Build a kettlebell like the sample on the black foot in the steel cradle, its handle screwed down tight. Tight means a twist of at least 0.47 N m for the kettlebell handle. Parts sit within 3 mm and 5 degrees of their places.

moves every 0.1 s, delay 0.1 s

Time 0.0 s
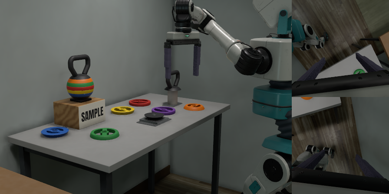C513 R687583755500600500584500554128e759530741 L535562609500600500416500446128e565507677

hold
B500500503
B500500512
B500500524
R499500500 L500500499 B500500536
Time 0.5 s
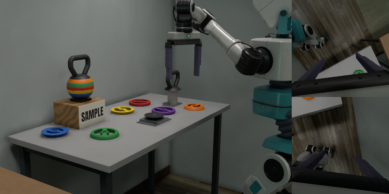C513 R684583756500600500583500556128e758530742 L536561606500600500417500444128e565507675

B500500546
L500500499 B500500555
R499500500 B500500563
B500500568
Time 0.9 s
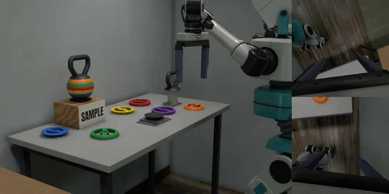C513 R666583758500600500573500568128e743530755 L544561587500600500427500432128e561507661

B500500572
B500500575
B500500575
B500500573
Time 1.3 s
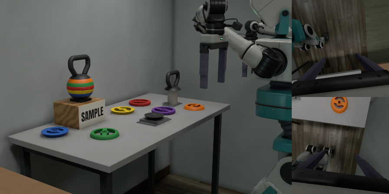C513 R640583756500600500556500583128e716529770 L560561562500600500444500417128e560507639

B500500569
B500500564
B500500557
B500500548
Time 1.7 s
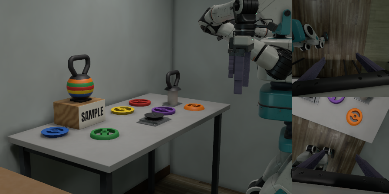C513 R617583749500600500537500593128e688529779 L579561542500600500463500407128e564507617

B500500538
B500500527
R501500501 B500500515
L499500501 B502500505
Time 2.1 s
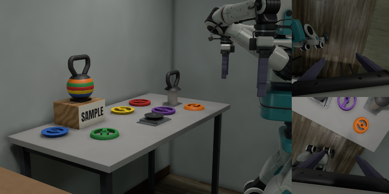C513 R607583744500600500527500596128e671529781 L591561534500600500473500404128e568507605

B509500500
R500500500 B519500499
B531500500
B542500500
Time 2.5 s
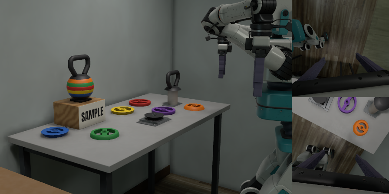C513 R602583746500600500527500596128e667530783 L586561536500600500473500404128e564507606

B550500500
B556500500
B561500500
B563500500
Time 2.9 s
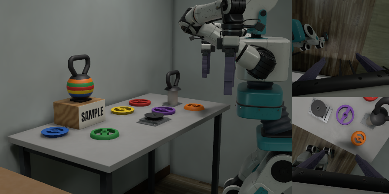C513 R579583752500600500527500596128e646530789 L563561542500600500473500404128e544507612

B563500500
B561500500
B558500500
B552500500
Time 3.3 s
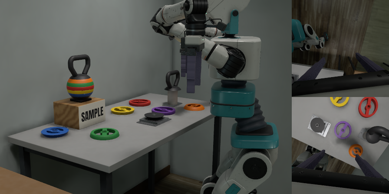C513 R552583760500600500527500596128e619530796 L536562550500600500473500404128e516507619

B543500500
B533500500
B523500500
B512500500
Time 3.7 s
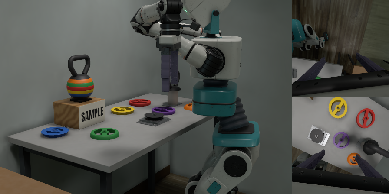C513 R534583764500600500527500596128e599530802 L518562555500600500473500404128e497507625

B503500497
B500500488
B500500476
L499500501 B500500464
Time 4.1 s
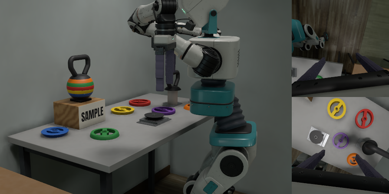C513 R535583766500600500529500596128e598530802 L514561557500600500470500404128e493507627

R500500501 L499500501 B500500453
B500500444
R501500501 B501500436
L499500501 B501500431
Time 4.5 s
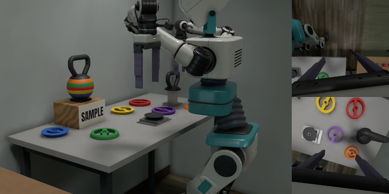C513 R552583773500600500544500590128e618530799 L498562570500600500456500410128e489507641

B500500428
B500500426
B500500427
B500500430
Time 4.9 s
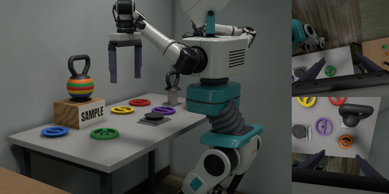C513 R577583779500600500563500578128e647530789 L478562593500600500437500422128e486508663

B500500435
B500500442
L500500499 B500500451
B500500462
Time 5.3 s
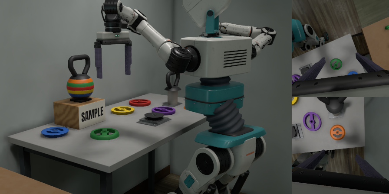C513 R599583778500600500577500564128e671530774 L466562615500600500423500436128e488508684

R499500500 L500500499 B500500473
B500500485
R499500500 L500500499
hold
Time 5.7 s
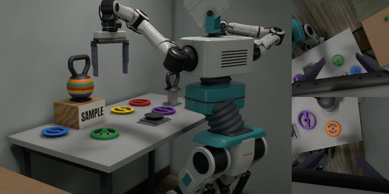C513 R607583777500600500581500558128e680530767 L463561624500600500419500442128e489507693

hold
hold
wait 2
L501500499
L502499496499499500500
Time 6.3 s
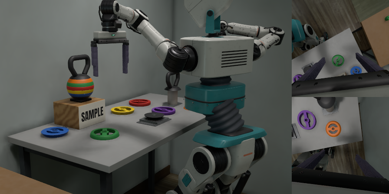C513 R607583777500600500581500558128e680530767 L463561623500600500419500442128e489507692

L504498493497499500500e495506501
L506498491496498499500e492510501
L507497489496498499500e491511501
L509495487495498499500e490513500
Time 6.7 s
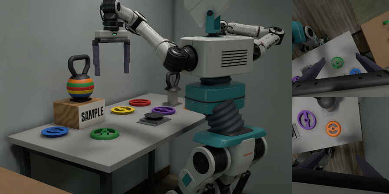C513 R607583777500600500581500558128e680530767 L465561620501600496420498440128e488509693

L511493485493497499500e489515500
L513492485492497499500e487518500
L514490484491497499500e486520499
L516488483490496499500e485523498
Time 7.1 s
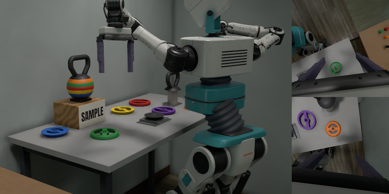C513 R607583777500600500581500558128e680530767 L470557613502599485423492437128e483516693

L517485484489496499500e484525497
L518483486487497499500e484528496
L519481488485497499500e484532495
L520478491484497499500e483533491
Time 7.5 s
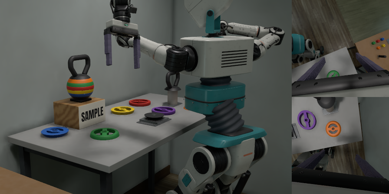C513 R607583777500600500581500558128e680530767 L478550606504594467426480436128e476527691

L520476494483498499500e484534490
L519475498482498498500e485535488
L518475503480498498500e486538485
L516474507478500497500e488539483
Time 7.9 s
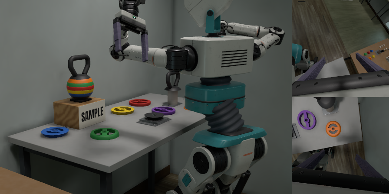C513 R607583777500600500581500558128e680530767 L487539605506581442428464441128e469542687

L515475512477501496500e490539481
L513476516476501496500e490539476
L511478520475502495500e490539471
L509481524473503493500e494538470
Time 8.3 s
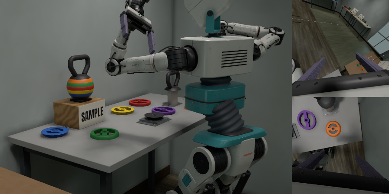C513 R607583777500600500581500558128e680530767 L493528611508554416424449460128e464560679

L506486527472504492500e497537468
L505489530471504490500e498534465
L509491536470499488500e499530462
L523491551468483490500e498522456
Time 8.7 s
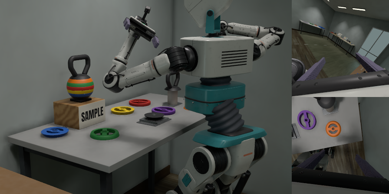C513 R607583777500600500581500558128e680530767 L496522622506516402416447486128e463577665

L537490573464465503500e495510453
L537493592456461523500e493498455
L528502595448470535500e493491460
L522515583448481537500e493486470
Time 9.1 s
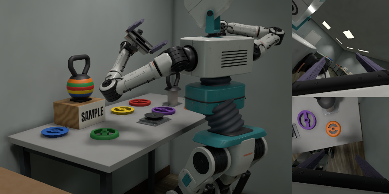C513 R607583777500600500581500558128e680530767 L510519659554460426432428490128e461582645

L526526563457490539500e492481486
L537530539473498542500e491478507
L542529519488502542500e492477522
L539528511496501541500
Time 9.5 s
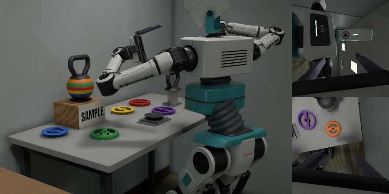C513 R607583777500600500581500558128e680530767 L523530682584471455484406530128e458575640

L533528510499499540500
L526529512500497538500
L519529516501494536500
L513527519502491535500
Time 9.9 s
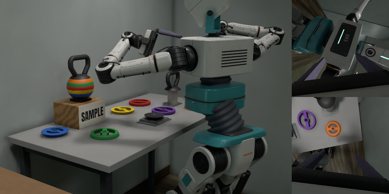C513 R607583777500600500581500558128e680530767 L537544687587522456539414533128e455564652

L507525521503489533500
L502525523504488531500
L494526526503485530500e501467507
L485530528501481530500e501466500
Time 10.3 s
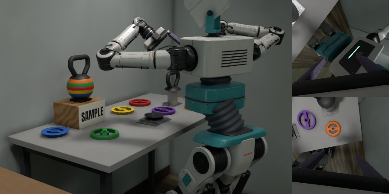C513 R607583777500600500581500558128e680530767 L539555696571564471570441540128e455550660

L474534527499478530500e501471496
L466534524498476528500e501478494
L462531519498477524500e500482490
L461527515499479521500e500485489
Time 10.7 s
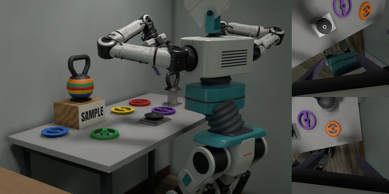C513 R607583777500600500581500558128e680530767 L527570708543590488571475566128e456537659

L462522512500481519500e500487489
L465518509500483517500e501488492
L468514507500485515500e501490494
L470511506501487513500e501490493
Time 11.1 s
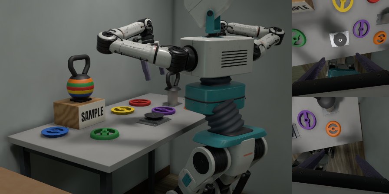C513 R607583777500600500581500558128e680530767 L510580712519598496553493584128e456531655

L474508504501489511500e500493493
L478506502501491509500e501495496
L483504502501493507500e501495496
L488503501501494505500
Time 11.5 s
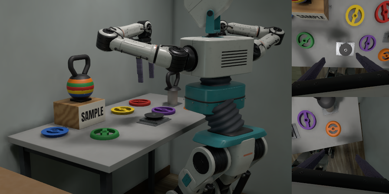C513 R607583777500600500581500558128e680530767 L499583714504600499539499592128e457528652

L492502501501496503500
L496501500500499502500
hold
hold
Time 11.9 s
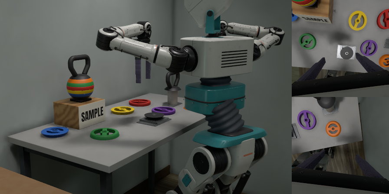C513 R607583777500600500581500558128e680530767 L496584714500600500535500594128e457527651

L496502497500500500460
L489505493500500500460
L479509486500500499460
L470512481
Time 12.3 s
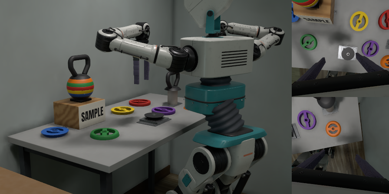C513 R607583777500600500581500558128e680530767 L493585712500600500535500594120e456528649

L461515476500500500460
L455518472500500501460
L452520470500500501477e503516455
L452520470e506513458
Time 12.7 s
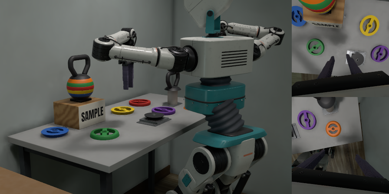C513 R607583777500600500581500558128e680530767 L475593701500600500535500594047e454536632

L452519471
L451520471
L450520472
L450520473
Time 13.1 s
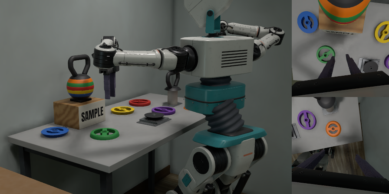C513 R607583777500600500581500558128e680530767 L453602687501600500535499594047e458543614

L450520473
L449520474
L448519476
L448519478
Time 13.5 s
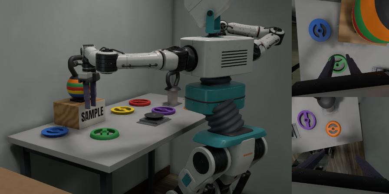C513 R607583777500600500581500558128e680530767 L430611675501600500535500594047e461546607

L447520482
L445520487
Re500500500 L447521491500500501500e489499529
L453523495e488500534
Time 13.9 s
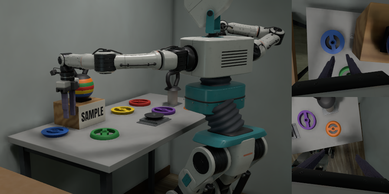C513 R607583777500600500581500558128e680530767 L406620667501600500535499594047e459547612

L463523499
L475523500
L486518502
L495512503
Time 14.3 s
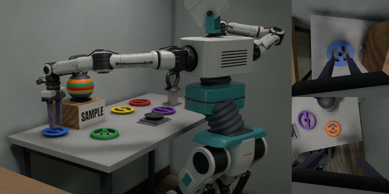C513 R607583777500600500581500558128e680530767 L392630665501600500535500594047e455549625

L499505502
L499502501
hold
hold
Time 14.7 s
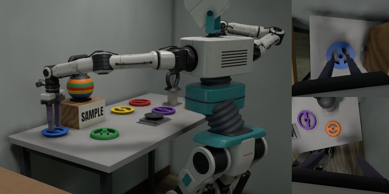C513 R607583777500600500581500558128e680530767 L391633665500600500535500594047e454550627

hold
hold
L500502501500499500500
L501505501
L501507501
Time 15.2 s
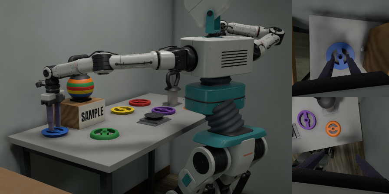C513 R607583777500600500581500558128e680530767 L391633666500600500534500594047e454550628

L500508500
L500509500
L500510500
L500508500
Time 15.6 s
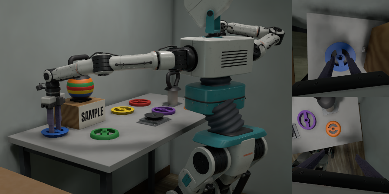C513 R607583777500600500581500558128e680530767 L392637666500600500534500594047e454552628

L500506500500500500460
L500503500500500500460
L500500500500500500460
hold
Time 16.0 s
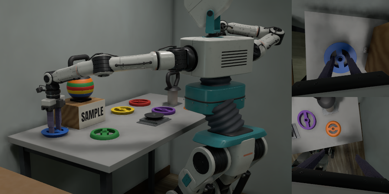C513 R607583777500600500581500558128e680530767 L392639666500600500535500594047e454553629

L500500500
L500500501500500500490
L500499501500500500490
L500494500500500500490
L502487500
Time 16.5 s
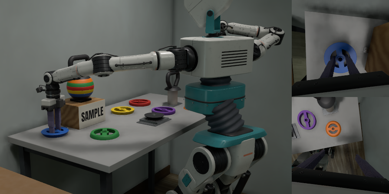C513 R607583777500600500581500558128e680530767 L392639666500600500535500594040e454553629

L509475499500503501500
L520468498500506501500
L536469495501510500500
L549476493501515499500
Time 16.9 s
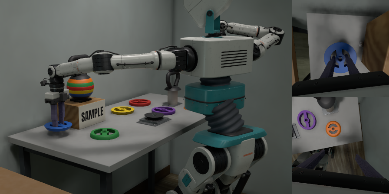C513 R606583777500600500581500558128e680530767 L398630665499600499541501591040e456549621

L556485494500520499500
L560490499500524499500
L560491509500526499500
L558491517500527498500
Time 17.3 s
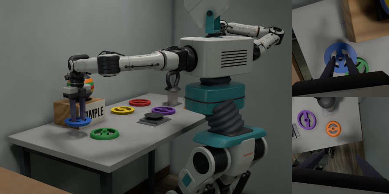C513 R606583777500600500581500558128e680530767 L420625663499600500564501577040e463548602

L556492525500528498500
L554492530500529499500
L552492534500529499500
L549492536500528499500
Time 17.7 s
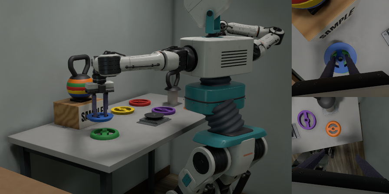C513 R606583777500600500581500558128e680530767 L447622675499600500593501538040e464548601

Re500500500 L548492538500528499500e484494535
L547492540500528499500e483492542
L546492540500528500500e485491548
L547494539500528499500
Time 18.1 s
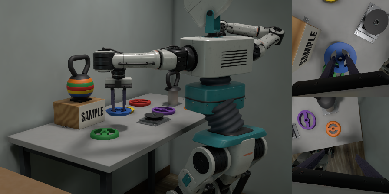C513 R606583777500600500581500558128e680530767 L468620692500600499600500495040e457546616

L544496538501526499500
L542500536501524499500
L534506529501521500500
L524510522501516500500
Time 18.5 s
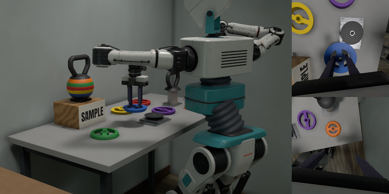C513 R607583777500600500581500558128e680530767 L487621708500600499590500457040e453544639

L514510512500510499500
L506507505500506500500
L501503501501503500500
L500499500
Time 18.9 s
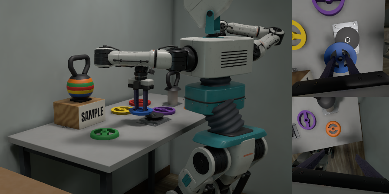C513 R606583777500600500581500558128e680530767 L493626713500600500583500444040e454547650

L500497500500500500500
hold
hold
hold
L507497503
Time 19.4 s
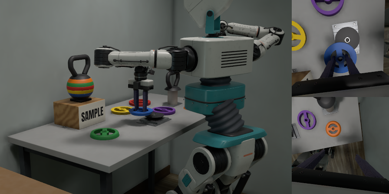C513 R607583777500600500581500558128e680530767 L493626713500600500583500444040e454547650

L515497506
L523497510e504497523
L528498513e506497529
L528499513e508500530
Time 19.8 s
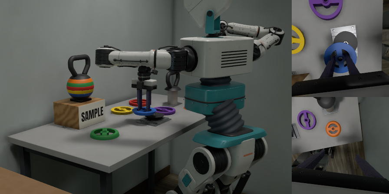C513 R606583777500600500581500558128e680530767 L499626716500600500583500444040e455547656

L524500510e507502523
L517500507e506501517
L511500505e504501511
L506502503e502501506
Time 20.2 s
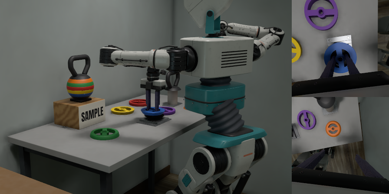C513 R607583777500600500581500558128e680530767 L509628720500600500583500444040e458548667

L502503500e501501501
L500503500e501502501
L500503500e501502501
Le500500500
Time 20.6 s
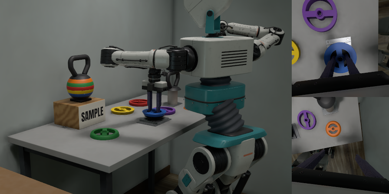C513 R607583777500600500581500558128e680530767 L510630721500600500583500444040e458549669

hold
hold
hold
L500503500500501500510
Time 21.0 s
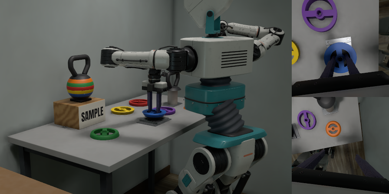C513 R607583777500600500581500558128e680530767 L510630721500600500583500444040e458549669

L500503500500501500507
hold
hold
L500496499
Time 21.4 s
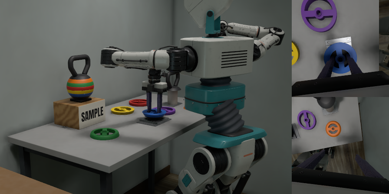C513 R607583777500600500581500558128e680530767 L510631721500600500582500443047e458549669

L500489499
L500482500
L499475499
L492476495
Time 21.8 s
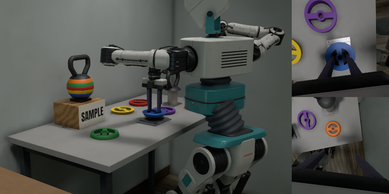C513 R607583777500600500581500558128e680530767 L510625721500600500582500443047e458547668

L483483489
L480491486
L485497489
L491500494
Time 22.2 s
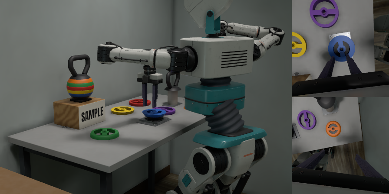C513 R607583777500600500581500558128e680530767 L504619717500600500582500443047e456544660

L496500498
hold
hold
B500500501
B500500507
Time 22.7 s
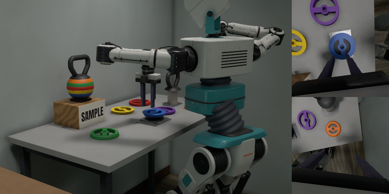C513 R607583777500600500581500558128e680530767 L502619715500600500582500443047e455544657

B500500517
B500500529
R499500500 L499500499 B500500541
B500500551
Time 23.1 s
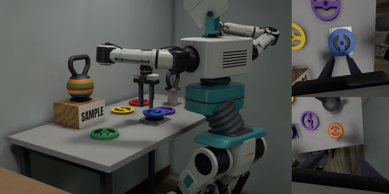C513 R599583778500600500577500564128e674530771 L499619710500600500586500449047e456544651

R499500500 L500500499500499500500 B500500559
B500500565
B500500570
B500500574
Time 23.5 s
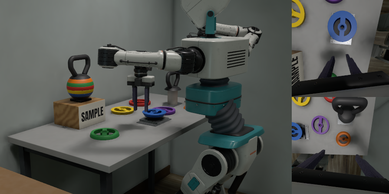C513 R577583779500600500564500577128e654530785 L492618692500600500594500467047e460544627

B500500575
B500500573
B500500569
B500500564
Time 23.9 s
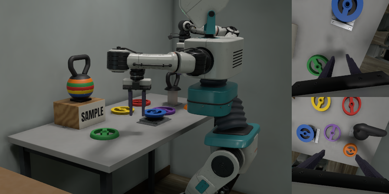C513 R551583773500600500544500590128e624530797 L489619669500600500599500489047e473544599

B500500558
B500500549
B500500539
B500500527
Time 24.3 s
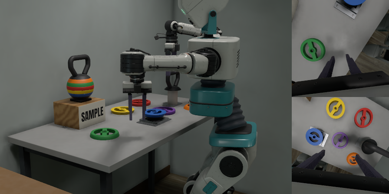C513 R534583766500600500528500596128e600530802 L489619653500600500600500506047e487544579

L500500501 B500500515
R501500501 L500500501500501500500
hold
L500500500500500500500
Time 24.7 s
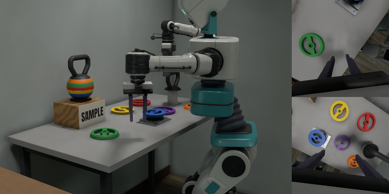C513 R530583764500600500525500597128e592530803 L490619649500600500600500509047e491544574

hold
hold
R496503500500501500460
R490507501500503500460
R480513502500505500460
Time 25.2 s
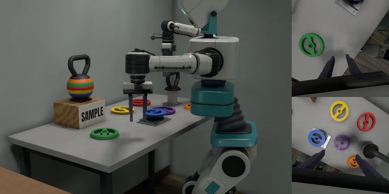C513 R530583764500600500525500597128e592530803 L490619649500600500600500509047e491544574

R471518503500507500500
R462524503500509500460
R455528504500511501460
R452531504500512501462
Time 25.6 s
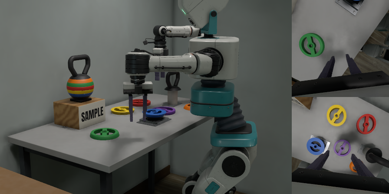C513 R517592765501600500535500594085e582526801 L490619649500600500600500509047e491544574

R451531504500512501500
R450531504500512501500
R451531504501512502500
R451532504501511502500
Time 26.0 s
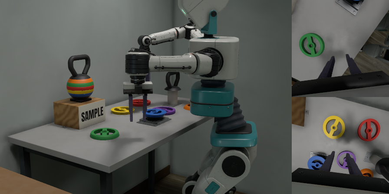C513 R496605767502600499552500585047e563525796 L490619649500600500600500509047e491544574

R452533504500511502500
R457533504500512502500
R462532503500512501500
R471529502500510501500
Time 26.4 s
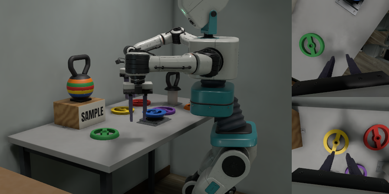C513 R475620768501600500566499575047e544531788 L490619649500600500600500509047e491544574

R480525502501508502500
R489518502501506502500
R495511501500504501500
R498505500
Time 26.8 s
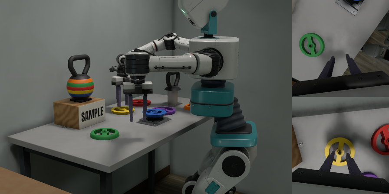C513 R466631769500600500575500566047e535539782 L490619649500600500600500509047e491544574

hold
hold
R500500500
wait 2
R500503500
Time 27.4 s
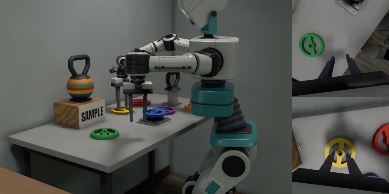C513 R466633769500600500576500565047e535540782 L490619649500600500600500509047e491544574

R499506500
R499507500
R500508500
R501509500e498501498
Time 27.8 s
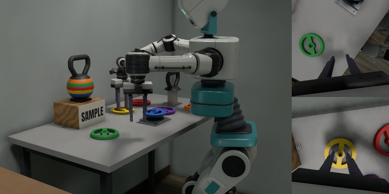C513 R465635769500600500576500565047e535541781 L490619649500600500600500509047e491544574

R500509500
R499507499
R500506499500500500460
R500503500500500500460
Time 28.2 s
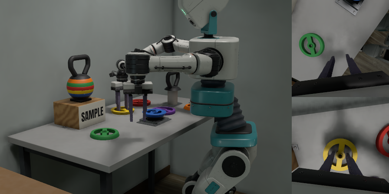C513 R465638769500600500576500565047e534542781 L490619649500600500600500509047e491544574

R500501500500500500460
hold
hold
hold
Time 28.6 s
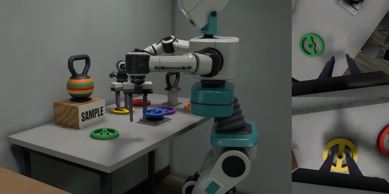C513 R465639769500600500576500565047e533542780 L490619649500600500600500509047e491544574

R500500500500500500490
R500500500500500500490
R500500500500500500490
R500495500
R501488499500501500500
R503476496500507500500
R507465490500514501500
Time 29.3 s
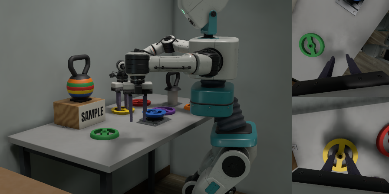C513 R466638769501600500577500564040e534542781 L490619649500600500600500509047e491544574

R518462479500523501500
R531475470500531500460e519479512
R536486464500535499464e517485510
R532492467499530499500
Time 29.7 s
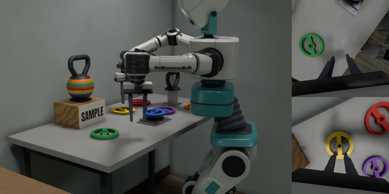C513 R474624760499600501594501535030e540531785 L490619649500600500600500509047e491544574

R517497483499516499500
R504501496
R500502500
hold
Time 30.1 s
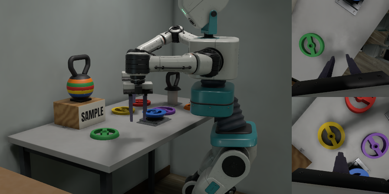C513 R482622751500600500600500507000e543528786 L490619649500600500600500509047e491544574

hold
R497501503500497500540
R493501508500493500540
R487503515500487500540
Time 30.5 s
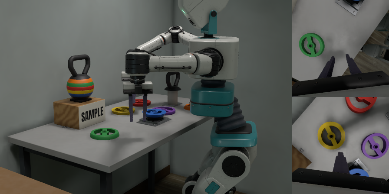C513 R481622752500600500600500510000e543529786 L490619649500600500600500509047e491544574

R481506520500483500540
R476510525500482500535
R475513526500481500500
R480516521500481500500
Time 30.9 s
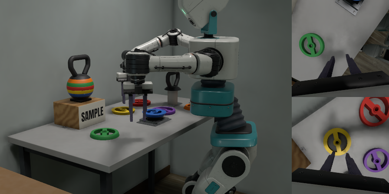C513 R473625761500600500595500532047e540533785 L490619649500600500600500509047e491544574

R486516515500482501500
R493513508501486501500
R497509503501491501500
R499505501
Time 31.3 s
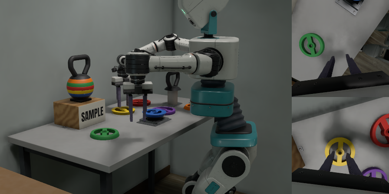C513 R467631767501600500583500556047e536540783 L490619649500600500600500509047e491544574

hold
R500500500500500500500
hold
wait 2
R499502500500499500500
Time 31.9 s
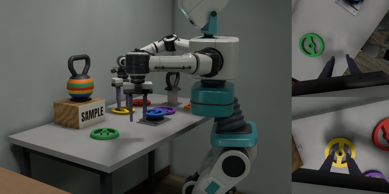C513 R467633768500600500581500559047e536541783 L490619649500600500600500509047e491544574

R499505500
R499507500500499500500
R499508500
R500509500
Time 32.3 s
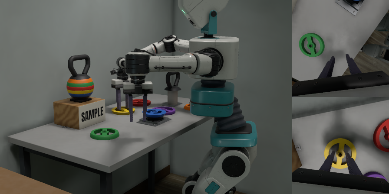C513 R466635768500600500580500560047e535542782 L490619649500600500600500509047e491544574

R500510500
R500508500
R500505500500500500460
R500503500500500500460
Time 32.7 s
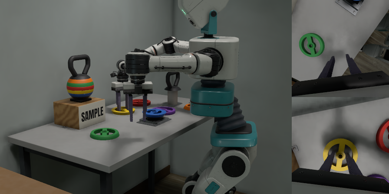C513 R466639768500600500580500560047e535544782 L490619649500600500600500509047e491544574

R500501500500500500460
R500500500
hold
R500500500500500501490
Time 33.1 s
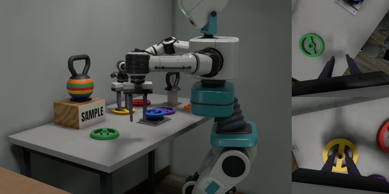C513 R466639768500600500580500560040e535544782 L490619649500600500600500509047e491544574

R500499500500500501490
R500495500500500500490
R500488499500501500500
R503476496500506500500e505482502
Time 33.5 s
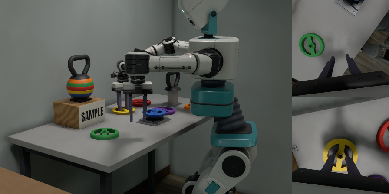C513 R466639768500600500580500560040e535544782 L490619649500600500600500509047e491544574

R507465491500513501500
R517462480500522500500
R527467470500530500500
R534477464500533500500
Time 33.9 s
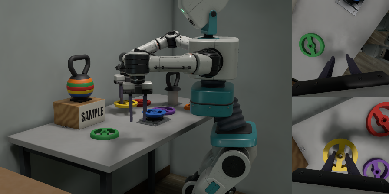C513 R472626761500600500593500537040e539535784 L490619649500600500600500509047e491544574

R538486461499534500500
R536492462499534500500
R533495465499534499500
R527496471499533499500e501498500
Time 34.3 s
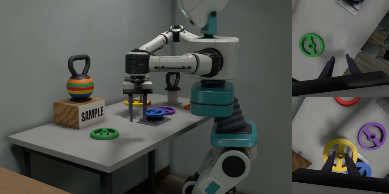C513 R488622745499600501599501485040e545527787 L490619649500600500600500509047e491544574

R520497478499531499500
R514498485499523500500
R508497491500514500500
R504496496500506500500
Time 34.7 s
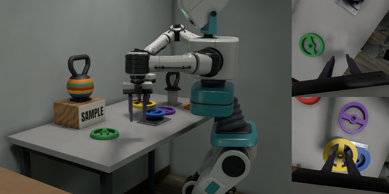C513 R496622736499600500585500447040e545526787 L490619649500600500600500509047e491544574

hold
R500497499500500500500
hold
hold
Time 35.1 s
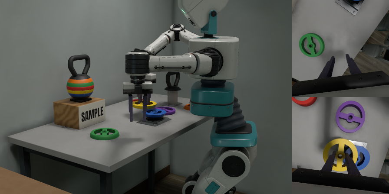C513 R497622736500600500583500444040e545525786 L490619649500600500600500509047e491544574

hold
R506496494
R512497487500501500500
R517497481500502500500
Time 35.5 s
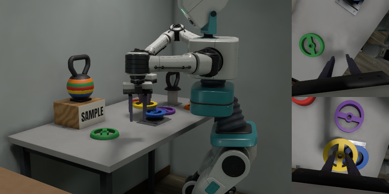C513 R499622734500600500583500444040e545525786 L490619649500600500600500509047e491544574

R521497477500502500500
R521498477e495493493
R519498480499501500500e495494492
R514500486e496497494
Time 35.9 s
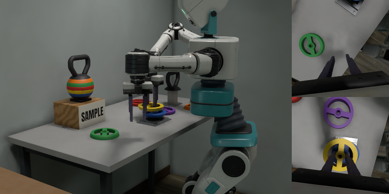C513 R507622724500600500581500442040e542523784 L490619649500600500600500509047e491544574

R509501491
R504502495500501499500
R502503498
R500503500500500500500
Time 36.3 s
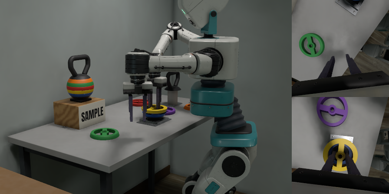C513 R510624721501600500580500440040e540523782 L490619649500600500600500509047e491544574

R500503500
hold
R501501500
hold
hold
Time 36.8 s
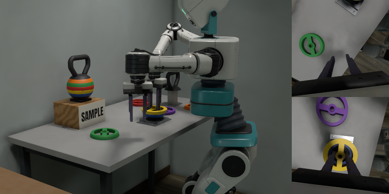C513 R510625721500600500580500440040e540524781 L490619649500600500600500509047e491544574

R501495500
R500489501
R495487504
R490489508
R485493515500499501500
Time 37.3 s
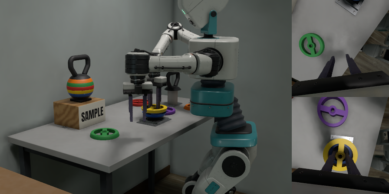C513 R510623722501600500580499441040e541523782 L490619649500600500600500509047e491544574

R480495521500498501500
R479496523500498500500
R480496521
R484496516501499501500e503499502
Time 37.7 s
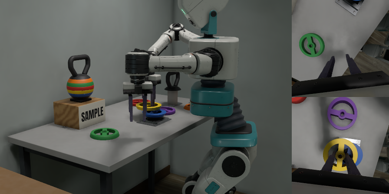C513 R503622729500600500582499442040e544525785 L490619649500600500600500509047e491544574

R490496511e501498500
R495495505e501499500
R498496502500500500500e500499499
Re500499499
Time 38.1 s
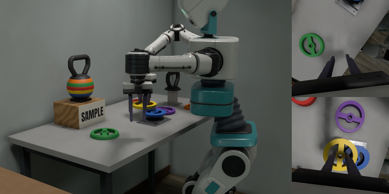C513 R497622736500600500582500443040e545525786 L490619649500600500600500509047e491544574

hold
hold
R506496494
R512497488500501500500
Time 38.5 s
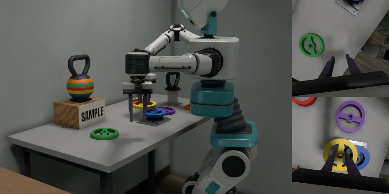C513 R497622736500600500583500444040e545525786 L490619649500600500600500509047e491544574

R518497481500502500500
R521497477500502500500
R521498477500502500500
R519498480e494494492
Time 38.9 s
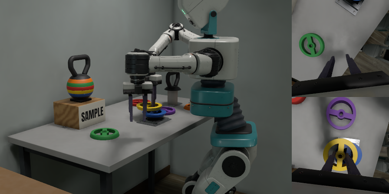C513 R505622727500600501581501441040e543524785 L490619649500600500600500509047e491544574

R514500485499501500500e495496493
R509501491e497499496
R505502496e497501496
R502502498
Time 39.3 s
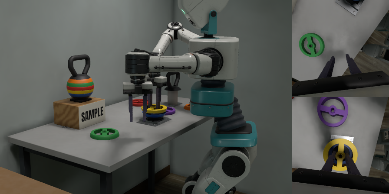C513 R510623722500600500580500440040e541523782 L490619649500600500600500509047e491544574

R500503500
R500503501
R500502501
hold
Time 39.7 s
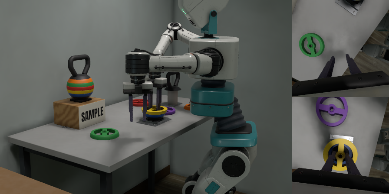C513 R511625721500600500580500440040e540524782 L490619649500600500600500509047e491544574

hold
R499501502
R498500502
hold
R499500500
R499500498
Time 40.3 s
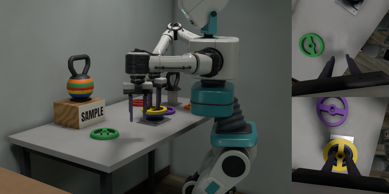C513 R510625721500600500580500440040e540524782 L490619649500600500600500509047e491544574

R500500498
R501500497
R502500497
R503500498500500500500
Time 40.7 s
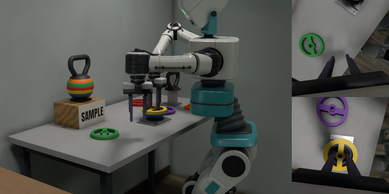C513 R510625721500600500580500440040e540524781 L490619649500600500600500509047e491544574

R503500500
R503500501
R503500502
R501500502
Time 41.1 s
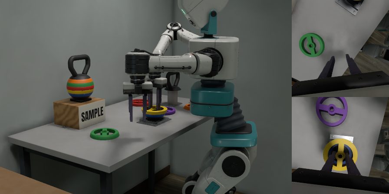C513 R511625721500600500580500440040e540524782 L490619649500600500600500509047e491544574

R500500503
R499501502
R499502500
hold
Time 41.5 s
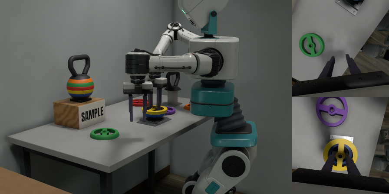C513 R511625721500600500580500440040e541524782 L490619649500600500600500509047e491544574

hold
R498501501
R497500502
R496500501
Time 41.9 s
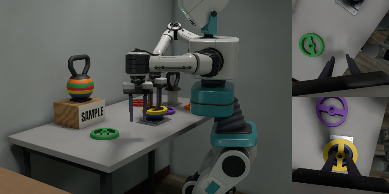C513 R511625721500600500580500440040e540524782 L490619649500600500600500509047e491544574

R497500499
R498500497
R499500496
R500500495
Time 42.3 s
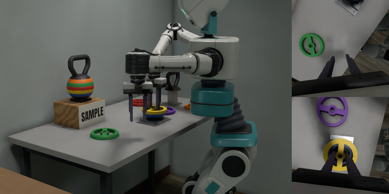C513 R510625721500600501580500440040e540524781 L490619649500600500600500509047e491544574

R502500496
R504500497
R504500499
R504500501
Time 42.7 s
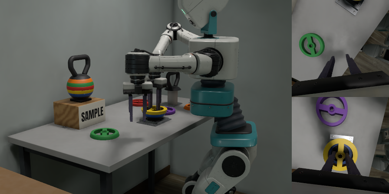C513 R511625721500600500580500440040e540524781 L490619649500600500600500509047e491544574

R503500503
R502500504
R500500504
R499501501
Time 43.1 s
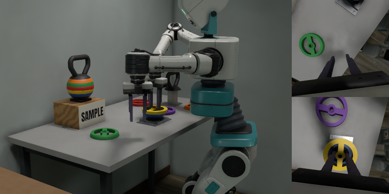C513 R511625721500600499580500440040e541524782 L490619649500600500600500509047e491544574

R499502499
hold
R499502499
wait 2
R499500499
R499498499
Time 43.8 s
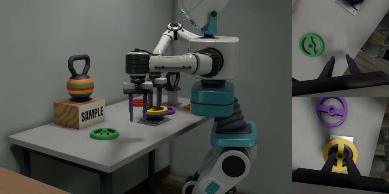C513 R511625721500600500580500440040e540524782 L490619649500600500600500509047e491544574

hold
hold
R499498499
hold
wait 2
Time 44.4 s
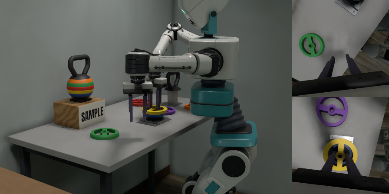C513 R511625721500600500580500440040e540524782 L490619649500600500600500509047e491544574

R500501499500500500510
R500501499500500500507
hold
hold
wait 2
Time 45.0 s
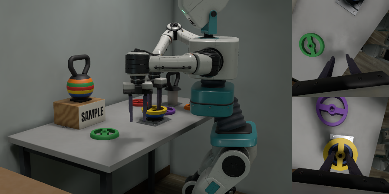C513 R510625721500600500580500440047e540524781 L490619649500600500600500509047e491544574

R501497501
R501492501
R500484500e506490501
R500477500e508486500
R499477506500501500500
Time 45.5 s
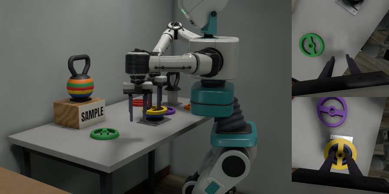C513 R511621721500600500580500440047e541522782 L490619649500600500600500509047e491544574

R497482516500503500500
R493489529500506500500
R491496542500510500500
R489502552500513500500
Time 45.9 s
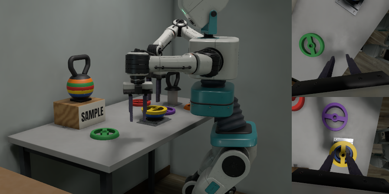C513 R509613728500600500577500436047e549520787 L490619649500600500600500509047e491544574

R488505556500516500500e529518522
R489507557501519499500e524521518
R489508557501520499500e521522515
R488509557501520500500e519520512
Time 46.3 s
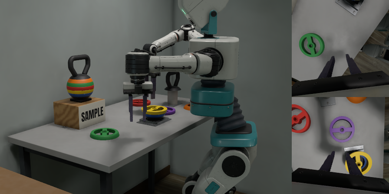C513 R505614749500600499562499422047e562527796 L490619649500600500600500509047e491544574

R488509558501519501500e514515508
R487508558501519500500e509510505
R487508557501520500500e503506502
R488509556501520500500e500506501
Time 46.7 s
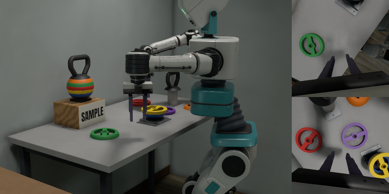C513 R499618778500600499532499405047e568534801 L490618649500600500600500509047e491544574

R488510556501519501500e494504499
R488512554501519501500e489506498
R487513551501519500500e485509496
R490516543501517500500e483509495
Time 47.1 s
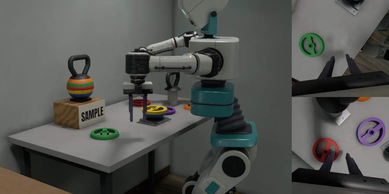C513 R494623803500600499502499400047e566537800 L490619649500600500600500509047e491544574

R491518532502513501500
R493516520502510501500
R496512509501507501500
R498507503
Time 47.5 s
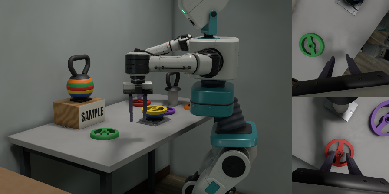C513 R490631818500600500480500402047e559542798 L490619649500600500600500509047e491544574

R500503501501501500500
R500501500
R499500499500500500500
R499500500
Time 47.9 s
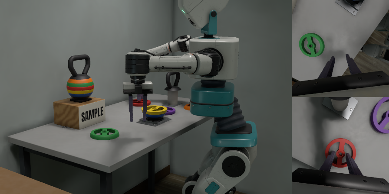C513 R490633819500600500477500403047e559543798 L490619649500600500600500509047e491544574

hold
hold
R500502499
R500505499
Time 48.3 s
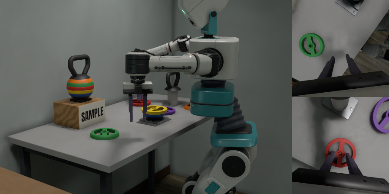C513 R490633819500600500477500403047e558543798 L490619649500600500600500509047e491544574

R500507500
R500508500
R500509500
R500510500
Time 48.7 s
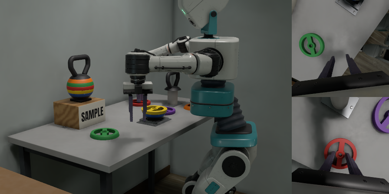C513 R490636819500600500477500403047e558544798 L490619649500600500600500509047e491544574

R500508500
R500506500500500500460
R499503500500500500460
R499501500500500500460
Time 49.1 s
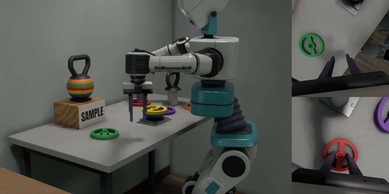C513 R490639819500600500477500403047e557546798 L490619649500600500600500509047e491544574

R500500500500500500461
R500499500
R500494500
R500486498500499500500
R501473491500496501500
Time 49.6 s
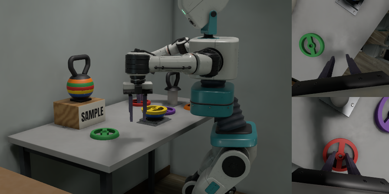C513 R490639819501600500477500403040e557546798 L490619649500600500600500509047e491544574

R503464480500492501500
R507462465500486500500
R510469451500481500500
R511478443499478500500e515487503
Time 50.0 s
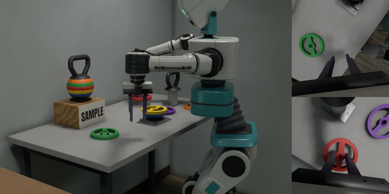C513 R492627810500600500490500400040e564539800 L490619649500600500600500509047e491544574

R512485441499476500500e508490501
R512489440499475500500e504493500
R513492439499475499500e497494498
R513492439499475499500e491494496
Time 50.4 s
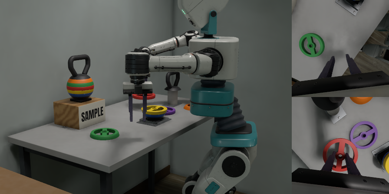C513 R497621785499600501527501404040e569535801 L490619649500600500600500509047e491544574

R513492440499475500500e489493495
R512492443499475500500e485492493
R511492446500476499500e480491491
R509493454500478500500e480492490
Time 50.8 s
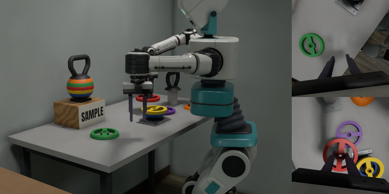C513 R503619759500600500561501421040e564532798 L490619649500600500600500509047e491544574

R507494464499481500500e484494491
R505495477499487500500e489496493
R503496486499493500500e493497495
R501497493499497500500e497498498
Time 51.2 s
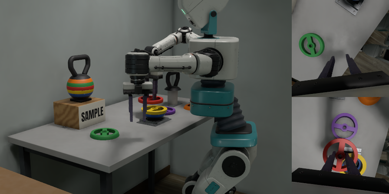C513 R506617743500600501581501441040e556529795 L490619649500600500600500509047e491544574

Re498499499
hold
hold
hold
R502497492
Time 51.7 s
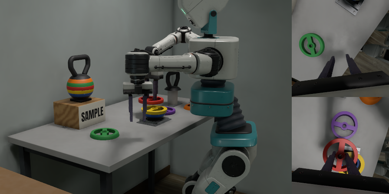C513 R506617741500600500583500444040e556529794 L490619649500600500600500509047e491544574

R504497483
R505497475
R505497470500500500500
R506498469
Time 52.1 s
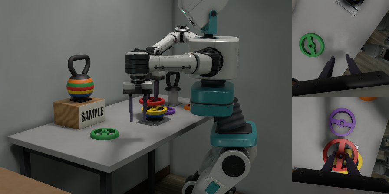C513 R508617734500600500582500443040e551528792 L490619649500600500600500509047e491544574

R506500473
R504501480e487495488
R503501487
R501501494500501500500
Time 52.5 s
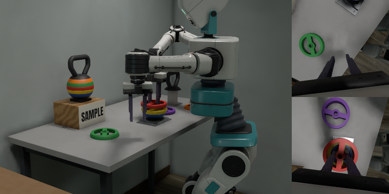C513 R510619723500600500582500443040e543527785 L490619649500600500600500509047e491544574

R501502498
R500504500
R500504500
hold
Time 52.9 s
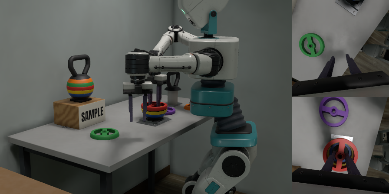C513 R510620721500600500582500443040e541527784 L490619649500600500600500509047e491544574

hold
R500501500500500500510
R500501500500500500507
hold
hold
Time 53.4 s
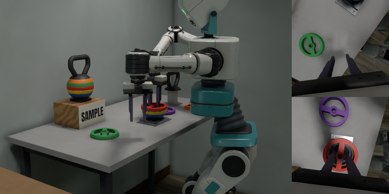C513 R510622721500600500582500443040e541528784 L490619649500600500600500509047e491544574

hold
R501501500
R501498500
R501493500
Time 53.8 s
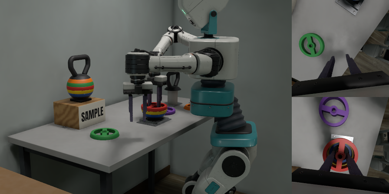C513 R510622721500600500582500443047e541528784 L490619649500600500600500509047e491544574

R500485500
R500478500
R501478505
R503484514
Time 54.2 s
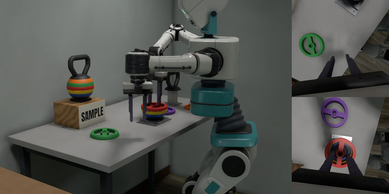C513 R510616721500600500582500443047e543525785 L490619649500600500600500509047e491544574

R505490526
R507493539e536503523
R509496546e543506525
R510498548
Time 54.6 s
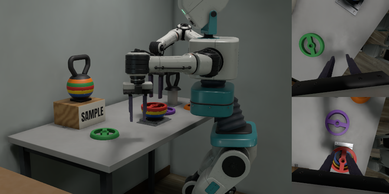C513 R513610735500600500582500443047e555525792 L490619649500600500600500509047e491544574

R508499543
R507500535
R504500526
R503500517
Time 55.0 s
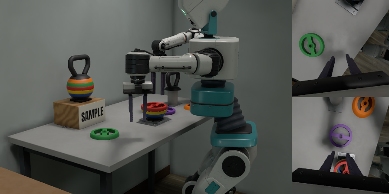C513 R516610751500600499582500443047e572531801 L490619649500600500600500509047e491544574

R502500508
R500500503
hold
R500500500
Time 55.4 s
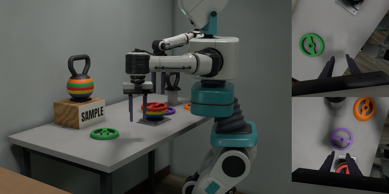C513 R517609756500600500582500443047e576533802 L490619649500600500600500509047e491544574

hold
B500500496
B500500485
B500500469
R501500501 L500500501 B500500454
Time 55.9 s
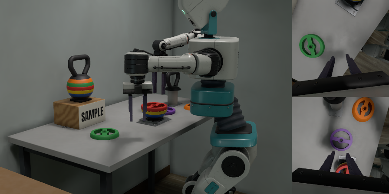C513 R519609757500600500581500441047e578533802 L490619651500600500600500508047e490544576

B500500443
L500500501 B500500436
B500500433
R501500500 B500500435
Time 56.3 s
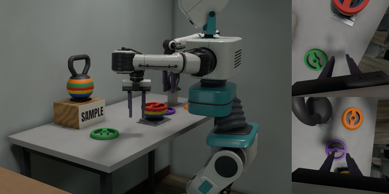C513 R535609767500600500570500428047e602533802 L489619668500600500600500491047e476544594

B500500440
B500500449
R499500500 B500500462
B500500478
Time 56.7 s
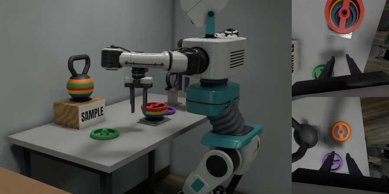C513 R556610775500600500555500417047e627533796 L491619686500600500596500472047e464544616

R499500499 L500500499
R499500499
L499500499
hold
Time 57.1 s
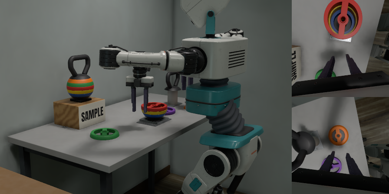C513 R559610776500600500552500415047e632533795 L492619689500600500595500469047e463544621

hold
R503503503500498500500 L494501496500498500500
R507508507500496500500 L487502491500496500500
R513515514500494500500 L476503483500493500500
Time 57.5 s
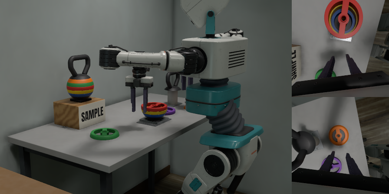C513 R560610777500600500553500415047e632533795 L490619689500600500595500470047e463544619

R518521520500492500500 L465505476500491500500
R521528523500491500500 L456507470500489500500
R521532524500491500500 L450509466500488500500
R517531520500490500500 L449512466500488500500
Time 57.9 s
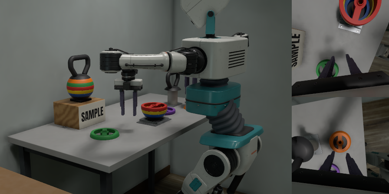C513 R567619785500600500562500422047e641540793 L476621679500600500599500483047e465546604

R512527513501491500500 L452514468499489501500
R507519507501493500500 L462516473499489501500e507503483
R503511503500496500500 L472518480500489501500e504501490
R500505501500498500500 L483516489500492501500
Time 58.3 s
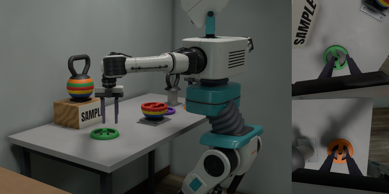C513 R573631791500600500572500431047e646544792 L455627664501600500600499501047e470549592

L493511496500495501500
R500500500 L498506499
hold
hold
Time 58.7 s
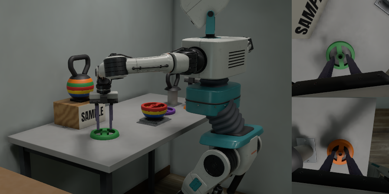C513 R573633791500600500574500432047e645545792 L451632661500600500600500509047e471549591

hold
hold
L500503500
L500507499500501499500
L500508499
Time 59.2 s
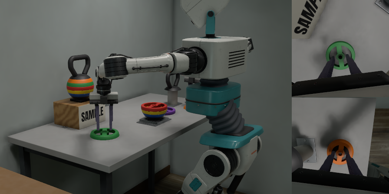C513 R573632791500600500574500432047e645545792 L451633661500600500600500509047e471549591

L500508500
L500509500
L500509500
L500508500
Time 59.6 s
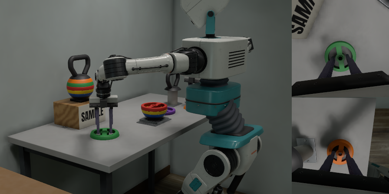C513 R573632791500600500574500432047e645545792 L451637661501600500600499508047e471551591

L500506500500500500460
L500503500500500501460
L500501500500500501460
L500500500500500500460
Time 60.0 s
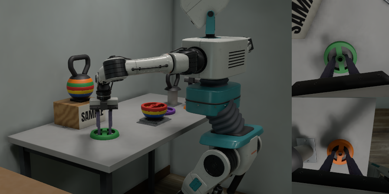C513 R573632791500600500574500432047e645545792 L451639661500600500600500508040e470551592

L500499500
L500494500
L501486500
L504471506500503500500
L510460512500506500500
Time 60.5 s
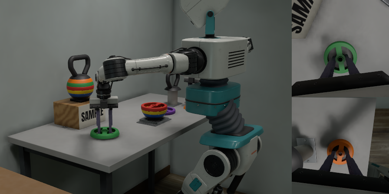C513 R573632791500600500574500432047e645545792 L451636661500600499600500508040e471551591

L522456524501510500500
L533461534501513500500
L539471540500515501500e487489533
Re501502500 L542480542500516500500e487489541
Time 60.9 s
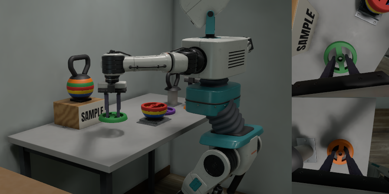C513 R573632791500600500574500432047e645545792 L462620673500600500600500491040e468547596

L543485544500517500500e488490545
L544488543500517500500e491493549
L542489542501516499500e495494549
L539490538501515499500e499494547
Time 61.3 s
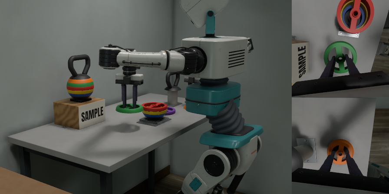C513 R573633791500600500574500432047e645545792 L481615692500600499594500466040e463543617

L532490533501515500500e502495543
L526492526501513500500e503497533
L517495517501509500500e503497521
L510495509500506500500e502497512
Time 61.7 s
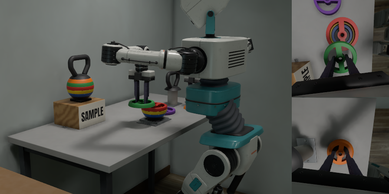C513 R573633791500600500574500432047e646545792 L495613705500600500585500447040e463542636

L504495504e501499506
L501496502e500499501
Le500497499
hold
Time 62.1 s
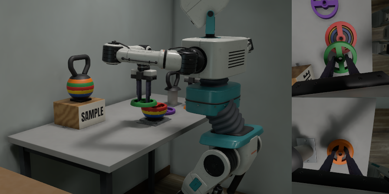C513 R573632791500600500574500432047e646545792 L496613707500600499583500444040e464541640

hold
hold
hold
R500502500 L506497505
R500505500 L512497511
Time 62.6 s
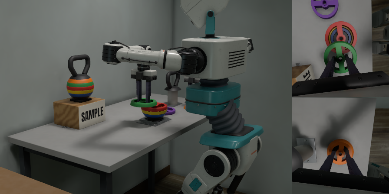C513 R573633791500600500574500432047e646545792 L497613707500600499583500444040e464541640

R501507500 L518497518
R501508500 L521497522501501500500
R500509500 L522499521
R500509500 L519500518
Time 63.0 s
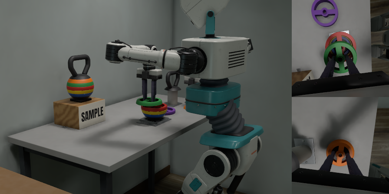C513 R573636791500600500574500432047e645546792 L505613716500600500582500443040e466541649

R500507500 L514501513
R500506500500500500460 L509502508
R500503500500500500460 L504502504
R500501500500500500460 L501502501
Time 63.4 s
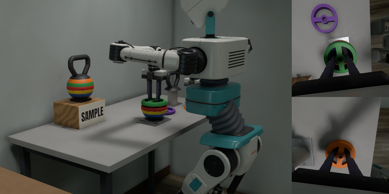C513 R573639791500600500574500432047e644546793 L510615721500600500582500443040e469542658

L500502500
R500500500501500500490 L500503500
R500500500501500500490
R500500500500500501490
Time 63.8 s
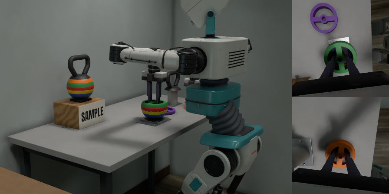C513 R573639791500600500574500432040e643546793 L510617721500600500582500443040e469543658

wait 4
L500502500500500500510
L500502500500500500507
hold
hold
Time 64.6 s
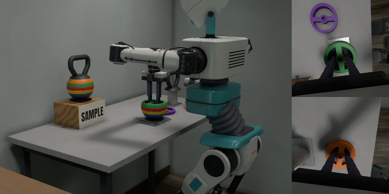C513 R573639791500600500574500432040e644546793 L510617721500600500582500443040e469543658

hold
hold
R500496500 L500497499
R500491500 L500492499
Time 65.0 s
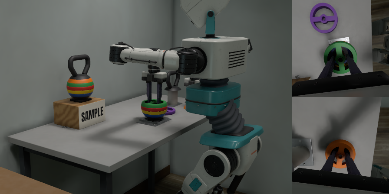C513 R573639791500600500574500432040e644546793 L510618721500600500582500443047e469544658

R498479498 L500485500
R494465495500499500500 L500477500
R487458486500498500500 L497477494
R477454475501498500500 L491484486e495490485
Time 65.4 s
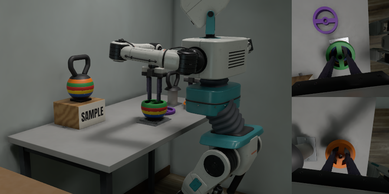C513 R572629790500600500574500433040e645545792 L510610721500600500582500443047e470540658

R469459466501498500500 L483490476e491492473
R463470460500497500500 L476494465
R461480457499497500500 L471496458
R460485455500497500500 L468498454
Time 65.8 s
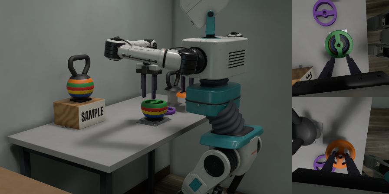C513 R557615774501600500577500436040e631538796 L501606708500600501582500443047e466537645

R459488455500497501500 L467499452
R459489455500497501500 L467500451
R461490456499497501500 L467500452e505505440
R462490458499497501500 L467500452e511503443
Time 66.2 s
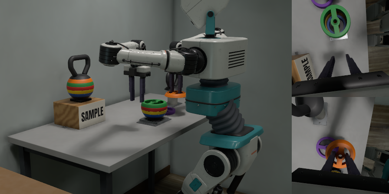C513 R540611754501600501579500439040e604531796 L487605687500600501582500443047e463540618

R466490464500497501500 L469500454
R473492470500497501500e463491483 L471500457
R481493479 L474500462
R488494487500499501500 L479500469
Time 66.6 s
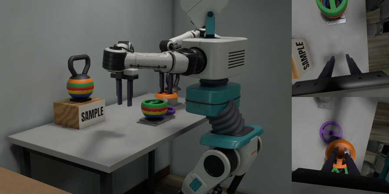C513 R526609739500600500582500443040e583528789 L473605667500600501582500443047e470542594

R494496494 L485500478
L490500486
R499497500 L495499493
L498499497
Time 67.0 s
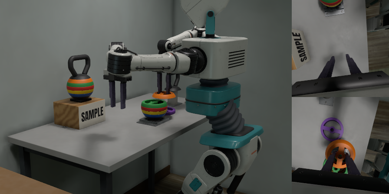C513 R524608736500600500582500443040e578527786 L467605658500600500582500443047e475544584

hold
L500500500
hold
hold
R496497494
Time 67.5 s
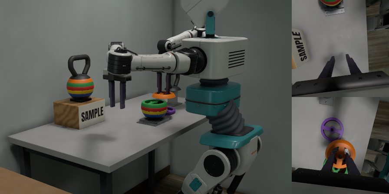C513 R524608736500600500582500443040e578527786 L467605658500600500582500443047e475544583

R490497487
R483497480
R479497477
R480498477
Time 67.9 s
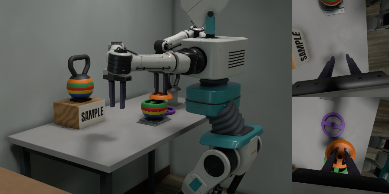C513 R518608730500600500582500443040e572527783 L467605658500600500582500443047e475544584

R482499479
R487500485
R492501490
R496502495
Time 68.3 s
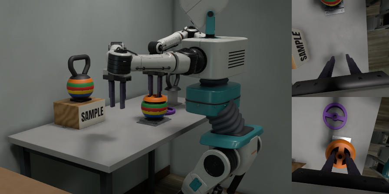C513 R511609722500600501582500443040e563528775 L467605658500600500582500443047e475544584

R499502499
R500503500
R501503500499500500500
hold
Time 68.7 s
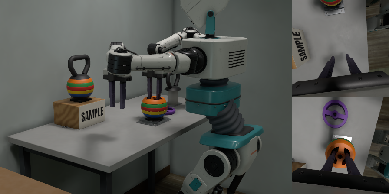C513 R510612721500600500582500443040e561530774 L467605658500600500582500443047e475544584

R500499500
hold
hold
R500502500500500500510
R500502500500500500507
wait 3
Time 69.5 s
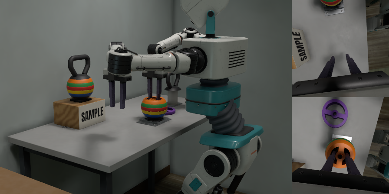C513 R510612721500600500582500443041e561530775 L467605658500600500582500443047e475544583

hold
R501496500
R501490500
R500482501500500500517
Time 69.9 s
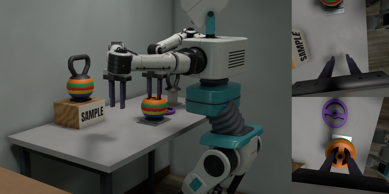C513 R510612721500600500582500443047e561530775 L467605658500600500582500443047e475544583

R500475501
R503473509e510484503
R508474522
R513477537
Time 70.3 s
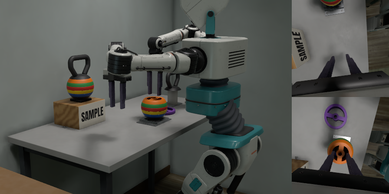C513 R511602723499600500582500443047e564525775 L467605658500600500582500443047e475544583

R516479549
R519481555
R520483558
R520485559
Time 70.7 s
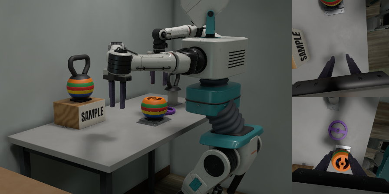C513 R518592743499600499582500443064e580523786 L467605658500600500582500443047e475544583

R519486559501500499500e538500513
R519486558
R520485558
R520486559
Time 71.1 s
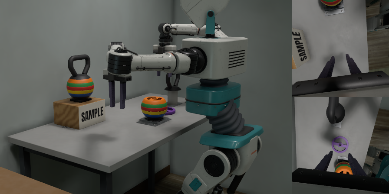C513 R527586769499600499582500443064e598524793 L467605658500600500582500443047e475544583

R519487559
R519488557
R518491556e515501501
R516496550e509501501
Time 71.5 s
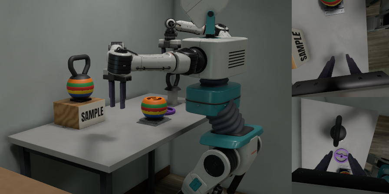C513 R535580795500600499582500443064e609527795 L467605658500600500582500443047e475544583

R514503541e506502501
R509508528e504504501
R504509514
R501508505
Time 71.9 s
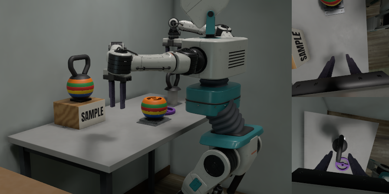C513 R542580813500600499582500443064e613528796 L467605658500600500582500443047e475544583

hold
hold
hold
hold
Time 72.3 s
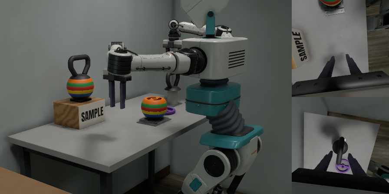C513 R542582815500600500582500443064e613529796 L467605658500600500582500443047e475544584

hold
R499506500
R499512501
R500517501
R500519500
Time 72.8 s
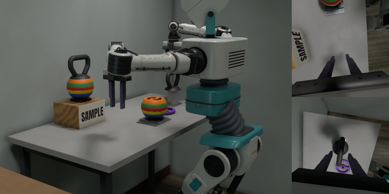C513 R542586815500600500582500443064e613530796 L467605658500600500582500443047e475544584

R500518500
R500514500
R500508500
R500503500
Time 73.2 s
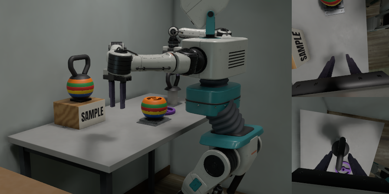C513 R542593815500600500582500443064e614533797 L467605658500600500582500443047e475544584

hold
R500500500500500500460
R500500500500500500460
R500500500500500500460
hold
R500499500500500500460
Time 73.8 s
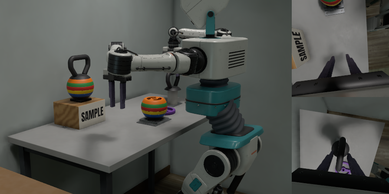C513 R542593815500600500582500443046e614533797 L467605658500600500582500443047e475544584

R500499500500500500474
hold
hold
hold
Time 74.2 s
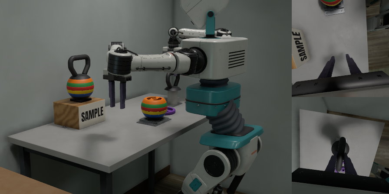C513 R542593815500600500582500443026e614533797 L467605658500600500582500443047e475544584

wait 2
R500495500
R500488500
R500476500
R498464499
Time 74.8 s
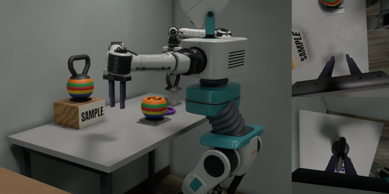C513 R542592815501600499582499443026e614533797 L467605658500600500582500443047e475544584

R498459498
R499464499
R500475500
R501485499
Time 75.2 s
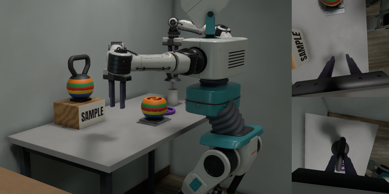C513 R541578815500600500582500443026e612528796 L467605658500600500582500443047e475544584

R500491499
R500493499
hold
hold
hold
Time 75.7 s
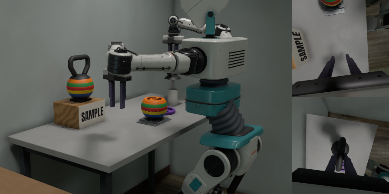C513 R542576815500600500582500443026e612527795 L467605658500600500582500443047e475544584

hold
hold
R500494498
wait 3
R500489499
R500481499500499500500
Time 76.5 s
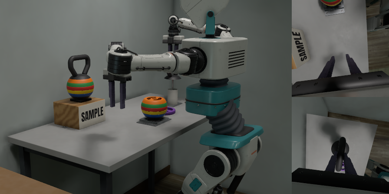C513 R542576815500600500582500443026e612527795 L467605658500600500582500443047e475544584

R500470498500498500500e497487495
R499464494501498501500e495484495
R494466481501497501500e495481493
R489472466500496500500e494480491
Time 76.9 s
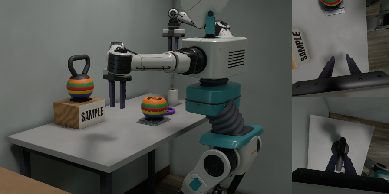C513 R541566814500600500584500445026e610523794 L467605658500600500582500443047e475544584

R484480453500496500500e492482491
R481486444500496500500e489486492
R481492440500496500500e485489493
R481495439500496500500e482489492
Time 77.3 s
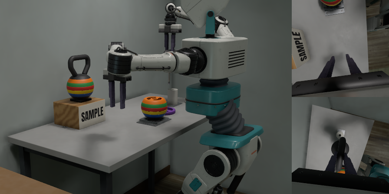C513 R534558792500600500587500451026e606515791 L467605658500600500582500443047e475544584

R480497439500496500500e478489490
R480497440500497500500e475488487
R481497442499497500500e474488485
R482496445499496500500e474488484
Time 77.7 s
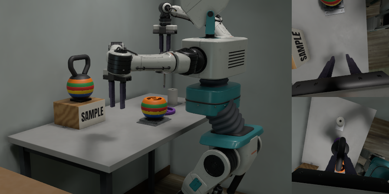C513 R525559765500600501590500456026e596511786 L467605658500600500582500443047e475544584

R485496454500496501500e476490485
R488496464e481492487
R492497477500499500500e487495490
R495496486e493497493
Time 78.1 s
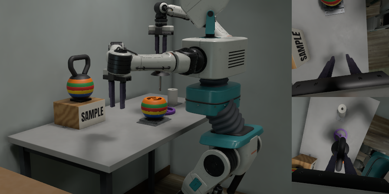C513 R519559746500600501592500460026e586507780 L467605658500600500582500443047e475544584

R498495494e498498497
Re500498499
hold
hold
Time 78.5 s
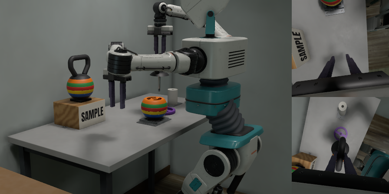C513 R518559744500600500592500460026e583506778 L467605658500600500582500443047e475544584

R500496499
hold
hold
hold
R498495492
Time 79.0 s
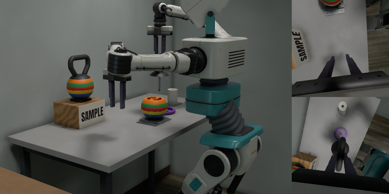C513 R518560744500600500592500460026e583506778 L467605658500600500582500443047e475544583

R496495483499499500500
R493495473
R490495468
R490496466e483491480
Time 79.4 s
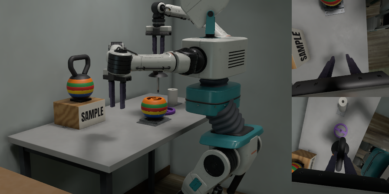C513 R515559735500600500592499461026e579505775 L467605658500600500582500443047e475544583

R490497467e484492480
R493499474e487496485
R495499481e491498489
R497500490e495499494
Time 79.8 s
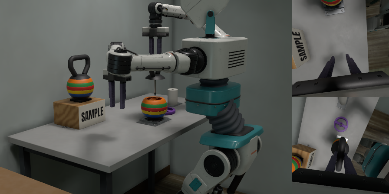C513 R512560723500600500592500461026e572503767 L467605658500600500582500443047e475544584

R499500496e498499498
R500501500
R501502500
R501502500
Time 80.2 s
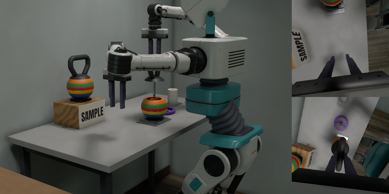C513 R511563720500600499592500461026e570503766 L467605658500600500582500443047e475544584

R501502500
hold
R500497499
hold
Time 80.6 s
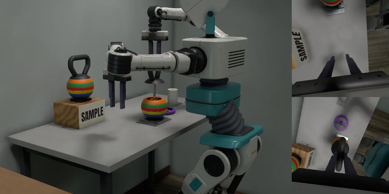C513 R511565720500600500592500461026e570504767 L467605658500600500582500443047e475544583

hold
R501501500
R501508500
R501514500
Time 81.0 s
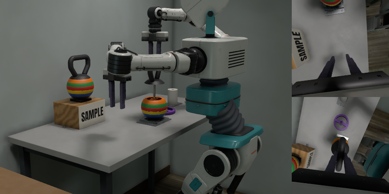C513 R511567720500600500592500461026e570504767 L467605658500600500582500443047e475544583

R501518499
R500521499
R500521499
R501518500e497506502
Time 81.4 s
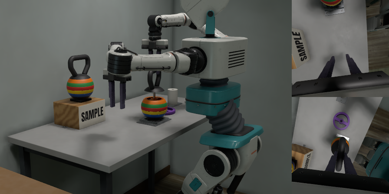C513 R511577720500600500592500461026e568508769 L467605658500600500582500443047e475544583

R501514499500500500500e498504501
R501510500e499503501
R501505500e499502500
R500501500e500500500
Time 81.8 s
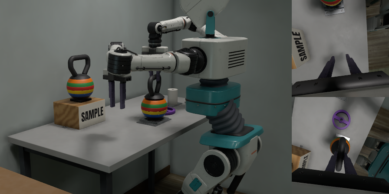C513 R511585720500600500592500461026e567511770 L467605658500600500582500443047e475544583

R500498499500502500500e500499499
R501498496500513500500e500496497
R501498497500527500500e502492496
R501498497500541500500
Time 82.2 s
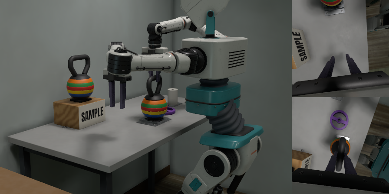C513 R511586721500600500585500447026e567511770 L467605658500600500582500443047e475544584

R500498497500551500500e503485491
R500498497500555500500
R500498497500556500500e504483488
R500498497500556500500
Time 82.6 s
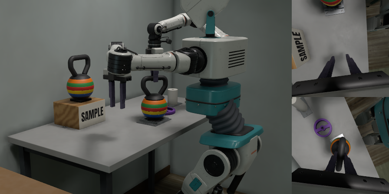C513 R511586721500600500523500403026e569505767 L467605658500600500582500443047e475544584

R500498497500555500500e505483485
R500498497499551500500
R500502497500545500538
R500502497500533500500
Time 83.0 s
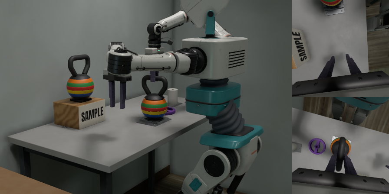C513 R510586721500600500445500416026e571498761 L467605658500600500582500443047e475544584

R500502497500520500500e501492491
R500502497499510500500
hold
hold
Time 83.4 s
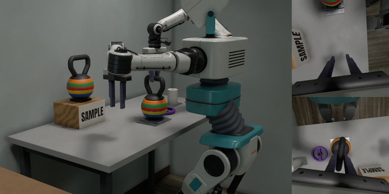C513 R511586721500600500424500435026e572495758 L467605658500600500582500443047e475544584

hold
hold
hold
hold
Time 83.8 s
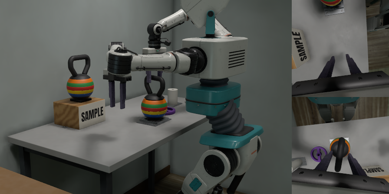C513 R510586720500600499425499434064e571495758 L467605658500600500582500443047e475544583

hold
hold
hold
R500501501
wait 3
R500486500501488500500
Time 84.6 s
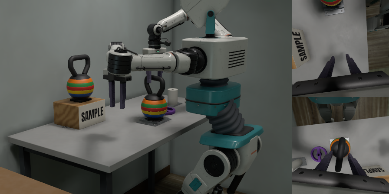C513 R510587721500600499425500434064e571495758 L467605658500600500582500443047e475544583

R500473500501475500500
R500473500500462500500
R500479500500451500500
R500488501500446500500e497512511
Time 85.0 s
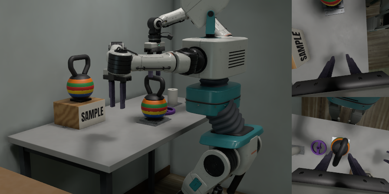C513 R510578721500600500453500412064e573496760 L467605658500600500582500443047e475544583

R500495501500444500500e495514511
R500499500500442500500e493516511
R500501500500442500500
R500501500500443500500
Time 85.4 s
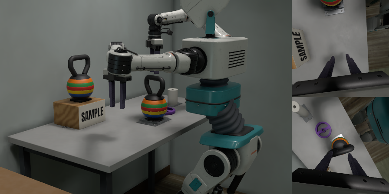C513 R511575721500600500536500407064e571502766 L467605658500600500582500443047e475544583

R500500499500443500500
R500501499500443500500e494514506
R500503500500443500500
R500508500500443500500
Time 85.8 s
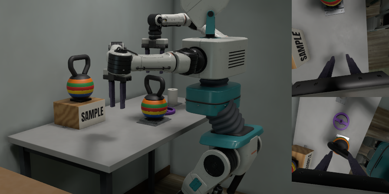C513 R510575721500600500595500469064e568510770 L467605658500600500582500443047e475544583

R500515500501445500460
R500517500501453500460e494516505
R500516500500463500460e496513504
R500511500500478500500e498508502
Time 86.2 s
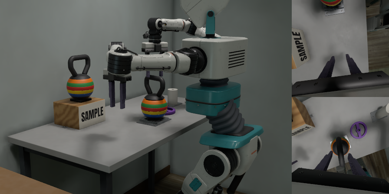C513 R510580721500600500587500549064e565518773 L467605658500600500582500443047e475544583

R500504500500494500465
R501501500500511500500
R499500499500526500500
R500500499500541500500
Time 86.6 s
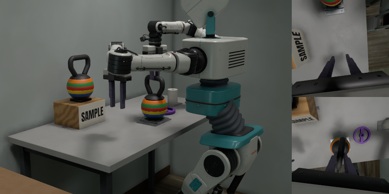C513 R511583721500600500578500563026e565520773 L467605658500600500582500443047e475544584

R500500499500551500493
R500500499499554500504e504486495
R500500499499554500500
R500500499500554500500
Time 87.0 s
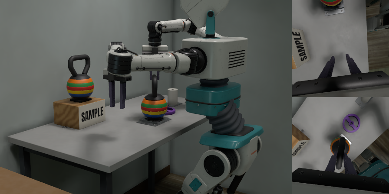C513 R511583721500600500600500501026e566515771 L467605658500600500582500443047e475544584

R500500499500554500500
R501500499500554500500e505484493
R501500499499555500500
R501500499499555500500
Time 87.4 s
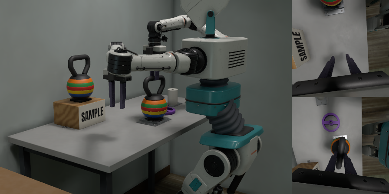C513 R510583721500600500558500419026e568508769 L467605658500600500582500443047e475544584

R501500499500554500500e505484489
R501500498500554499500
R501500498500554500500
R501500498500550500500
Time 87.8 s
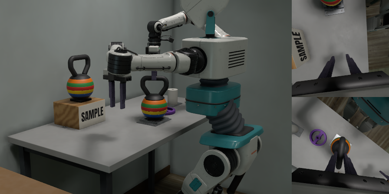C513 R510583721500600500477500403026e570502764 L467605658500600500582500443047e475544584

R501500498499543500538e504486487
R501500498499531500500
R501500498500520500500
R501500497500509499500
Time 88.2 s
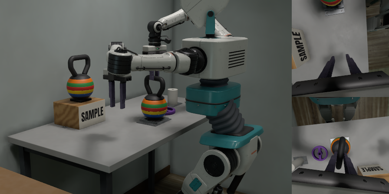C513 R510583721499600500422500437026e572496759 L467605658500600500582500443047e475544584

R500500499500502500500
hold
hold
hold
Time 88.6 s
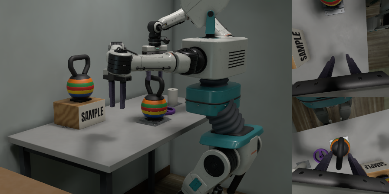C513 R511584721500600500417500444064e572495758 L467605658500600500582500443047e475544583

hold
R500490500500488500500
R500481500500475500500
R500481500500462500500
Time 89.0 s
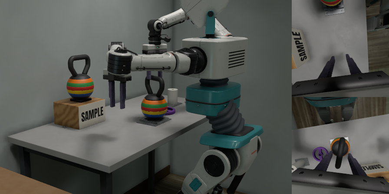C513 R511580721499600500425499434064e573495759 L467605658500600500582500443047e475544583

R500485500500451500500
R500491501500445500500
R500497501500443500500e494514510
R500500500500443500500
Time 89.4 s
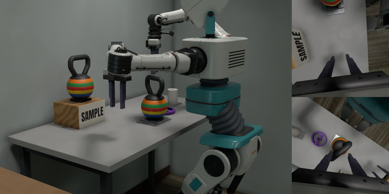C513 R511575721500600499492499400064e572500764 L467605658500600500582500443047e475544583

R500500499501443500500
R500500500501443500500
R500501500500443500500
R500501500500443500500e494514506
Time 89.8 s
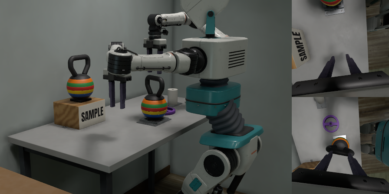C513 R510575721500600500572500430064e569507768 L467605658500600500582500443047e475544583

R500503500500443500500
R500509500500443500500
R500515500500445500460
R500517500500452500460e494516504
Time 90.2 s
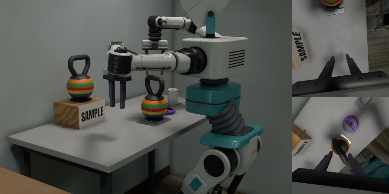C513 R510578721499600500599501511064e566515772 L467605658500600500582500443047e475544583

R500516500501462500460
R500510500501478500467
R500504499500494500500
R499503499500511500500
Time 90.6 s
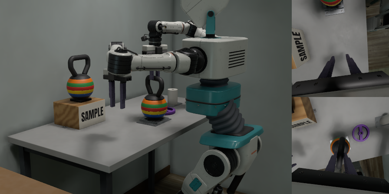C513 R511583721500600500583500555026e564521773 L467605658500600500582500443047e475544583

R499503499500526500500
R499503499499540500493
R500503499499549500504
R500503499499553500500e504487496
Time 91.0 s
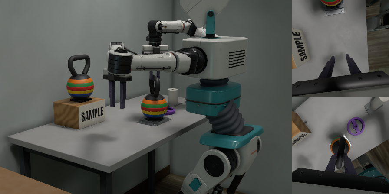C513 R511583721500600500599500513026e565519773 L467605658500600500582500443047e475544583

R500502499499554500500
R500502499500553500500
R500502499500553499500
R501502499499554500500e505486494
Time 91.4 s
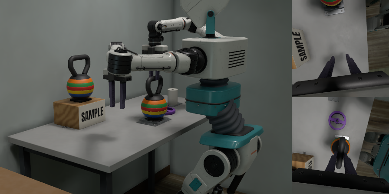C513 R510583721500600500577501437026e567513771 L467605658500600500582500443047e475544584

R501502499499554500500
R501502499500553499500
R501502499500553499500
R501502498500554500500e505483489
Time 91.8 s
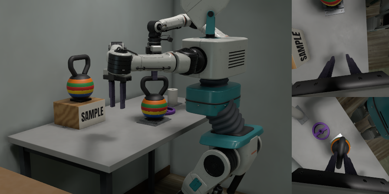C513 R510583721500600500507500400026e568507768 L467605658500600500582500443047e475544584

R501502498499553500500
R501502498499549500500
R501502498499543499538
R501502498499532499500
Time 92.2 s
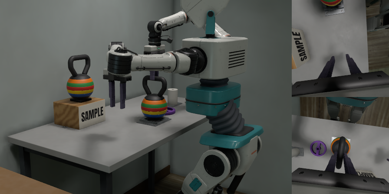C513 R510583721499600500442500419026e571501764 L467605658500600500582500443047e475544584

R501502497500521500500
R501501498500511500500
R500499500
hold
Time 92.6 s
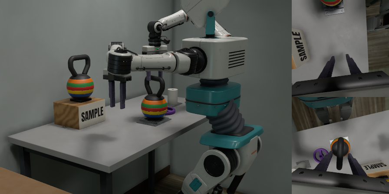C513 R511584721500600500418500443064e571498761 L467605658500600500582500443047e475544583

hold
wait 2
R500491500500488500500
R500482500500475500500e503500503
R500481500500462500500e501504506
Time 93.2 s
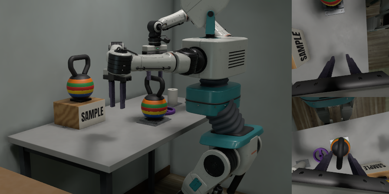C513 R511582721500600500422500437064e571498762 L467605658500600500582500443047e475544583

R500485500500451500500e498509509
R500492501500445500500e496513510
R500497500500443500500e494515510
R500499500500443500500
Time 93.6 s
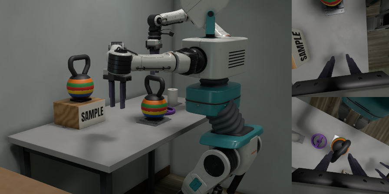C513 R511575721500600500482500402064e571502765 L467605658500600500582500443047e475544583

R500500500500443500500
R500501500500443500500
R500501500500443500500
R500501500500442500500e494513504
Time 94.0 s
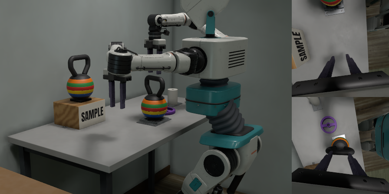C513 R511575721500600500564500424064e568509770 L467605658500600500582500443047e475544583

R500502500500442500500
R500508500500443500500
R500515500500446500460
R500518500501453500460
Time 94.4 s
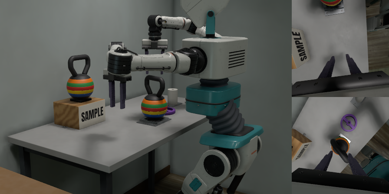C513 R511577721500600499600500502064e565516772 L467605658500600500582500443047e475544583

R500516500500463500460e496512503
R500510499500478500500
R500505500500494500500
R500502500500510500476
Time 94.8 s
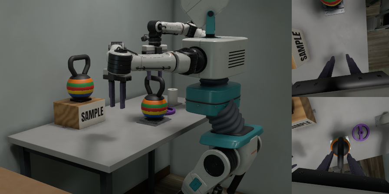C513 R510583721500600500583500555046e564522774 L467605658500600500582500443047e475544583

R499500499500525500500
R499500500500539500500
R499500500500548500500
R500500500500551500493
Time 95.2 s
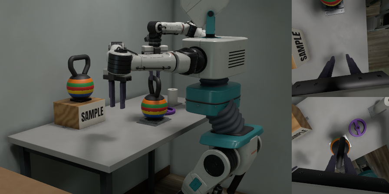C513 R511584721500600500597500523026e564521773 L467605658500600500582500443047e475544583

R500500500500552500504e505486496
R500500500500552500500
R500500500500552500500
R501500500500551500500
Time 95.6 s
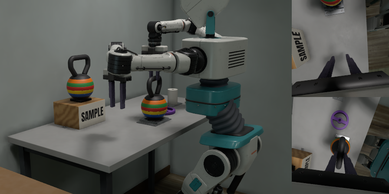C513 R510584721500600500584500445026e566515772 L467605658500600500582500443047e475544583

R501500499500551500500e505485494
R501500499500552500500
R501500499500552500500
R501500499500551500500
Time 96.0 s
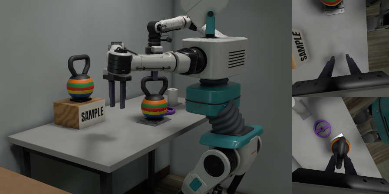C513 R510584721500600500518500402026e568509769 L467605658500600500582500443047e475544584

R502500498500550500500
R501500498500547500500e504485490
R501500498499541499538
R501500498499530499500
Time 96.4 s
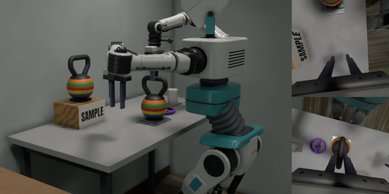C513 R510584721499600500444500417026e570503766 L467605658500600500582500443047e475544584

R501500497500519500500
R501500497500509500500
hold
R500500501
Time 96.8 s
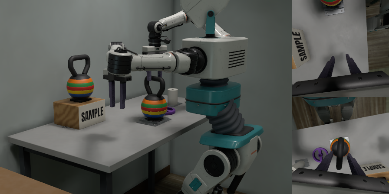C513 R511584720500600500420500440064e570501764 L467605658500600500582500443047e475544583

hold
hold
hold
R500490500500488500500
R500481500500475500500
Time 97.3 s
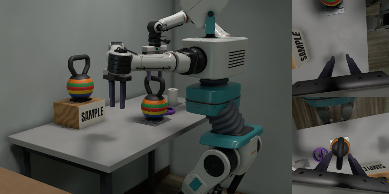C513 R511584721500600500420500440064e570501764 L467605658500600500582500443047e475544583

R500481500500462500500
R500485500500451500500e499507506
R500492501500446500500
R500497500500443500500
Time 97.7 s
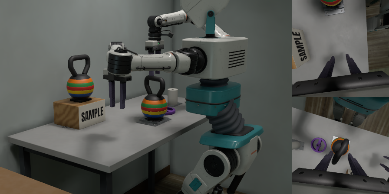C513 R511576721500600500465500406064e571503766 L467605658500600500582500443047e475544583

R500500500500442500500
R500500500500443500500
R500501500500443500500e495513505
R500501500500443500500
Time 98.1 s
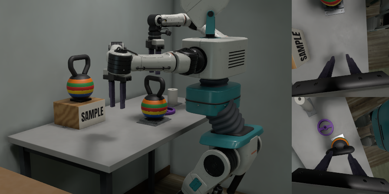C513 R511575721500600500550500413064e568510770 L467605658500600500582500443047e475544583

R500501500500443500500
R500502500500443500500
R500508500500443500500
R500515500500445500460e495516505
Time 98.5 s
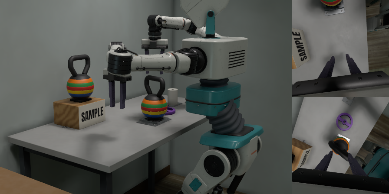C513 R511576721500600500599500484064e565517772 L467605658500600500582500443047e475544583

R500518500500452500460
R500516500500462500460
R500510500501478500500
R500504500501494500500
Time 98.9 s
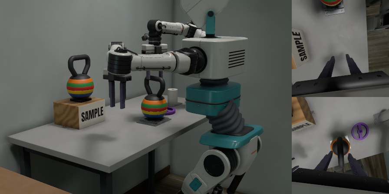C513 R511583721500600499584500554064e563524774 L467605658500600500582500443047e475544583

R500502500500511500471
R500501500499525500500
R499501500500539500500
R499501500500549500500
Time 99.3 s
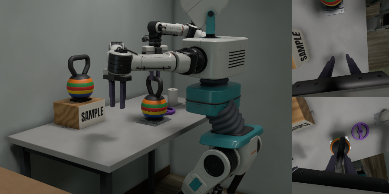C513 R511584721500600500590500544026e563524774 L467605658500600500582500443047e475544584

R500500500500552500493e504487497
R500500500500552500504
R500500500500551500500
R500500500500551500500
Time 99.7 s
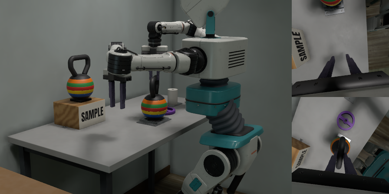C513 R510584721500600500594500467026e565519773 L467605658500600500582500443047e475544583

R501500500500552500500
R501500499500552500500e505484494
R501500499500552500500
R501500499500552500500
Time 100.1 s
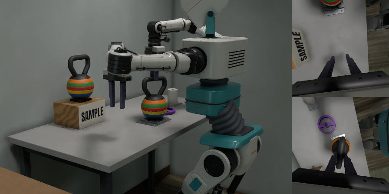C513 R510584721500600500541500409026e567513771 L467605658500600500582500443047e475544584

R502500499500551499500
R502500498500551499500
R501500498500547500500
R501500498499541500538
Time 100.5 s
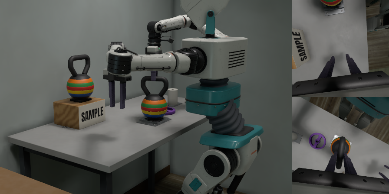C513 R510584721500600500462500407026e568508768 L467605658500600500582500443047e475544584

R501500498499530500500
R501500497500519500500e502492494
R500500499500509500500
R500500500
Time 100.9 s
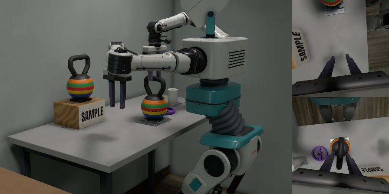C513 R511584721500600500423500436058e570504766 L467605658500600500582500443047e475544583

hold
hold
hold
hold
R500491500500488500500
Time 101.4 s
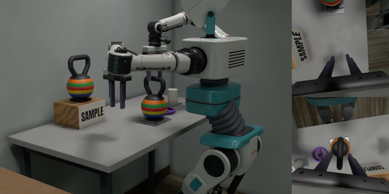C513 R511584721500600500422500437064e570503766 L467605658500600500582500443047e475544583

R500481500500475500500
R500481500500462500500
R500485500500451500500
R500491501500445500500
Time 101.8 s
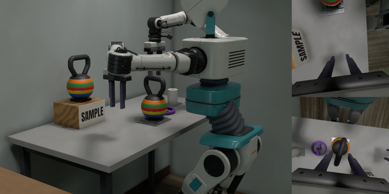C513 R511578721500600500449499414064e570505767 L467605658500600500582500443047e475544583

R500497500501443500500e495512505
R500500500501443500500
R500500499500443500500
R500501500500443500500
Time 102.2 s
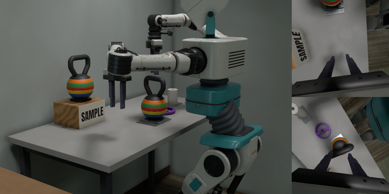C513 R511575721500600500533500405064e568510770 L467605658500600500582500443047e475544583

R500501501500443500500e495512504
R500501500500443500500
R500502500500442500500
R500509500500443500500
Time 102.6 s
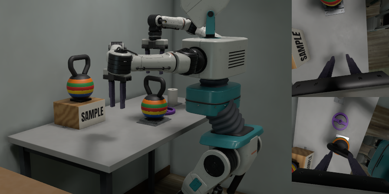C513 R511576721500600500594500465064e565517772 L467605658500600500582500443047e475544583

R500515500500445500460
R500517500500452500460
R500516500501463500460e497511502
R500510500501479500460
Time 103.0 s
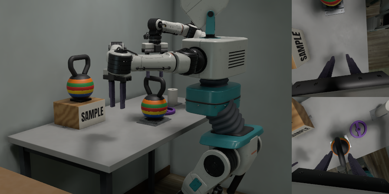C513 R511581721500600499589501546061e563525774 L467605658500600500582500443047e475544583

R500504499
R499502499499510500500
R499502499500525500500
R499502500500540500500
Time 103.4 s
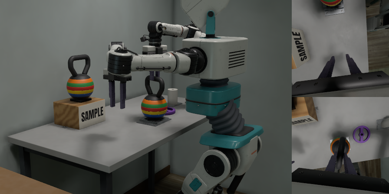C513 R511584721500600500582500557026e563526774 L467605658500600500582500443047e475544584

R499502500499549500493
R500502500499553500504
R500502500500554500500e504488498
R500502500500553500500
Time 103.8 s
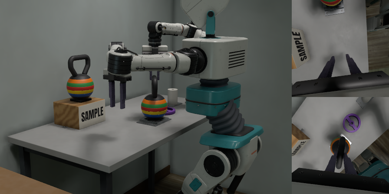C513 R511584721500600500600500491026e564523774 L467605658500600500582500443047e475544583

R500502500500553500500
R501502499500553500500
R501502499500553500500e504487496
R501502499499553499500
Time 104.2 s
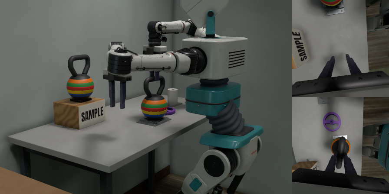C513 R510584721499600500562501421026e565518773 L467605658500600500582500443047e475544584

R501502499499553499500
R501502499499553499500
R501502498500552500500e504485493
R501502498500548500500
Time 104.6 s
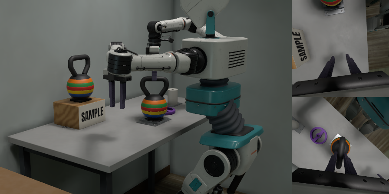C513 R510584721500600500485500401026e567513771 L467605658500600500582500443047e475544584

R501501498499542499538
R501501498499532499500
R501501497499520500500
R500501499500510500500
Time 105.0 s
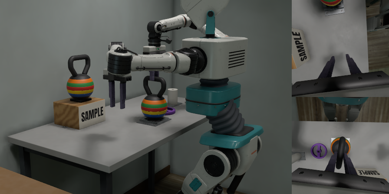C513 R510584721500600500430500429036e568507768 L467605658500600500582500443047e475544584

hold
hold
hold
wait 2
R500490500500489500500
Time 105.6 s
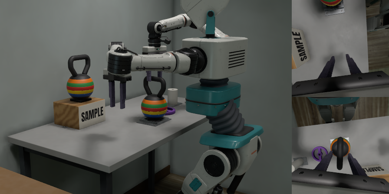C513 R510584721500600500424500435064e568507768 L467605658500600500582500443047e475544583

R500481500500475500500
R500481500500461500500
R500485500500451500500
R500492500500446500500e497509505
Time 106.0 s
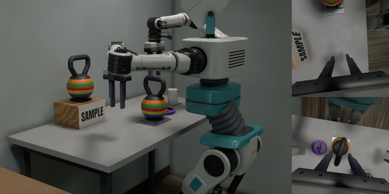C513 R511578721500600500452500412064e568508769 L467605658500600500582500443047e475544583

R500497500500443500500e496511505
R500500500500442500500
R500500500500443500500
R500500500500443500500
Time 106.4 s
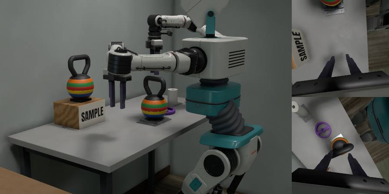C513 R510576721500600500536500407064e566513771 L467605658500600500582500443047e475544583

R500501500500443500500
R500502500500443500500e496511502
R500504500500443500500
R500510500500443500500
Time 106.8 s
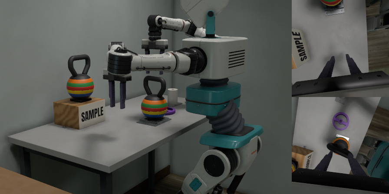C513 R511576721500600500591500458064e564519773 L467605658500600500582500443047e475544583

R501519500500445500460
R500522500500452500460
R500521500501462500460
R500514500501478500500
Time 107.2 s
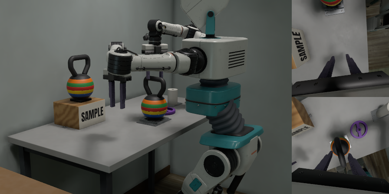C513 R511583721500600499588500548064e562528775 L467605658500600500582500443047e475544583

R500506500500494500460
R499502499500510500490
R499502499500523500474
R499502499500535500500e503492500
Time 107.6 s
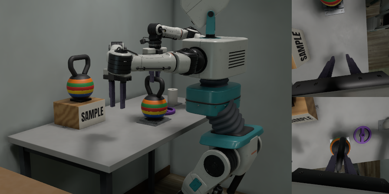C513 R511586721500600500580500559026e562530775 L467605658500600500582500443047e475544584

R499502499500544500500
R500502500500548500500
R500502500500548500500
R500501500500544500500
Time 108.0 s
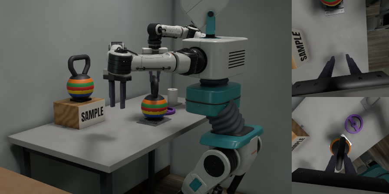C513 R511586721500600500600500501026e562527774 L467605658500600500582500443047e475544584

R500501500500540500500
R500501499500532500500
R501501499500524500500
R501501500500519500500
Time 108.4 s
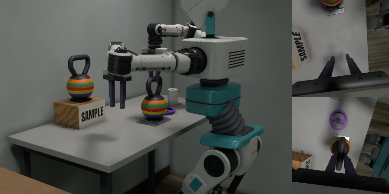C513 R510586721500600500584500446026e563524774 L467605658500600500582500443047e475544584

R501501500500515500500
hold
hold
R501501500500504499540
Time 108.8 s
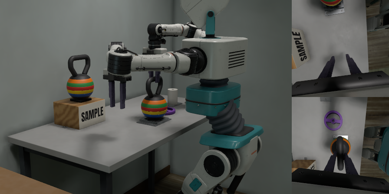C513 R510587721499600500574501433030e563523774 L467605658500600500582500443047e475544584

hold
hold
hold
hold
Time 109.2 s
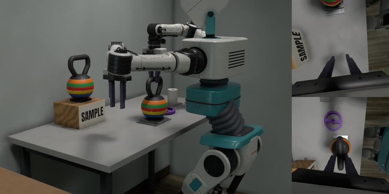C513 R510587721500600500574500432036e563523774 L467605658500600500582500443047e475544584

hold
R500499501
R500495501
R500488500
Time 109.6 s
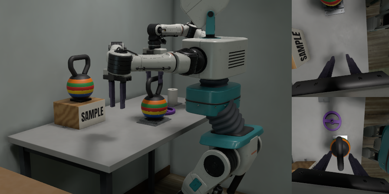C513 R511587721500600500572500431070e563523774 L467605658500600500582500443047e475544584

R500479500
R502472501e506484497
R507471509
R514475519
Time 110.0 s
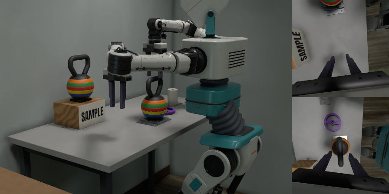C513 R511578721500600500572500430070e565519773 L467605658500600500582500443047e475544584

R524481530
R531487539
R532493540
R529497538
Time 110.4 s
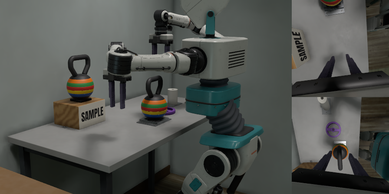C513 R521569734500600500572500430070e577516781 L467605658500600500582500443047e475544583

R524499531
R519500524
R513500517
R508500510
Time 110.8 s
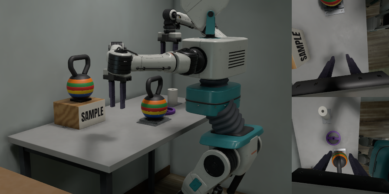C513 R532568748500600500572500430070e591520789 L467605658500600500582500443047e475544583

hold
R501500501500500500500
hold
hold
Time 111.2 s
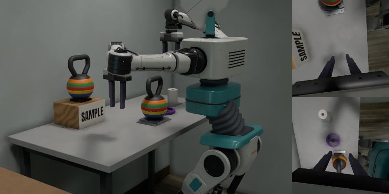C513 R534568750500600500572500430070e594521791 L467605658500600500582500443047e475544583

hold
hold
hold
hold
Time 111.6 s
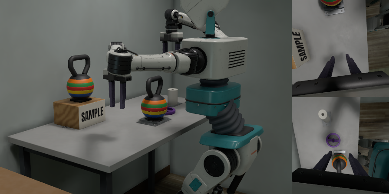C513 R534568750500600500572500430070e594521791 L467605658500600500582500443047e475544584

hold
hold
hold
hold
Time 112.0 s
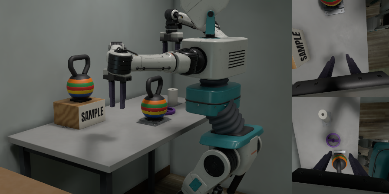C513 R534568750500600500572500430070e594521791 L467605658500600500582500443047e475544584

done
